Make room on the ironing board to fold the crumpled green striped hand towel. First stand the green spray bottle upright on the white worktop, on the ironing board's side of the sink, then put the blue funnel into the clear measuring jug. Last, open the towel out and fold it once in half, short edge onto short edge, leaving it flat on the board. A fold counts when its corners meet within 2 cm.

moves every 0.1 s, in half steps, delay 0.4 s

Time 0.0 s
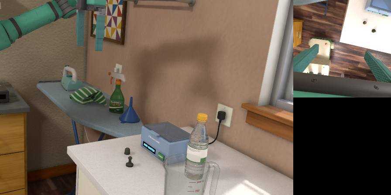C515 R449533524500600500563500422128e408497605

hold
R502504514500502500500
R504510535500506500492
R507520562500512500500
R510526584500518500496e468536556
R510530597500520500500e450524561
R511532600500520500495e436506558
R510532602500520500500e442514555
R510530602502520501495e441512548
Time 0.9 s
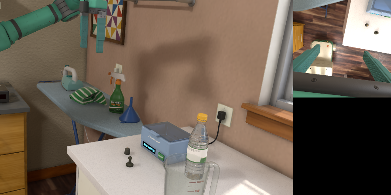C515 R450537537500600500556500417116e404503614

R512532603502520501500e442510544
R511530600501520498495e447514539
R513532601501520498500e450522537
R511532600500520500495e449506529
R510532602502520501500e449502525
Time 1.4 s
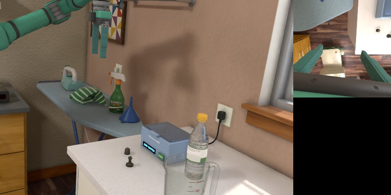C515 R453546564500600500539500408106e388506628

R510530602503520499495e460516524
R513532601501520498500e469532523
R513532601500520500495e467514518
R513530601502520501500e468500512
R513528601503520499495e477508511
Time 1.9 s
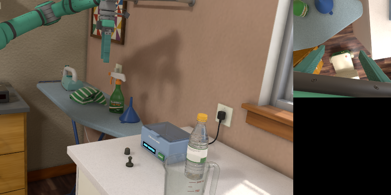C515 R456555591500600500521500402091e375510637

R515530602501520498500e485524513
R518530601501520498500e495528511
R520528600503518499500e504526506
R522528600503514499500e510522502
R525526599503510499500e516518499
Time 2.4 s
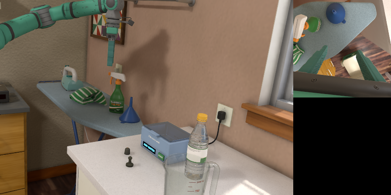C515 R460563619500600499502499400081e368515641

R528526597501510498500e524516496
R526520582501508498500
R520516562503506499500
R514508537
hold
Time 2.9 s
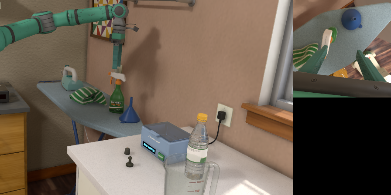C515 R466571646500600499488499401081e372521641

hold
hold
hold
R501518498500502500494
R499538497500504500500
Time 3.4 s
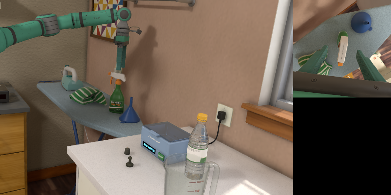C515 R469573655500600500486500401081e375523640

R497550497500504500494
R499548497e493522506
R501544498500502500494e496518505
R501536498e498516504
R500522500500500500494
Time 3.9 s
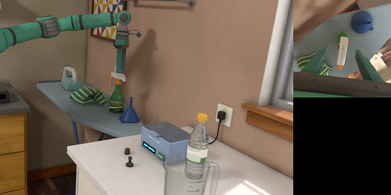C515 R468579654500600500484500401069e374527641

hold
R500500500500500500494
hold
R500500500500500500494
hold
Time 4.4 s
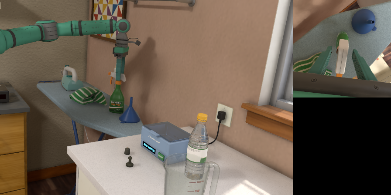C515 R468587654500600500483500401057e373530642

R500498500500500500494
hold
R500500500500500500494
hold
R500500500500500500494
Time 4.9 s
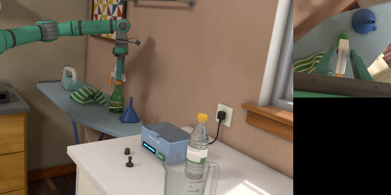C515 R468587654500600500483500401039e373530642

hold
R501500498500500500494
hold
R500500500500500500494
hold
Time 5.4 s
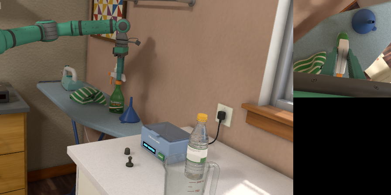C515 R468587654500600500483500401027e373530642

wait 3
R495482496500508500500
R491466491500518500500
R483448484500526500500
R478442472500534500500
R469448457500538500500e469474505
R464462444500538500500e465480508
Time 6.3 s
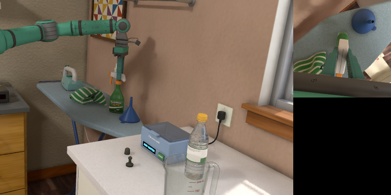C515 R468585654500600500479500402024e372529642

R460474438500536500500e461478508
R460480433500538500500e461464504
R466484436499538502500e469466501
R474486437499538502500e482482501
R484488440500538500500e494494499
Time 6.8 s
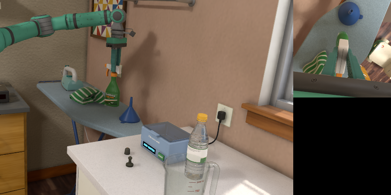C515 R460574643500600500449501414024e364524644

R489488438500538500500e503498499
R499490436499536502500e515498496
R506492434499536502500e525498494
R516492432500538500500e533498491
R523490431500538500500e539498487
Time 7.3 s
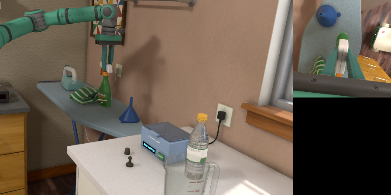C515 R453571626501600501422501437024e360519644

R531492428500538500500e550498483
R535494428500536500500e556500479
R544496428500536500500e563500474
R549496428500538500500e569500470
R550496430500538500500e568502467
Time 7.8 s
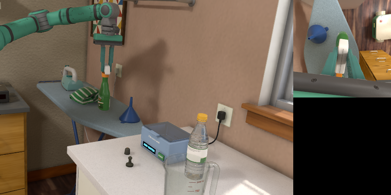C515 R456570608500600500405500468024e370519641

R548496434500536500500e564502466
R547496436500536500500e561500464
R545496435500538500500e560500461
R545496435500538500500e559502459
R545496435500538500500e558502456
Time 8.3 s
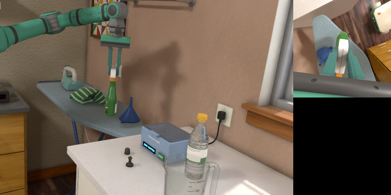C515 R468570588500600500400500503024e388520633

R547494436499538497500e557502453
R547496436499536497500e555500453
R547496436500536500500e555500448
R545496435500538500500e555500444
R545498435500538500500e551502442
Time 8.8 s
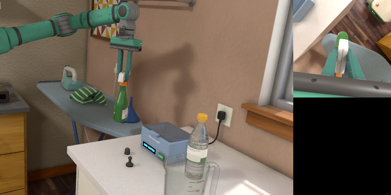C515 R481570571499600500408499538024e404521622

R546502438501536498500e548504443
R541512444501532498500e540508450
R532520455500524500500e531512461
R523530469500512500500e522518475
R515534481500504500500e513518486
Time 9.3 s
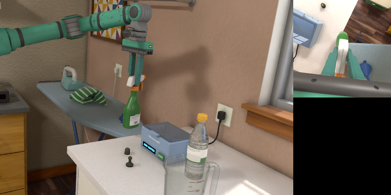C515 R493570553499600500426500568024e418522606

R507520490e506510496
Re501502498
R500496500
hold
hold
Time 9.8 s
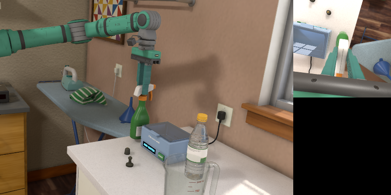C515 R500578544500600500438500578024e424526600

R500498500
R500502500
R500506500
R499506502
R499506502
R500506500
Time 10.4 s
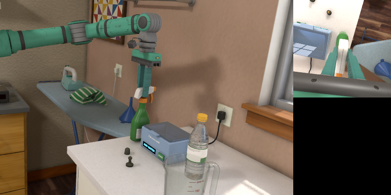C515 R501578543500600500437500578024e424526600

R500496500
hold
hold
hold
hold
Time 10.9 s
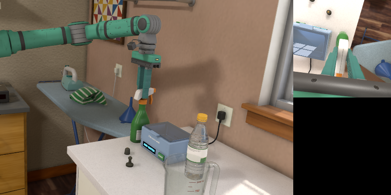C515 R500580543500600500437500578024e424527600

hold
R500498500500500500520
R500494500500500500524
R500474500
R499452502500500500507
R497426505
R491412514501500498504e487448499
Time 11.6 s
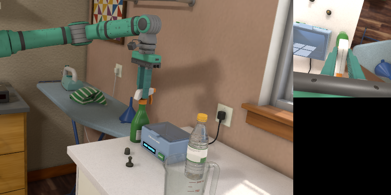C515 R500579544500600500437500578048e424527600

R480430533508502488500e468450527
R471462557516504479500e447466557
R460492576519506473500e432482581
R454508585520506472505e420492589
R453518588521506472500e414498586
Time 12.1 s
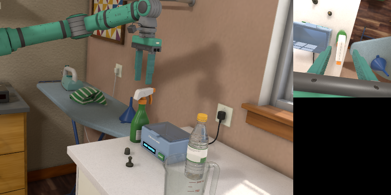C515 R499561547504600502438500578059e421517601

R457520584521506472503e414502577
R460526583521504472500
R461532581522504471500
R468536575522504471500
R472538571520502470505
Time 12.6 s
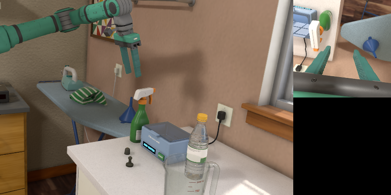C515 R487563569530593520442501582067e399514623

R476542566520500472500
R477546564520500470500e434532538
R481550561520500470500
R481554561520500470504
R484556559520500470500
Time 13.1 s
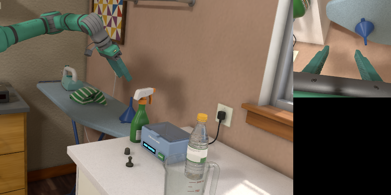C515 R479573589555575536444500583072e378522638

R483554556520500470503
R486554555521500468500
R488554554521500468500
R495556548521500468500
R502558543521498468500
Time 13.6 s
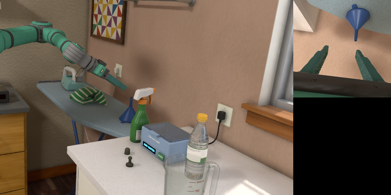C515 R474587605573549548445500583079e363536646

R512560536521500468500
R517558530520500470500
R519548520517500477500
R517534510512500484500
R508518506507500490500
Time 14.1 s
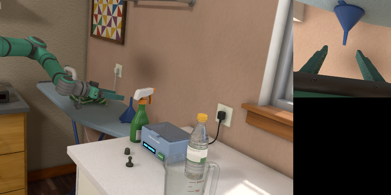C515 R473604618582516555445501583079e354560648

hold
hold
hold
R501498498e506492501
hold
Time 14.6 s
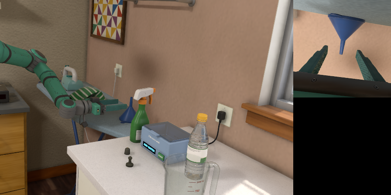C515 R476612621583499555445500583079e356572645

R510500507499500502496
R523502522
R536500532500500500496
R545500536
R546500534500500500496
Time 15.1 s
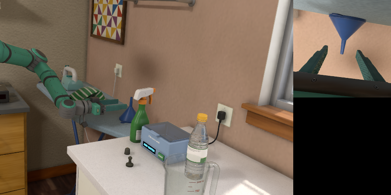C515 R477612621583500555445500583075e357570645

R544500529
R540498523500500500496
R535500520
R524500515500500500496
R510500507
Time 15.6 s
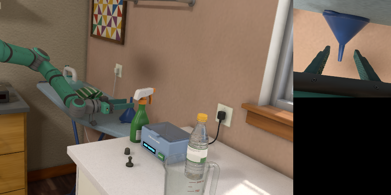C515 R488612630583500555445500583067e361569644

R501500503500500500496
hold
R500500500500500500496
hold
R500498500500500500496
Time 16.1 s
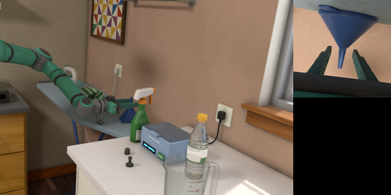C515 R494612633583500555445500583055e364569644

hold
R500500500500500500496
hold
R501500498500500500496
hold
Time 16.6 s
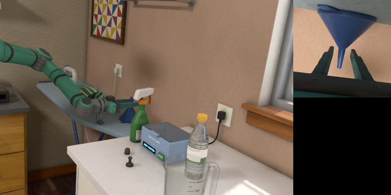C515 R493612634583500556444500583047e363569644

R501500498500500500496
hold
R500500500500500500496
R499500502
R499500502500500500496
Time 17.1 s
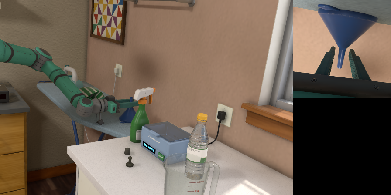C515 R494612633583500555445500583035e364569644

hold
R500500500500500500496
hold
R500498500500500500496
R499498497
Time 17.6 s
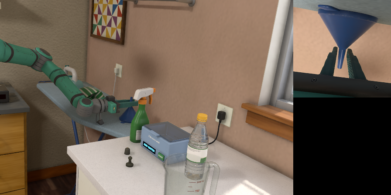C515 R494612633583500555445500583027e363569644

R500500500500500500496
R499500502
R498500504500500500496
hold
R500500500500500500496
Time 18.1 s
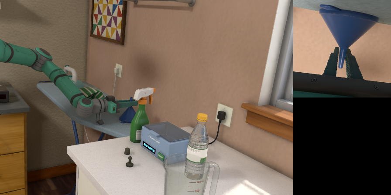C515 R494612633583500555445500583017e364569644

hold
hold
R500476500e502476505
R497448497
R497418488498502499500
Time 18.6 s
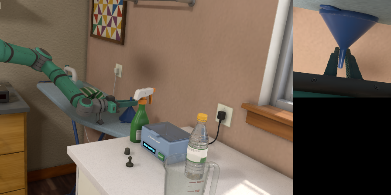C515 R494612633583500555445500583017e363569644

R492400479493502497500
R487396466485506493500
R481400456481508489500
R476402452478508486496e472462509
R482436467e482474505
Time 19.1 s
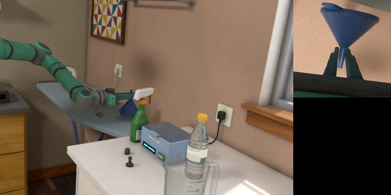C515 R492596631584500555445503584018e361558646

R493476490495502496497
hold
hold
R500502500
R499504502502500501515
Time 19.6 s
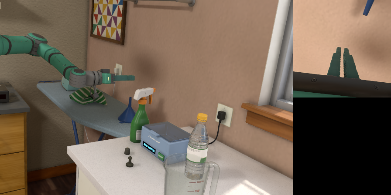C515 R488576622587501550451519585001e356551648

R499520506505498503500
R498544514510496507540
R499570522516494509500
R498586528517492510511
R502596525516494509500
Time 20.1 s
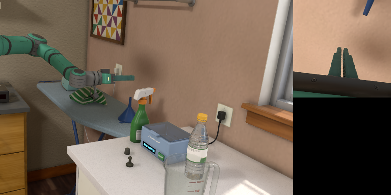C515 R488578623586500551450517585016e356551648

R506594520512496508495e521544488
R513580519507498503500e521538488
R519562515502500501495
R518544517
R517526515499498502495
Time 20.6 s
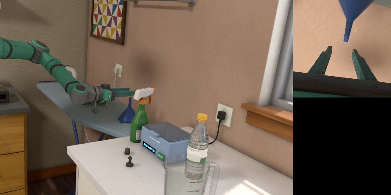C515 R488601629584500555445501584051e360562646

R512512508
R504504500500500500495
hold
R501498498500500500495
hold
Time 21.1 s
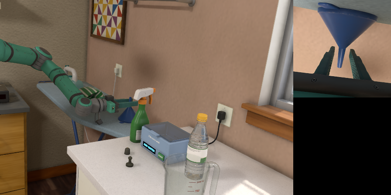C515 R493612633583500556444500583041e364568644

R500500500500500500495
hold
R500500500500500500495
hold
R500498500500500500495
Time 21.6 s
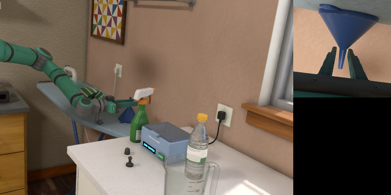C515 R493612633583500556444500583026e364568644

hold
R500500500500500500495
R501500498
R501500498500502500495
hold
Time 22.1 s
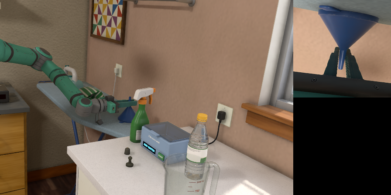C515 R492612633583500556444500583018e363568644

R500500500500500500500
R500500500
R499500502
hold
hold
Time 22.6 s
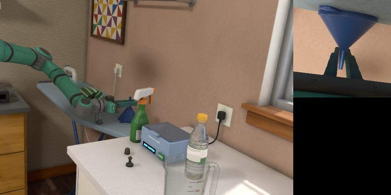C515 R493612633583500555445500583017e364568644

R500476500
R498452499
R494434493
R492428490
R490432484e497454507
R489444486
R494470493
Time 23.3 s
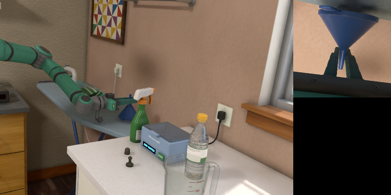C515 R492605633583500556444500583017e362563646

R497490501
hold
R499500502
R501496498
R496478489493502497500
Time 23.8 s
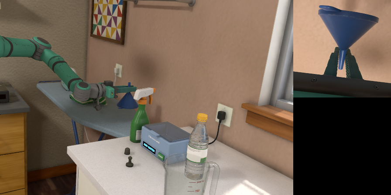C515 R490592629583500555445500583017e361555647

R489456475485504493500
R481432465479506488500
R479412455476508485500
R479404451473510483500e472472507
R479402444471510482500
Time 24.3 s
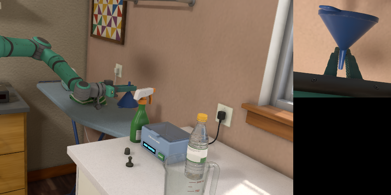C515 R490589628584501555445504584017e359554647

R479402444471510482500
R482406443472510485500
R485412438471510482500
R489420429469510481500
R496434428467508485500
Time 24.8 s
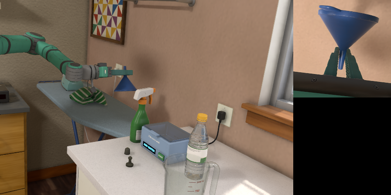C515 R484565615588502548454532583017e353548649

R503450427466508489500e552512488
R507464426466508489500e560518484
R511472424465508490500e569524479
R514480421463508490500e579530472
R519484416463508490500e585534464
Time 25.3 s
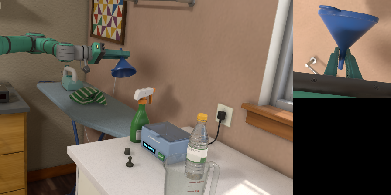C515 R481544597592502540468561572017e360549647

R522488413464508492500
R521488411464508492500
R520490408465508490500
R521490411465508490500
R523490412465508490500
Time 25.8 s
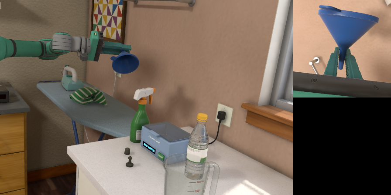C515 R484537576595506531479585549017e382557639

R522490413464508492500e569530437
R522490413464508492500e565528435
R522488413463508490500e560532431
R521488411463510490500
R521488411465510490500
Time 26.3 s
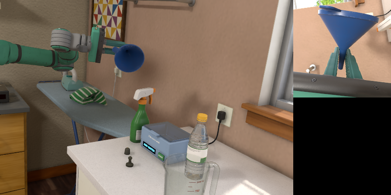C515 R490535551597508521488597519017e404566622

R522492409464508492500
R523492412465508490500
R527496413465508490500e535532428
R529498414465510490500e528532429
R530502410463510494500e526534424
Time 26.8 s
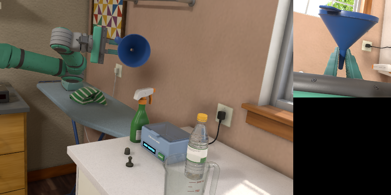C515 R496532528599506511496599485017e419575602

R533506409462510496500e523534422
R536512407463510499500e521530421
R539516406464510501500e517528420
R543522407465510504500e514528423
R547526407464512506500e507528426
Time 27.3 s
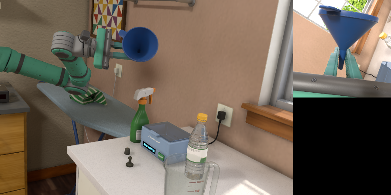C515 R504532504600502502500588453017e427584581

R549528408463512505500e504526429
R549528408463512503500e500526432
R549530408463512503500e498524433
R550530411463510503500e498520433
R551530409463510503500e497514435
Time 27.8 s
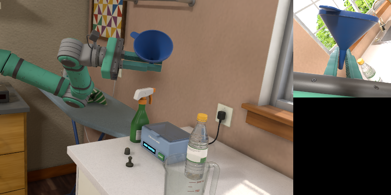C515 R516537478600504492491567426017e431591560

R550528411463512503500
R547532412463512503500
R545536417464512506500
R541546426467510505500
R535560439470508504500
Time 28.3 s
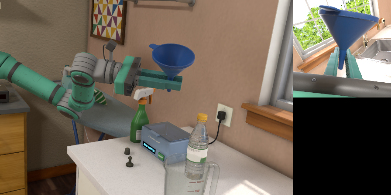C515 R529546453598503482482538409017e430595541

R527582455475506502500e477532469
R520590470483502503500
R512580484490500502500
R506558492493500501500
R499532493
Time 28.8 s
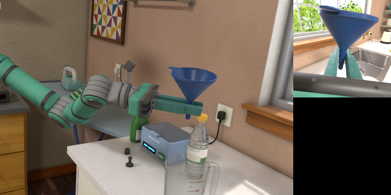C515 R540559433596501473473508404017e426601527

R502510501
R503500508
R503498508
R501498503
Re515482516
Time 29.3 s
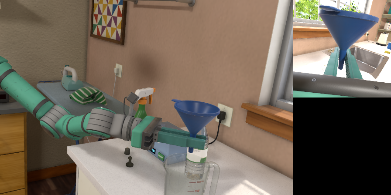C515 R542575428596500472472500404017e422607524

Re528466530
Re531460534
R499500497e530456531
Re530454529
Re529450529
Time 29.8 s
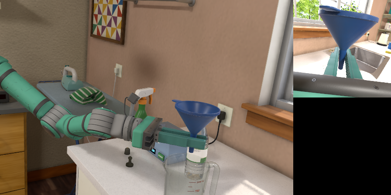C515 R542575430596499473473500404017e425603528

Re528448526
Re521456521
hold
R500500500
R501500498
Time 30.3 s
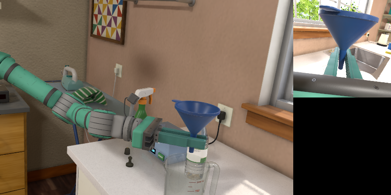C515 R543575430596499473473500404017e432591535

hold
hold
R497514501500500500490
R497528503
R497536503
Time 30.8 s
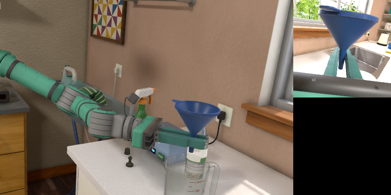C515 R543575429596500472472500404017e434588536

R497536503e494514504
R497536501e495512502
R499528502500500500513e493514501
R498516499
R500504500500500500527
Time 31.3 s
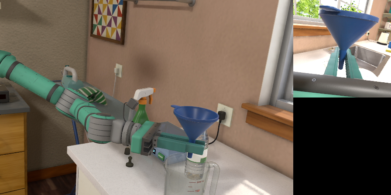C515 R542581430596500472472500404017e432592536

R500500500
R500500500500500500524
hold
R500498500500500500515
hold
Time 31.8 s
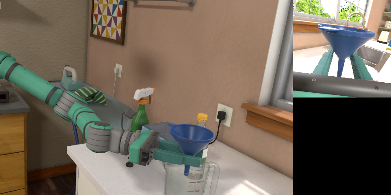C515 R542586430596500472472500404056e431594536

R499500502500500500509
R495500496
R500498500500500500511
R503500503
R503500508500500500512
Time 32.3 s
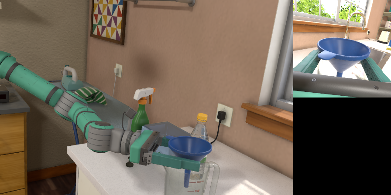C515 R541586429596500472472500404105e431594536

R501500503
hold
hold
R498498499
hold
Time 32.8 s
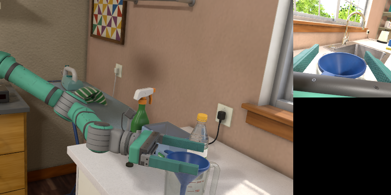C515 R541586430596500472472500404128e431594537

hold
R499500497
R498500495
R489492499
R472478509
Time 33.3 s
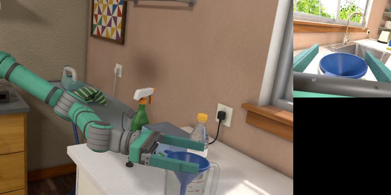C515 R542586430596500472472500404128e431594537

R450460517501498503500
R435440521502498505500e506488534
R434424525501494512500e515470525
R439414523504492520500e524450505
R445414530506488525500e527440495
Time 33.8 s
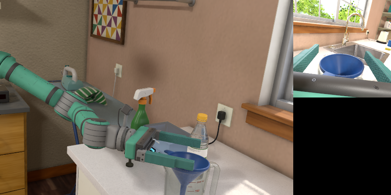C515 R535581431596501472472500404128e431595540

R445422547506486529500e524438496
R447438568504486530500e519450507
R449456587500486529500e511464523
R454472600498486528500e506478534
R456482605499486526500e502486538
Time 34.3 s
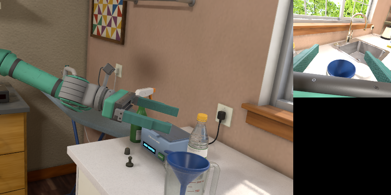C515 R519560440596519480480500402128e436583543

R459490609499486526500e499490541
R458492611499486526500e499490539
R460492607499486526500e499488537
R460492601500486524500e499482537
R462490597500486524500e502434576
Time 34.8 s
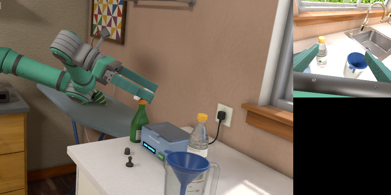C515 R506553466590542491492495400128e437577552

R459490602500486524500e498384618
R456490610499486526500e485372628
R453492611498486528500e472390615
R453492611497486530500e461408603
R453492608498486528500e451412601
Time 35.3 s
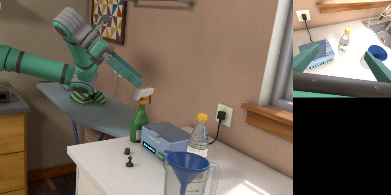C515 R496551493580560500505494400128e437564571

R450494605500486529500e441410599
R453496608500486529500e429410597
R453498611498486528500e416412596
R453502611497486525500e405414591
R453506608497488525500e395416584
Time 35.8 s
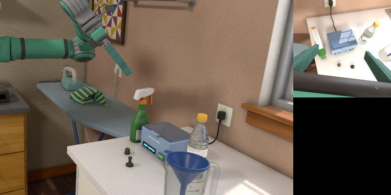C515 R483549521563577509518496402128e425539600

R452508604495490520500e385424577
R453510602496492514500e392460572
R453514602495494511500e400492564
R454518600495494511500e399492557
R451520601495492511500e402502550
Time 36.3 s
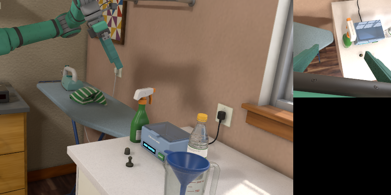C515 R470550551543589513530499405128e399516624

R452522599495492511500e413522546
R455526598495494511500e422536541
R455526598497494512500e425536534
R455526598497494512500e411508525
R453528597495494511500e407494521
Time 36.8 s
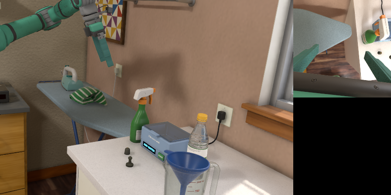C515 R457555579534593511537498407128e372517640

R452526599496492509500e416508516
R454526600497492512500e429526516
R452526599497494512500e437528513
R451526601495492511500e439526509
R451526601496492509500e433496502
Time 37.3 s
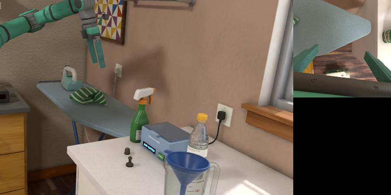C515 R445563605524597508542497409128e349522647

R454526600498492510500e437482498
R452524599498494510500e451494497
R455526598497494512500e462512500
R453526597497492512500e471516500
R453526597496492509500e476512500
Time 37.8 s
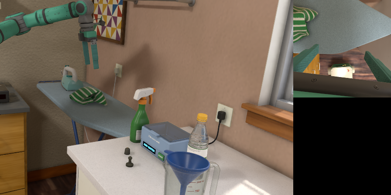C515 R432570633514599505548498412128e331525649

R454524595496494509500e474484495
R458524591498494510500e483474494
R466518574498494508500e491486496
R473512554499496506500
R488506525
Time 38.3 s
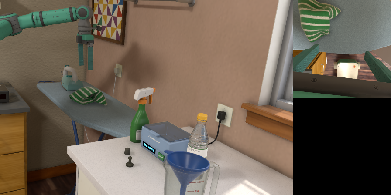C515 R420577659504600501553498415128e323526648

hold
hold
R500498500
R501502503499500497493
R499514517494498495500
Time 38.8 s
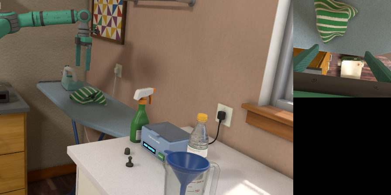C515 R414580671500600499555500417128e322525648

R495528535486498491480
R490542555480498486500
R493552567475498482486
R495558573474498479500e510560507
R495558573476498480486
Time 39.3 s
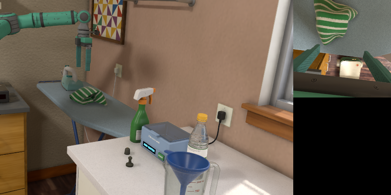C515 R413583675503600494556494417107e321529649

R492556575475496482500
R493552572475496482485
R493544558481498485500
R494536546485498489500
R498532539487498490494
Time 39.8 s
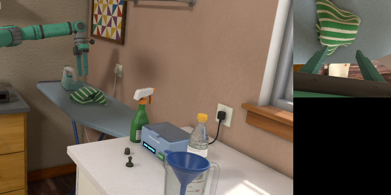C515 R412598694521593471554464424079e326545650

R504546526487498490500
R513562515490498493500
R517564501495498497500
R518552489
R512540484
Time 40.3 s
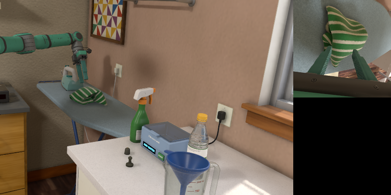C515 R411609706533584456549445433058e346551650

R510532483500500500483
R512522488
R510510492500500500481
R503502497
R503502499500500500490
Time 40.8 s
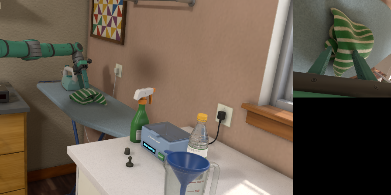C515 R414623703534582454550443435043e349559649

R505502498500502500490
R501502498500500500491
R498502499500500500491
R498502499500500500495e490496502
R503500499500500500495
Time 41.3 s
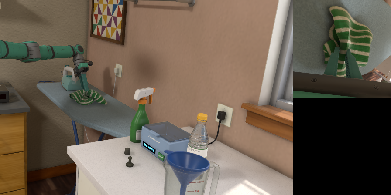C515 R416624702534582454549443434017e349560648

hold
R503500499
hold
hold
hold
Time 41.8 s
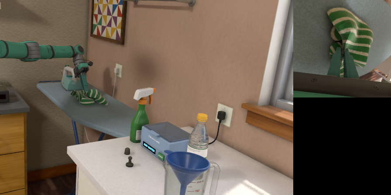C515 R416625702534582454549442435008e348560649

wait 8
R501478498507500503500
R503452495514500509500
R502424492520502514500
R504408491525502518500e455436508
R500396496528502520500e467420505
R496394500527502519500e484416501
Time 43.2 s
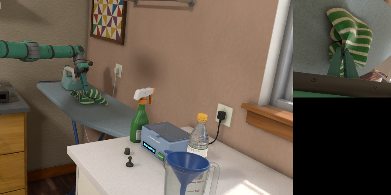C515 R416621702532584456550446433008e342558649

R491394509523502517500e498418499
R487392514521502516500e507420494
R482394520519502515500e513422491
R479394526518502513500e518424489
R478398529518504513500e522428486
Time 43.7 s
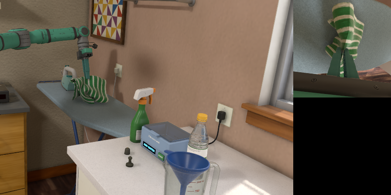C515 R416596701517596477556471422008e334538650

R475402530516504512500e525432485
R479420526513502510500e522446486
R485444517511502509500e517462488
R493472510
R498490504
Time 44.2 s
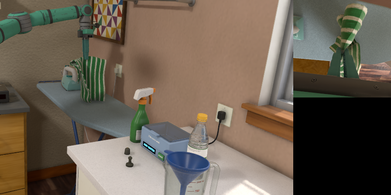C515 R411567707505600494556492418008e339519647

hold
hold
hold
hold
hold
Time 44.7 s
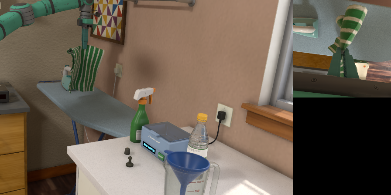C515 R408557710500600500555500417008e341514646

hold
R500498500502500501500
R500498500
hold
hold
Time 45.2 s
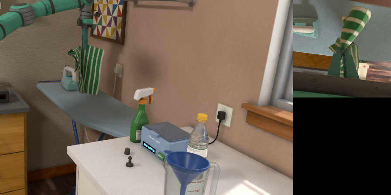C515 R408557710500600500556500417008e341514646

hold
hold
hold
hold
hold
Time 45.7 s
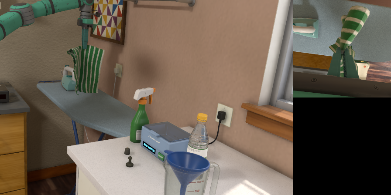C515 R408557710500600500556500417008e341513646

R500500500
hold
hold
hold
hold
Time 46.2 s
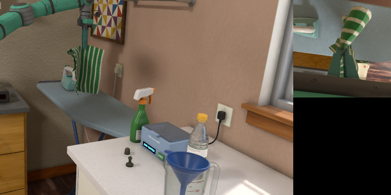C515 R408557710500600500556500417008e341514646

hold
hold
hold
hold
hold
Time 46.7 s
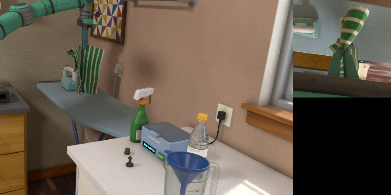C515 R408557710500600500556500417008e341514646

hold
hold
hold
hold
hold
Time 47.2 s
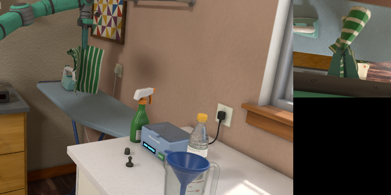C515 R408557710500600500556500417008e341514646

hold
hold
hold
hold
hold
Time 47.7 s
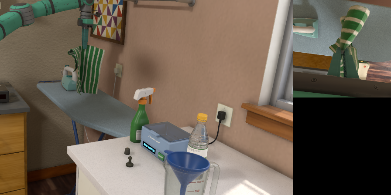C515 R408557710500600500555500417008e341514646

hold
hold
hold
R496498500
R500498500
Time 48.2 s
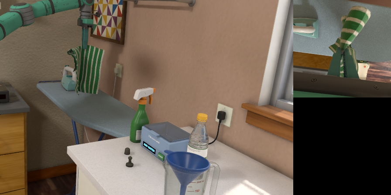C515 R408557710500600500555500417008e341514646

hold
hold
hold
hold
R503500499
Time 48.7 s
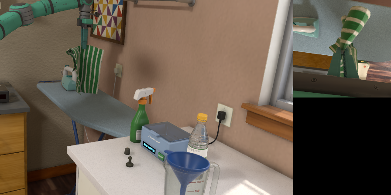C515 R407557710500600500556500417008e341514646

hold
R499500502
hold
hold
hold
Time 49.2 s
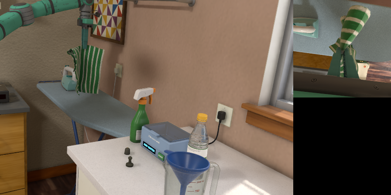C515 R408557710500600500555500417008e341514646

hold
hold
hold
hold
hold
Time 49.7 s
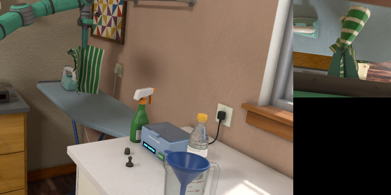C515 R408557711500600500555500417008e341514646

hold
hold
hold
R499498497
hold
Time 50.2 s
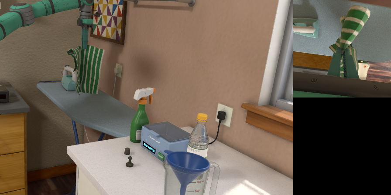C515 R408557711500600500555500417008e341514646

hold
R499500502
hold
R499500502
hold
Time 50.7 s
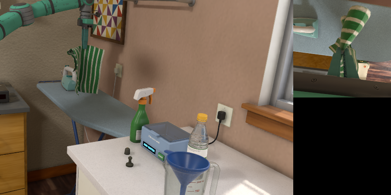C515 R408557710500600500555500417008e341514646

hold
R500498500
R503498499
R505498498
hold
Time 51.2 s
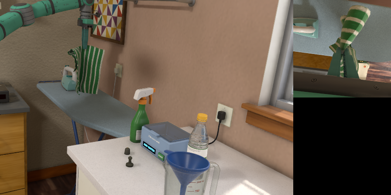C515 R407557711500600500556500417008e341514646

hold
hold
R497500501
hold
hold
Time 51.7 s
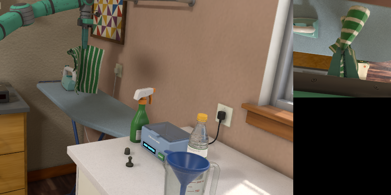C515 R408557710500600500555500417008e341514646

hold
R500500500
hold
hold
hold
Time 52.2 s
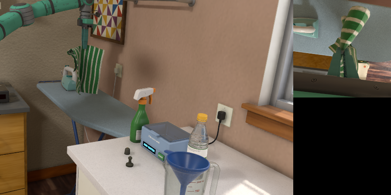C515 R408557710500600500555500417008e341514646

hold
hold
hold
hold
hold
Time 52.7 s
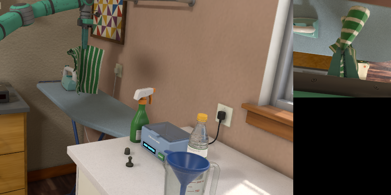C515 R408557710500600500556500417008e341514646

hold
hold
hold
hold
hold
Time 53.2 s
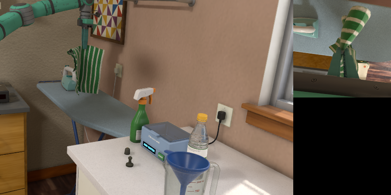C515 R408557710500600500556500417008e341514646

hold
hold
hold
hold
hold
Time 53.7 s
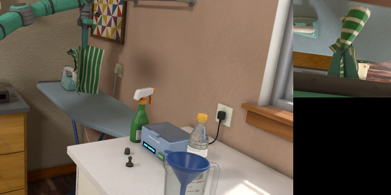C515 R408557710500600500556500417008e341514646

hold
hold
hold
hold
hold
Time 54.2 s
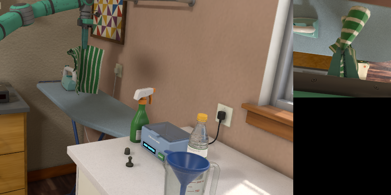C515 R408557710500600500556500417008e341514646

hold
hold
hold
hold
hold
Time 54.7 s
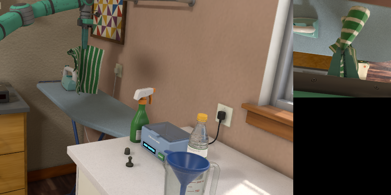C515 R408557710500600500556500417008e341514646

hold
hold
hold
hold
hold
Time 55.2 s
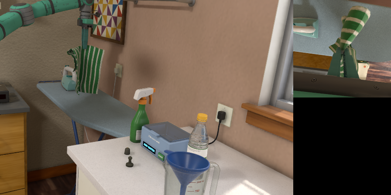C515 R408557710500600500556500417008e341514646

hold
R513498482
R530496459
R547492436e495492497
R556492422e500488496
R562490414e506490496
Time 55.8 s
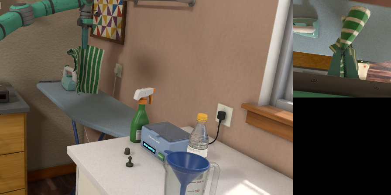C515 R408557710500600500556500417008e341514646

R562492412e514494498
R563490410e521492497
R562492412e527490495
R562492412e531490495
R562492412e536492493
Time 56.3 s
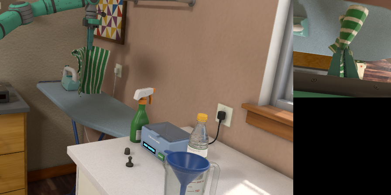C515 R422555691500600501556501417008e341512645

R562494412e539492492
R562496412e542492491
R561498411e544494490
R561500411e548494487
R561502411e551494486
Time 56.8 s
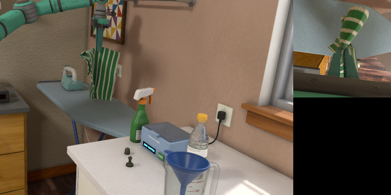C515 R439553667500600501556501417008e350509643

R561504411e554496483
R559506410e557496482
R559508410e558498478
R558512412e558500478
R552522420498500499500e550506481
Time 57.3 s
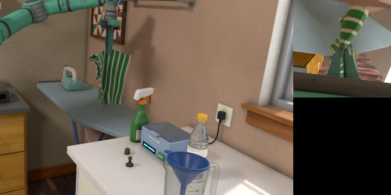C515 R455554643500600500556500417008e364508640

R525542461494500495500e511528505
R495560506486500491500e465550532
R472564538483500490500e441560543
R466558546484500491500e435558541
R465556552487500490500e436556534
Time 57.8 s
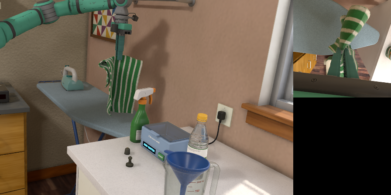C515 R470558620500600499555499417008e376509636

R465558552487500490500e436558530
R463558551486500491500e440560525
R466556550484500491500e442562522
R468558549484500491500e446562517
R468558549485500489500e448562513
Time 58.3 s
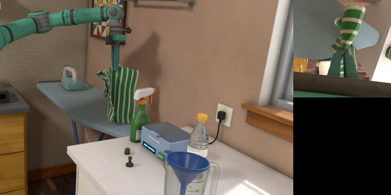C515 R462574631509599486555484418008e359525646

R467558549485500489500
R466558550485500489500
R468560549484500491500
R469558548484498491500
R473556545486498491500e472548498
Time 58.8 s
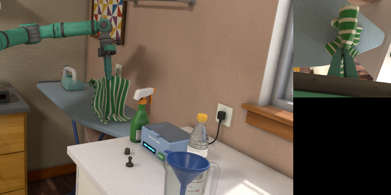C515 R453590644518595473552468421008e345542650

R474552541487500490500
R477548536488500492500
R478548534488500492500
R478546534488500492500
R478546534488500492500
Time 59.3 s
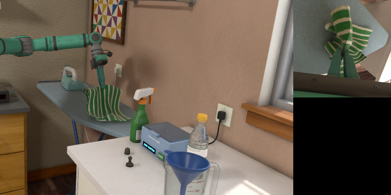C515 R445606657526588461549453427008e337557650

R482542529490500493500e498526495
R485534524492500494500
R491518514
R498506504
hold
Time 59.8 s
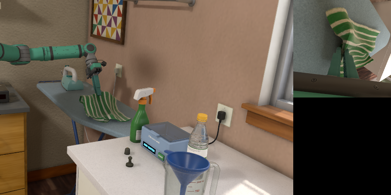C515 R439619666532581451545441433008e335568648

hold
R500500500
R499500502
R498500504
R498498504
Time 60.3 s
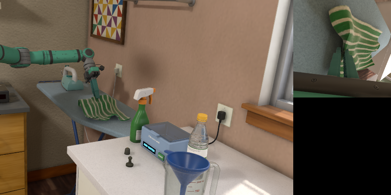C515 R438622668534579449544439434008e335569648

R497498503
R498498499498500499500
R502500496
hold
R504500500
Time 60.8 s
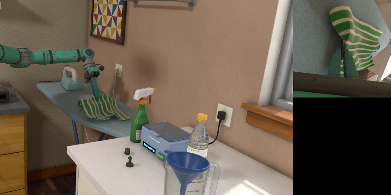C515 R437622669534579449544439434008e335569648

hold
hold
R498498499
hold
hold
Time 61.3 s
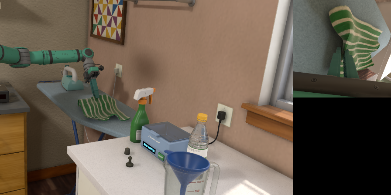C515 R438623669534579449544438435008e336569648

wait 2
R498514510499496497500
R496526518497494497500
R494530522495494497500
R497526521495494497500
R499516513
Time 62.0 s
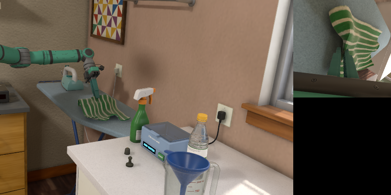C515 R438623669534579449544438435008e335570648

R500506504
R500502500502498501500
R500502500
hold
hold
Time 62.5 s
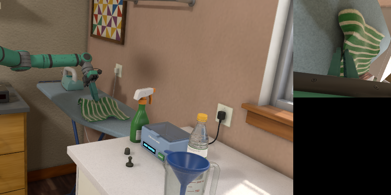C515 R436629674538576448545435439008e337573647

hold
R500502500500500500512
R500500500500500500514
hold
R499496502
R489490515
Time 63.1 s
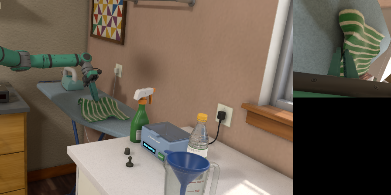C515 R436628674538576448546435439015e336573647

R478478529502500501508
R471456539507500503500e495458511
R472434538512500508518e491440514
R484422510516502512500e482436511
R500424476521502516515e476438509
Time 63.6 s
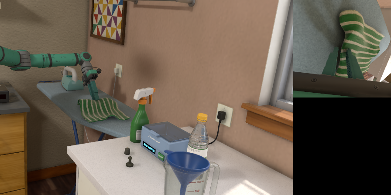C515 R434626677538577448546436439030e336572647

R513436447523502517500e475444506
R520450428521502516515e482452505
R523458420520502514500e494454504
R524460419520504514514e505450503
R524458419519504515500e519446502
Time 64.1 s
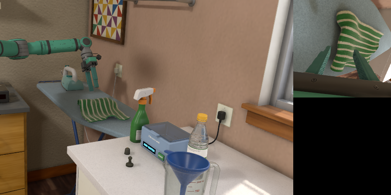C515 R432608676528588462552452429063e331556650

R524458419519502515515e529442500
R523458420519502515500e536440499
R522458420520502514514e544438496
R523460420520502514500e553438491
R522460424517502515507e559440487
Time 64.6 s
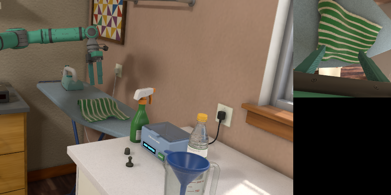C515 R438597654514597480555475420107e333541651

R519468440514502513500
R512478459509502509500
R506490478
R502496492502500501500
hold
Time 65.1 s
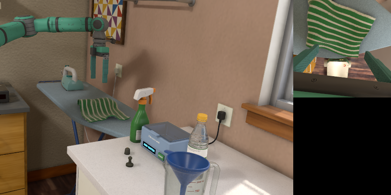C515 R443586634501600498556497417128e347525648

hold
hold
hold
R501500498
R502500496
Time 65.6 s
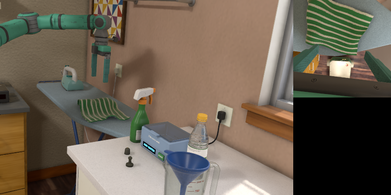C515 R444585631500600500556500417128e349523647

hold
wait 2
R501518489500500500489
R499538473502498501468
R500560458e513520501
R498574446504496502476e517524501
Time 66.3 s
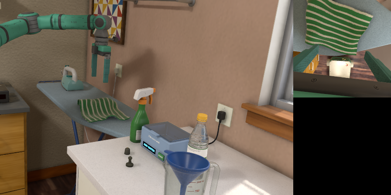C515 R444585631500600500556500417128e350523647

R497584444503496503500e524534500
R496586446503496503480e526538501
R498588453504496502500e527542499
R498592457504496502500e525546498
R498590471e521548498
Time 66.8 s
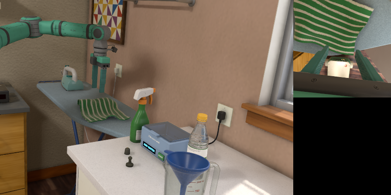C515 R444602619498600502558503418074e354530648

R498584481e512548499
R500564491
R502542496
R503530499
R503526499500500500488
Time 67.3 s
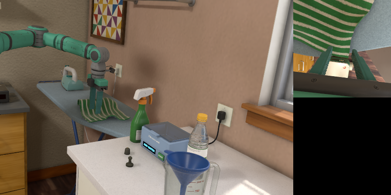C515 R443626610496600505560506420054e359542648

R500516500
R498506504500500500488
R498506504495500496500
R498506504491500491490
R497506505485500489500
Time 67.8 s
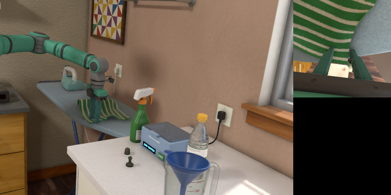C515 R444634609496600505560506420042e360547647

R495506506482500487490e443524509
R495506506481500485500
R495506506481500485490
R495508506482500487490
R492510507484500491491
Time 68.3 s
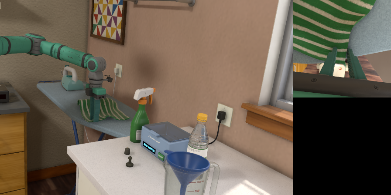C515 R444633610504600495560494420023e352551649

R492512507491498496491
R492512507496498500492
R493512506499500502492
R493514506501500503493
R493514506503500503493
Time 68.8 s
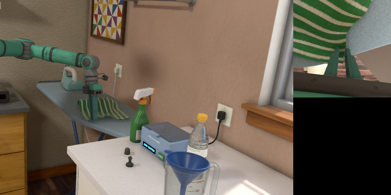C515 R443632610515597481558475422016e339558650

R493516506501500503493
hold
R493516506500498504500
hold
hold
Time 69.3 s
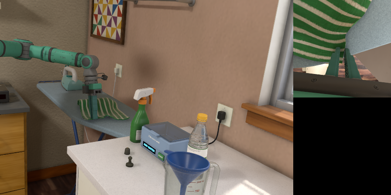C515 R443632610516597480557474422013e339558650

R492502507505502504500
R491484511508506506500
R491466516509510509495e518454504
R492452518511512509500
R496452514510510507500
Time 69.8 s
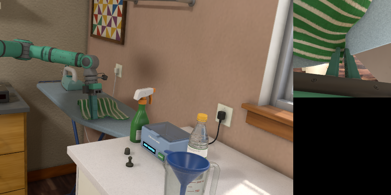C515 R443631611515597480557475422010e339558650

R498462508508508506500
R498478504
hold
hold
hold
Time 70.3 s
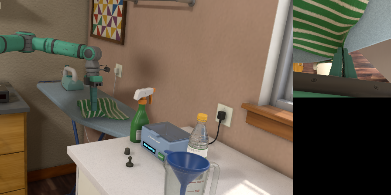C515 R442620614508599488551485415004e343547650

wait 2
R491484514502506501500
R480464528504512502500
R468442545507516503500e469456501
R459432556507520503500e462446500
R455428565509522504500e455448497
R451432568508522502500e451456497
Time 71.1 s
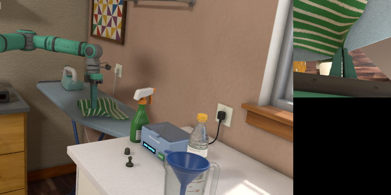C515 R441617616507599489548487413004e342544650

R450440570503518499500e441472495
R448448575497514497500e434488494
R447454577494512495500e434496494
R444460578494512495500e437500493
R444468580494512495500e444506492
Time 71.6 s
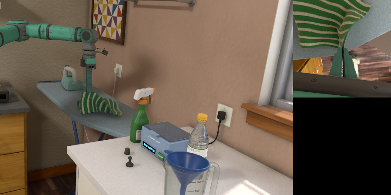C515 R429599632504600495532494405004e329532650

R443474582492512494500e449508492
R442486583490506493500e455516493
R443498582488500492500e459524492
R443514582485496493500e468530494
R444524580485494493500e474534495
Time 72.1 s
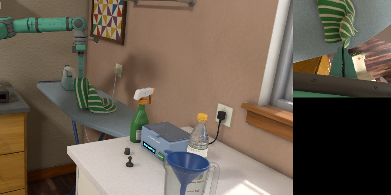C515 R414588653508599488520486403004e312533648

R444532578485492493500e482536496
R447534577485490493500e490534498
R449538573485490493500e498532499
R453542569485490493500e506530501
R459546560488486497500
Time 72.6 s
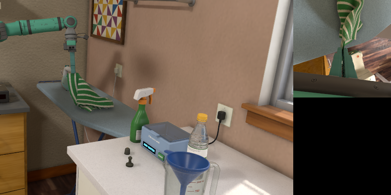C515 R399590675516596475520472406004e304541647

R465546552488484501500
R468548547488482501500
R470552546490480502500
R469554543490480502500
R472552542490482502500
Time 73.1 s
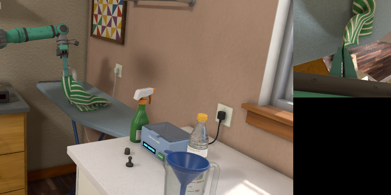C515 R386602694524590464528458414004e306549647

R475546535490484502500
R480536528493488501500
R490520517
R497506505501498503500
Re497490501
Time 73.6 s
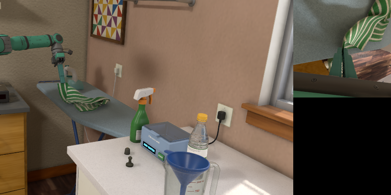C515 R377615706530586459542449425004e314556648

R500500500
hold
hold
hold
hold
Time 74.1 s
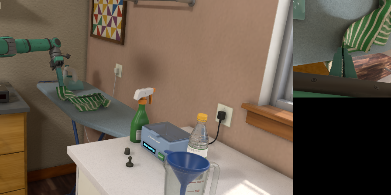C515 R375619708531586458546448428004e316556649

R497512507502500496500
R493526515506500496500
R490534517509500495500
R489534519510500493500
R489532519509500495500
R492528516506498496500
R494518508505498498500
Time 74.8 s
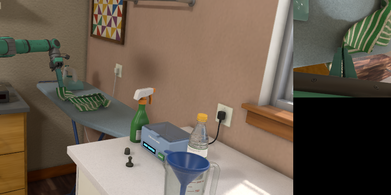C515 R375623710532586461545450426004e315559648

R498506504503500499490
R500500500
hold
R499502502
hold
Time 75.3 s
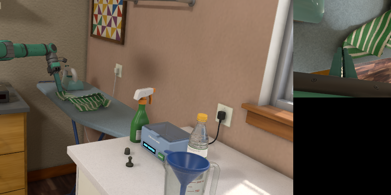C515 R372629714536587466543452423004e314562647

hold
R499500502502500501516
R499500502502500501518
R500498500
R499494502
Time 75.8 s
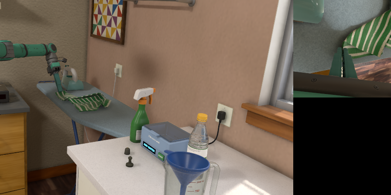C515 R373629714536586465543451424004e314562648

R485482513
R473468525502500501509
R469440530503500503500
R473420525506500507515e506440507
R499418502508498510500
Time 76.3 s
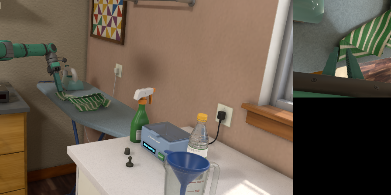C515 R372628715536587466543452423022e315561648

R523432473509498513513
R545448450512498512500
R558460436512498512512e445478486
R567466427510500511500e465476490
R570468424508500510513e483474494
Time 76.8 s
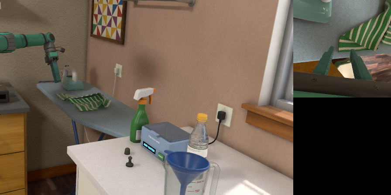C515 R368611718531590471546459421058e310549648

R569468426508498510500e495472497
R569470426508498510513e506468501
R569470426510500511500
R569468426510500511513
R569466426510498511500e539460507
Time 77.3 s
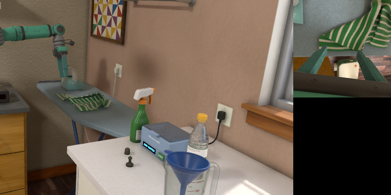C515 R384601701520596481551473418084e301542646

R569468426508498512512e548454507
R568468428508500512500e554454507
R568468428510500511506e559458505
R557472438509500509500e556464504
R544478452506500507500e546472501
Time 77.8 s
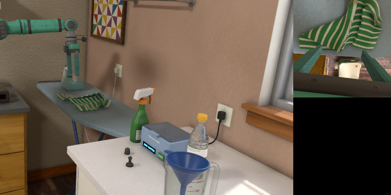C515 R402592681509599492555488417122e310531647

R526486472502498505500
hold
R500500500
hold
hold
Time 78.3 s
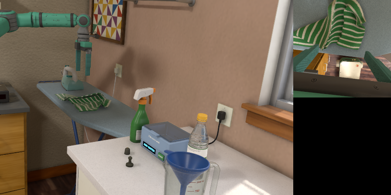C515 R417585664500600500555500417128e323522648

R501504498500506500500
R504508495500514500494
R508516493500522500500
R509522491500530500495
R509526489500536500500
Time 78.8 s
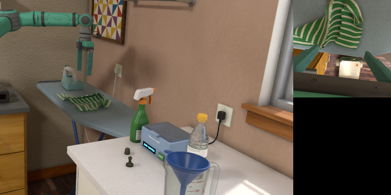C515 R418585664500600500555500416128e323522648

R509526489500538500496e505516503
R510528487500536500500e505514503
R510528487500536500496e505518503
R511528490500536500500e507520503
R511526490500536500495e505518503
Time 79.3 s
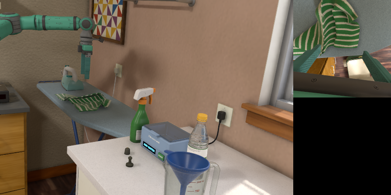C515 R420591661499600500529500404113e325527649

R509526489500538500500e505518503
R509526489500538500496e505520503
R509526489500536500500e507520503
R510528487500536500496e508518502
R512528488500536500500e508518502
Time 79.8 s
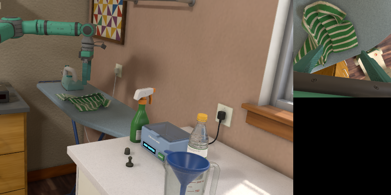C515 R423598658499600500494500400104e327532650

R511526490500536500495e508518502
R509526489500536500500e506516501
R509526489500538500496e506516501
R509526489500538500500e508518502
R510528487500536500495e508518502
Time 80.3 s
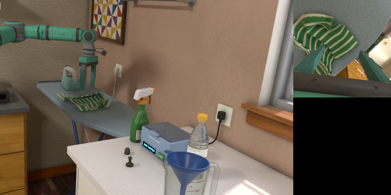C515 R426606655499600500461500408091e329537650

R510528487500536500500e508516502
R509526491500536500496e506516501
R508528493500536500500e504516500
R508528493500536500500e504516500
R508538493500530500500e506522501
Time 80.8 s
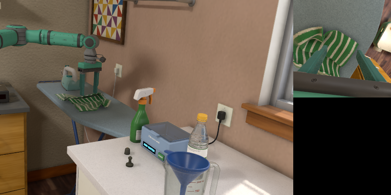C515 R428613652499600500432500427082e332541651

R509554491500522500500e507532499
R506560492500512500500e505534498
R503552497e503528499
R501542498e501522498
R501532498
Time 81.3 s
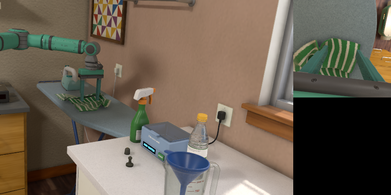C515 R430624650499600500413500450078e334547651

R506520492
R516510479500498500500
R526506463498498499497
R528504458498496499500
R529506456
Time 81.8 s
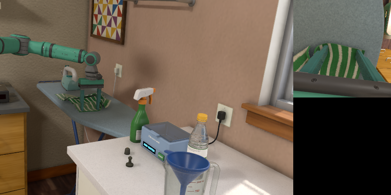C515 R431634649499600501413500451078e335553650

R530506454498496499500e532502497
R531504452498496499500
R530506454498496499500
R529506456498496499500
R530504454
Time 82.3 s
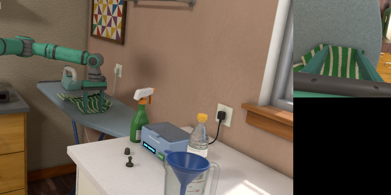C515 R438634639500600501414500448075e342554650

R527504455498496499500
R526506459e531502495
R520506472498498499500
R510504483
hold
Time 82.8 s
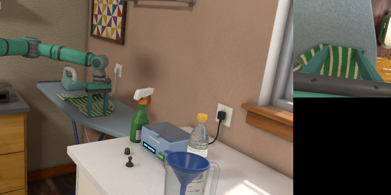C515 R445634629500600501416500445075e351555649

R503506495
hold
hold
hold
hold
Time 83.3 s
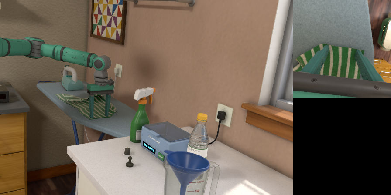C515 R447634625500600501417500444075e354554648

R502482496498500499505
R500458500498500499513
R495430515
R487416534500502500508e482448505
R479422556500506500500e471450506
R472436575499508502507e463462505
R469448587499508502500e461472504
R469450587500508500508e461474504
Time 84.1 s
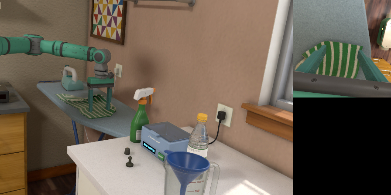C515 R446621628500600500417500445096e351547649

R466454588500508500500e463474503
R468454589500508500507e469476501
R467454591502508501500e474476499
R468454589502508501507e478476499
R468454589500506500500e483476499
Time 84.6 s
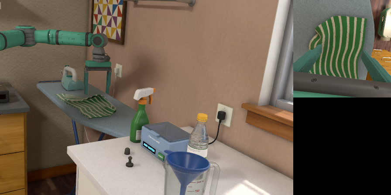C515 R438606651500600500413500452111e341539650

R468454584500506500503e490478498
R475464568502506501500e495482497
R483476547e498486499
R491488524502502501500
hold
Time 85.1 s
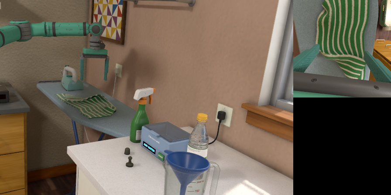C515 R429593674500600499409500458128e336533650

hold
hold
R515510491500508500492
R533524482500516500475
R553540471501524503500
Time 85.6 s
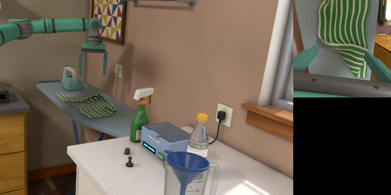C515 R427590681500600500408500460128e336531650

R565548464500532504482
R571554460500536504500e566522495
R569556461501536503483e565520493
R571556460499536502500e567526489
R571556460498536504483e570530486
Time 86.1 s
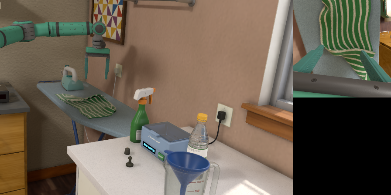C515 R437597675498600500403498476085e345536650

R562558465501536503500e565530484
R554566470501532503500e553532485
R540574479500520500500e539538487
R526578486500508500500e525542489
R511562494
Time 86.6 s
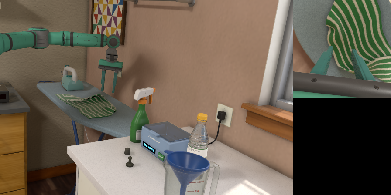C515 R455613665494600501401494510051e364543646

R503544497
R500532500
R500526500500500500487
R497516501
R497506501501500498487
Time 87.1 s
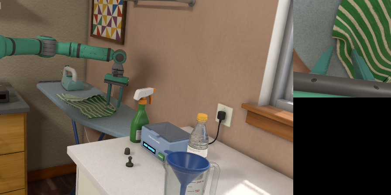C515 R461630661494600501402494519051e371552644

R495502502499500493500
R496504500499500488492
R495504502497500483500
R496504500495500478492
R496502500494500475500e432520515
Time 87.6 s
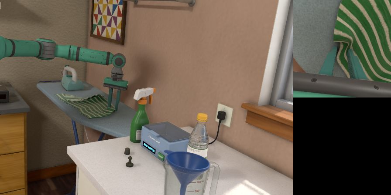C515 R461634661496600501402496520030e369555644

R496502498494500475493
R496504500495500478493
R498502499496500480500
R498502499497500488500
R496502500
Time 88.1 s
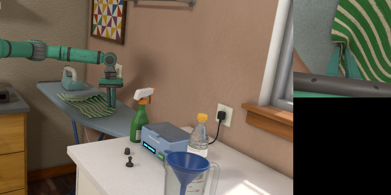C515 R460633662515599498403515520005e354559648

hold
R498502499
hold
hold
R501496498501494507500
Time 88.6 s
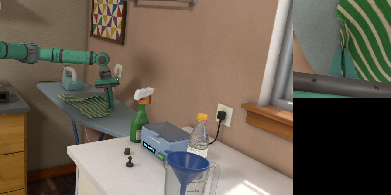C515 R460633662524597496405524519005e347562648

R503486497500490513500
R508476497501486522500
R511468501503480528500
R515466496503476528500
R513466495503474523500
R513470495499470517500e555466486
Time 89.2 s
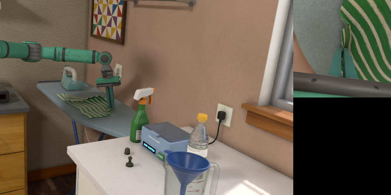C515 R460630662515599497402515513005e354558648

R514474498498466510500
R514478498498464508500
R513478495498464508500
R513478495498464508500
R515478496499464506500
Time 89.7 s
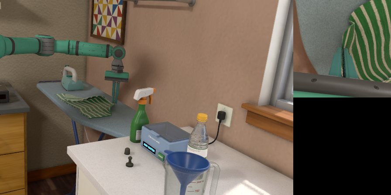C515 R464622661497600499401497486005e371548644

R512482497498472504500
R508488497498480504500
R504494500
hold
hold
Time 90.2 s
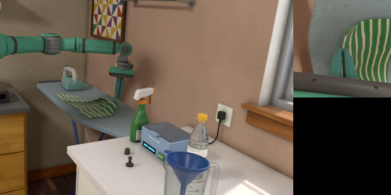C515 R468616659492600495411491456005e379546641

hold
hold
hold
hold
hold
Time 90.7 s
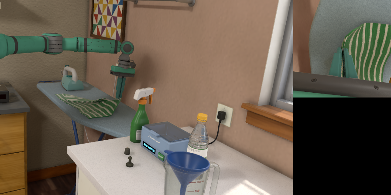C515 R468616659491599495413490453005e380546640

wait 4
R504514502498496504500
R506528505494494508500e538508480
R511540505492492512500
R512542508494492513500
R513542506498494508500
R513536506501494503500
R512530508503496499500
R511526505503496497500
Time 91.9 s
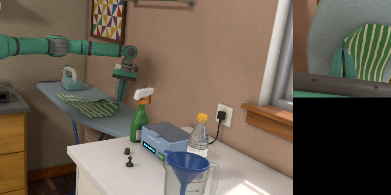C515 R470623661484598489416480449005e391549634

R505514503503498499500
hold
hold
R499500502
hold
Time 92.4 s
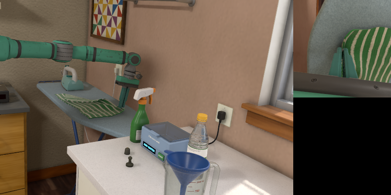C515 R473631662484598490419481445005e396553631

R500500500500500500515
hold
R500498500500500500506
R500496500
R502492501
R508476506
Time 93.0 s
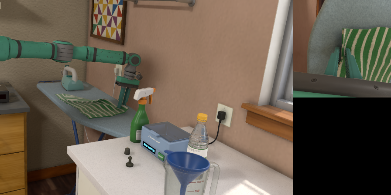C515 R473631662483598490418481445020e396553631

R516454509501500498507
R519428511501502498500
R514410513502506496515e515446491
R486410516503510495500e467444524
R449424525505512494512e418456555
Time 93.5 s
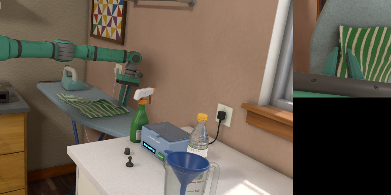C515 R474625663484598490418481445029e398551629

R422450530503512493500e388472565
R408472533501512494512e379484561
R400482535501510494500e379490552
R401482534501510494512e381492542
R400482535501510494500e386494533
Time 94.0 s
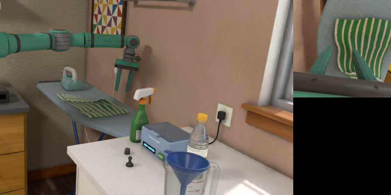C515 R467605668488599494413487452056e385539638

R400482535503510495512e389494526
R401482534503510495500e392494519
R401482534503510495512e396494511
R403482534501512494500e398494506
R406482532501510494506e405496500
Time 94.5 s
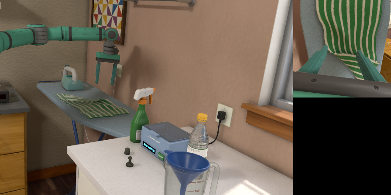C515 R440600678494600498408494461092e353536649

R424486527502508496500e427498497
R445490519501506498500e451498497
R473494510
hold
hold
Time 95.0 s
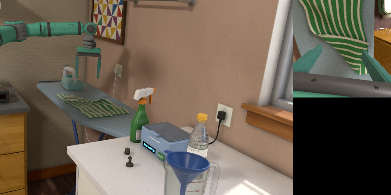C515 R415595687500600500405500470110e326535650

hold
R485516500501500498488
R467536500501502498466
R447554500502502496500
R439568498501504494477e426542488
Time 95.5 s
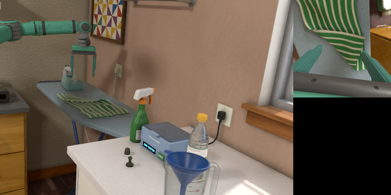C515 R412595688500600500404500471110e323535650

R433578502501504494500e422546484
R440584501501504494496e431552482
R456586500e450554484
R471582500e470548488
R487564500
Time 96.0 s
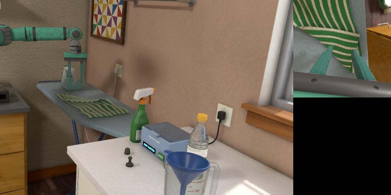C515 R398610688504600501404504474053e307545647

R494546499
R501534498
R500526500500500500488
R502514501
R504506502502500501493
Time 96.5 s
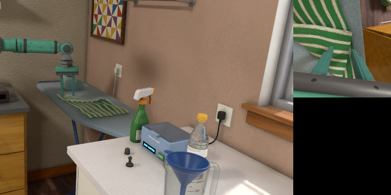C515 R391629688506600501403506475049e300556645

R504504502498500508500
R504504502496500518490
R506502501494500522500
R506500501494500523492
R504500500493500525500
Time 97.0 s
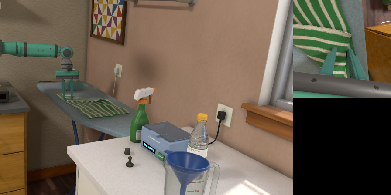C515 R391633688503600501403504475030e302558645

R503500499493500525493e567478513
R503500499496500518494
R500500500499500513495
R502500501
R502500501498500504500
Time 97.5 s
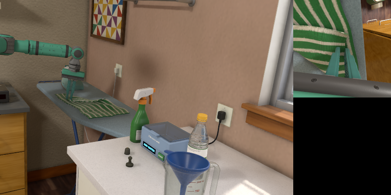C515 R392632688482598495405482475002e318553649

hold
hold
R500500500
hold
hold
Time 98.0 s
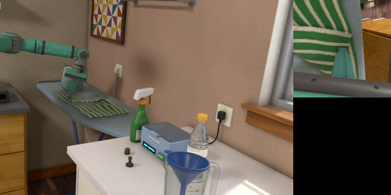C515 R392632689476597494406476475000e323551650

hold
R501488503503496493500
R503476508505492485500
R502464514506486478500
R506458516508484473500
R504462515509486476500
R502472510506490483500
R502486505502494490500
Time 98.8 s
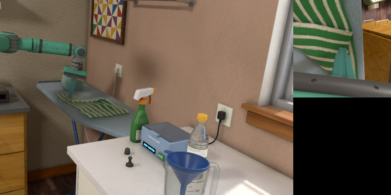C515 R393627690486599496406486469000e317551649

hold
R500500500
hold
R498500499500500500529
R496508494500504500500
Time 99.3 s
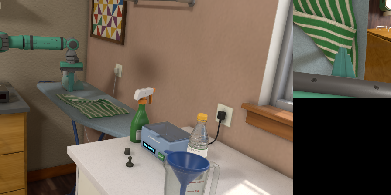C515 R394621692500600500408500461000e308551647

R492516490500510500534e488500497
R490524489500512500500
R490528489502512496500
R493534492502508496500
R497534497502506496500
R503534499
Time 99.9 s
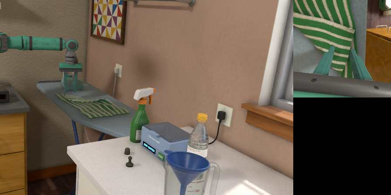C515 R392623691500600500406500466049e305552647

R500528500501500498489
R502516501
R502506501500500500489
R502506501497500505500
R504506502495500511490
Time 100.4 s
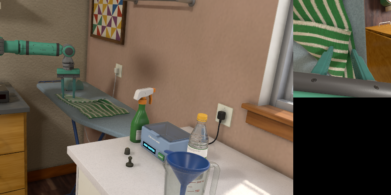C515 R391632690503600501404503471049e303558645

R506504501495500515500
R506504501495500520490
R506504501494500523500
R506506501492500523491e567482513
R506508501495500520491
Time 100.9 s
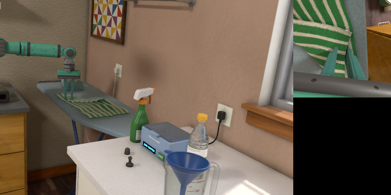C515 R391633690499600499404498471025e308556647

R504510500496500518492
R507508499498500510492
R505508498500500504492
R505510498
R505512498500500500500
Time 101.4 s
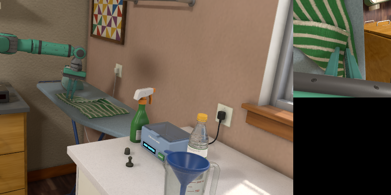C515 R392631690480598494406479472016e322552650

hold
hold
R507502499503496493500
R509490500508492484500
R511478505509486476495
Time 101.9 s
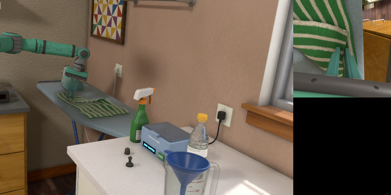C515 R392631690476597493407475472013e324551650

R513468510511482472500
R511464514510476474500e447496491
R510464518508470482500e468490494
R511466520504466491500e494488499
R510470522502462496500e512486503
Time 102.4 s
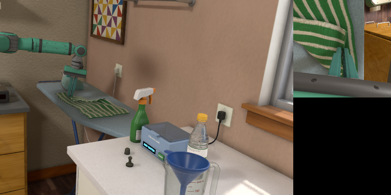C515 R394626691489599496407488464005e315551649

R508472526500462500500
R509474528500462500500
R510476527500462500500
R510476527500462500500
R509480528500462500500
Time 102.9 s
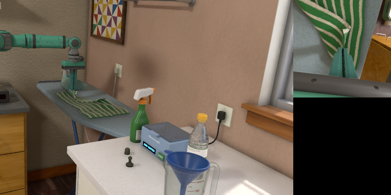C515 R396618696500600500422500438004e313548649

R509484528502460501500e524486505
R510488527502460501500e525486503
R509490528500462500500e525492503
R509496528499462497500e525498503
R509500528498462495500e522502501
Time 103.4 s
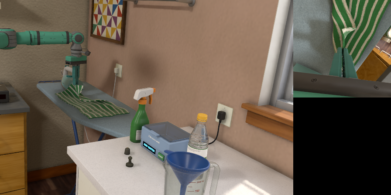C515 R399612704500600500449500414004e319545650

R511504529496464494500
R511508529497464492500
R511510529497462492500
R512514532497462492500
R514518533497464492500
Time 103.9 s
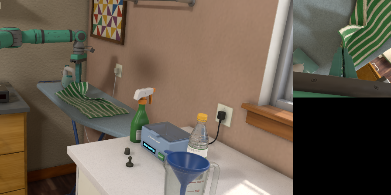C515 R401610712503600499483499402004e326545650

R509520533497464492500
R510522531497462492500e518510499
R510522531497462492500e518510499
R510522531497464492500e520512500
R511522529497464492500
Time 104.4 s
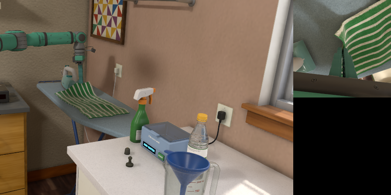C515 R404614720511599497517495402004e332549651

R508518526497470492500
R507512519498480495500
R504504511501490498500
hold
hold
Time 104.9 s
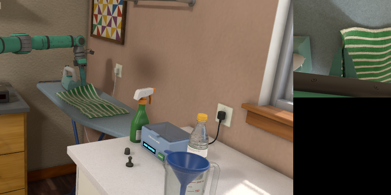C515 R407620728519598498548489413004e338552650

R500500500
hold
hold
R495510511505498503500
R492520523511496505500
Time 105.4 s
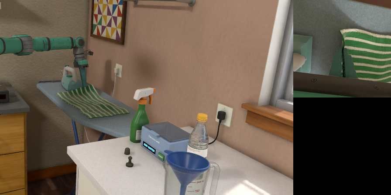C515 R407621730521598499554488416004e338553650

R489528528514496509500
R490532526516498509500
R493534521
R495532515504498502500
R501522507
R504512502500500500490
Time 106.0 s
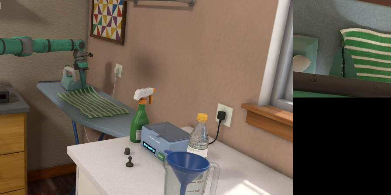C515 R406627735515598509556499417004e338555650

R503506499
hold
hold
hold
hold
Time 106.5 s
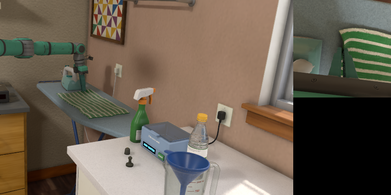C515 R404630737515598510556500417005e340557650

R503504499500500500515
R503504499500500500517
R503502499
R501494498
R494478495
R487458490499500502509e470472504
R484432488
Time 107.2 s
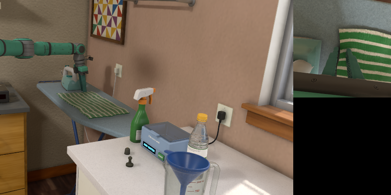C515 R405631737515598510556500417022e340557650

R484414486498500504521
R488408474496500505500
R497414459495502506516e482448501
R499428440495500506500
R499444420495500506518
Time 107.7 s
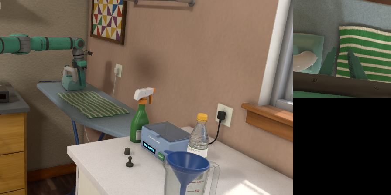C515 R402617735513599510556501417052e333549651

R500454410495500506500
R503456407492500507517
R503458407492502507500e469472495
R503458407493502506517e472468494
R503458407493500506500e477472494
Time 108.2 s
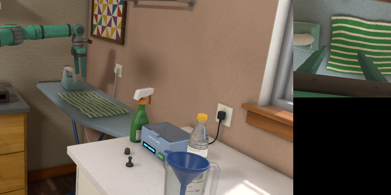C515 R401599717508599507556501417086e323539650

R503460413493500506508e483476494
R504468429494500504500e491480496
R500478452494500504500
R501488474
hold
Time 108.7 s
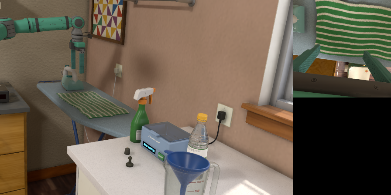C515 R402588693502600502556501417128e315532648

hold
hold
R499514517500500500492
R496530538500500500476
R490548559498498499500
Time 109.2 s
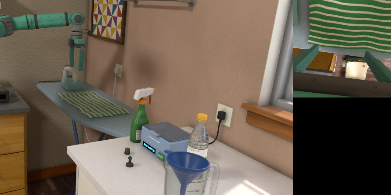C515 R402585686500600500556500417128e314530648

R485558575499498497484
R487564582e523532506
R488564583500500500485e532528506
R487564582500498500500e541530506
R486566584501498498482e546532506
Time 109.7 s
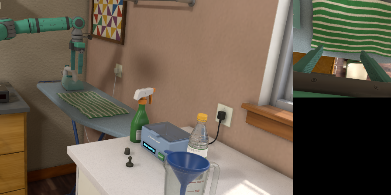C515 R400594698501600498556498417088e317536649

R486572577501498498500e551534504
R489576567
R493582549
R496584533
R499568517
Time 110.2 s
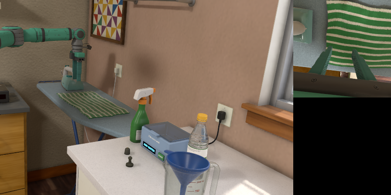C515 R396612719502600496557496418055e329544651

R499546506
R502532501
R500528500500500500488
R501516498
R501504498502500501492
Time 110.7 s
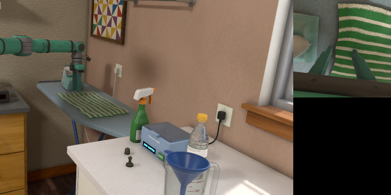C515 R395631727502600497558496418055e338555650

R503506497504500502500
R503508497506500505490e487494500
R503506497512500508500
R504504495516500512490
R503504493518500513500
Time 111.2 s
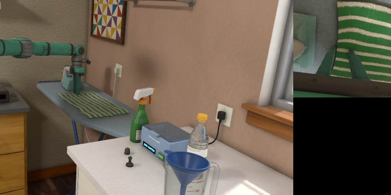C515 R395634727502600498558497418036e337557650

R506506492518500513490
R505508494516500512490
R508510493515500511492
R508508493507500508492
R506508492501500503493
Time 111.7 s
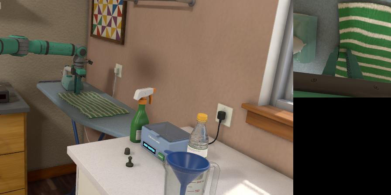C515 R395633727492599513557516420016e332553650

R506510492497500501493
R505512494498502499494
R507512494498502499495
R507514494498500499495
hold
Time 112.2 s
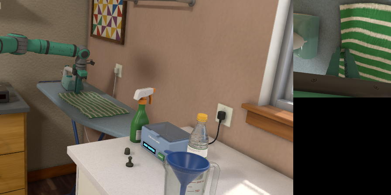C515 R395632726486597521557525421011e331552650

hold
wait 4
R510490487
R516466479e499474502
R527446466497502501500
R533436458
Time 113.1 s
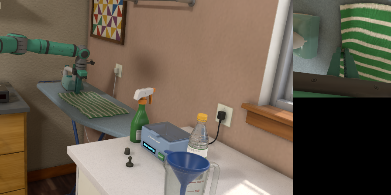C515 R395631726486597521557525422010e331552650

R536440451502500501500
R538452447504500502500e504468500
R543464440503500503500e512472499
R545472435e518480499
R549482432e520488500
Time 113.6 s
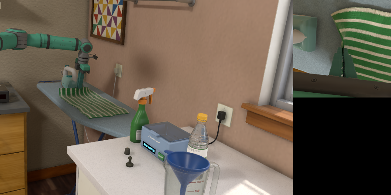C515 R402618717486597521556526421004e330544651

R550490429e524492500
R554498426e529498500
R552502425e531502499
R551504427e534504498
R552504429e537504497
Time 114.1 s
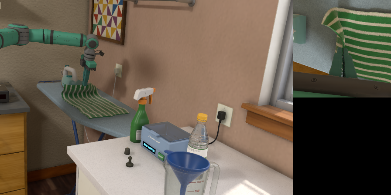C515 R415611699484596523556528422004e335539651

R544502439e534502498
R533502451
R518502475
hold
R500500500
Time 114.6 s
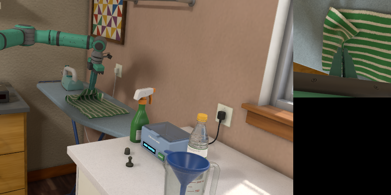C515 R428612680484596523555528422004e344539650

hold
hold
hold
hold
hold
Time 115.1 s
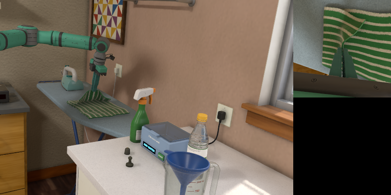C515 R430613677484596522556527422004e345540650

hold
hold
hold
hold
hold
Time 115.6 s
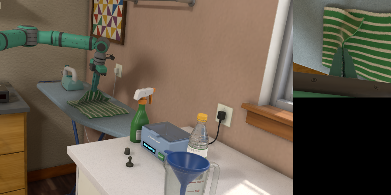C515 R430613677484596522556527421004e345540650

hold
hold
hold
hold
hold
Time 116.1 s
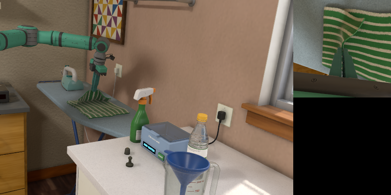C515 R430613677484596522556527421004e345540650

R511502485502500501500
R523504469
R532508455502500501500
R536508451502500501500e538500493
R539508448503500503500e543498493
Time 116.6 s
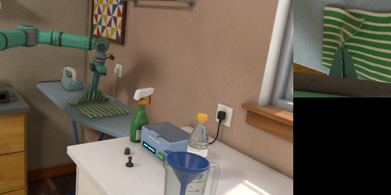C515 R431613676484596523556528422004e346540650

R538508447e544502491
R537510449502500501500e544506491
R537510449504500502500e544504490
R537510449503500503500
R537508449505500504500
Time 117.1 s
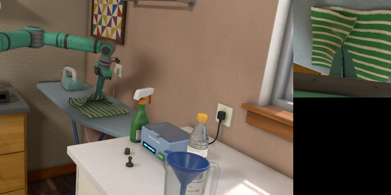C515 R441615663482595525555530422004e356541648

R537508449505500503500
R536510451505500503500e550500481
R531508457503500503500e548482482
R526506463e541470482
R514502480502500501500
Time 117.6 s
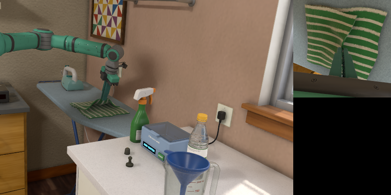C515 R451617649480594529554535424004e370543645

hold
hold
hold
hold
hold
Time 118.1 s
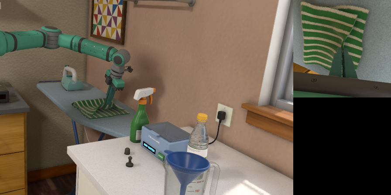C515 R456619641478593531554538425004e378539641

R505506494505502504500
R508510488512502508500
R511514481515502511500
R510518478516502512500e558486469
R512520479518502513500e561474462
R509516484516500512500e556484464
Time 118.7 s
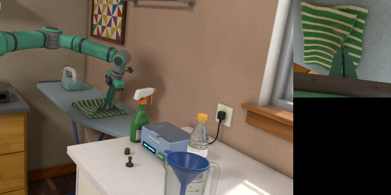C515 R457620640476591534552542425004e381539640

R509520484513500510500e551490466
R509520486512500508500e547488464
R508518488512500508500e541496468
R505514489510500507500
R503508493
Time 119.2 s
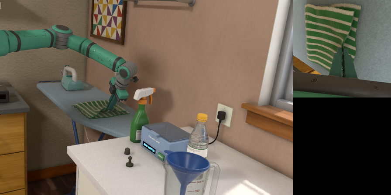C515 R459625635467582547546557432004e396535631

R503504499502500501500
hold
hold
hold
R503500495
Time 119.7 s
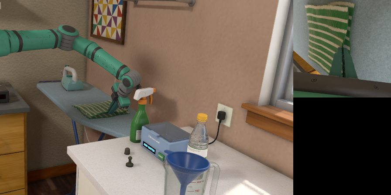C515 R461628633463577553543564437004e403536626

R507502490
R506504492
hold
hold
hold
R500498500500500500516
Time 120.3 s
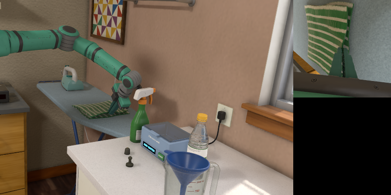C515 R462629632464577553543564437004e404537625

R500496500500500500518
R500496500
R501496498
R512488484
R525474465498500499514
R531450457492500494500e513454482
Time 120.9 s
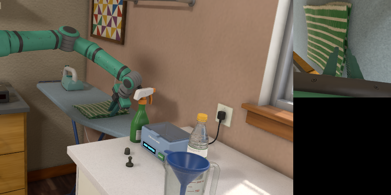C515 R462629632464577553543564437022e404536625

R524428463484500488521e493422492
R499418484476500485500e448422527
R472424507471500482520e407438559
R445434528468500479500e376452573
R432440537470500480521e358462574
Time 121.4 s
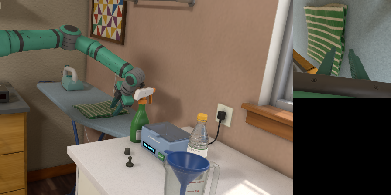C515 R467620625466580550545560434051e405527622

R425444543470500480500e352474564
R424446540469500481520e350484554
R424446542469500481500e350494543
R429448540471500482510e360504530
R443456533476500485500e390508520
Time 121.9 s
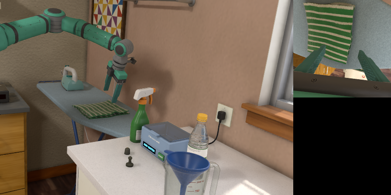C515 R455602629482595527553532422098e373515639

R460468524483500490500
R480484511491500496500
R492496503
hold
hold
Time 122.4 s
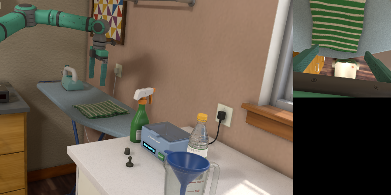C515 R438588639499600503555503417128e341515646

hold
hold
hold
hold
hold
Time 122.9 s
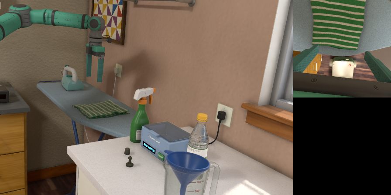C515 R436587640500600500555500417128e339515647

hold
hold
hold
hold
hold
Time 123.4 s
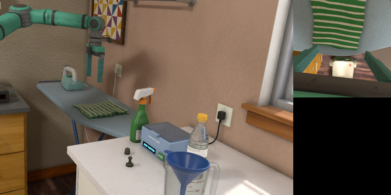C515 R436587640500600500555500417128e339515647

done
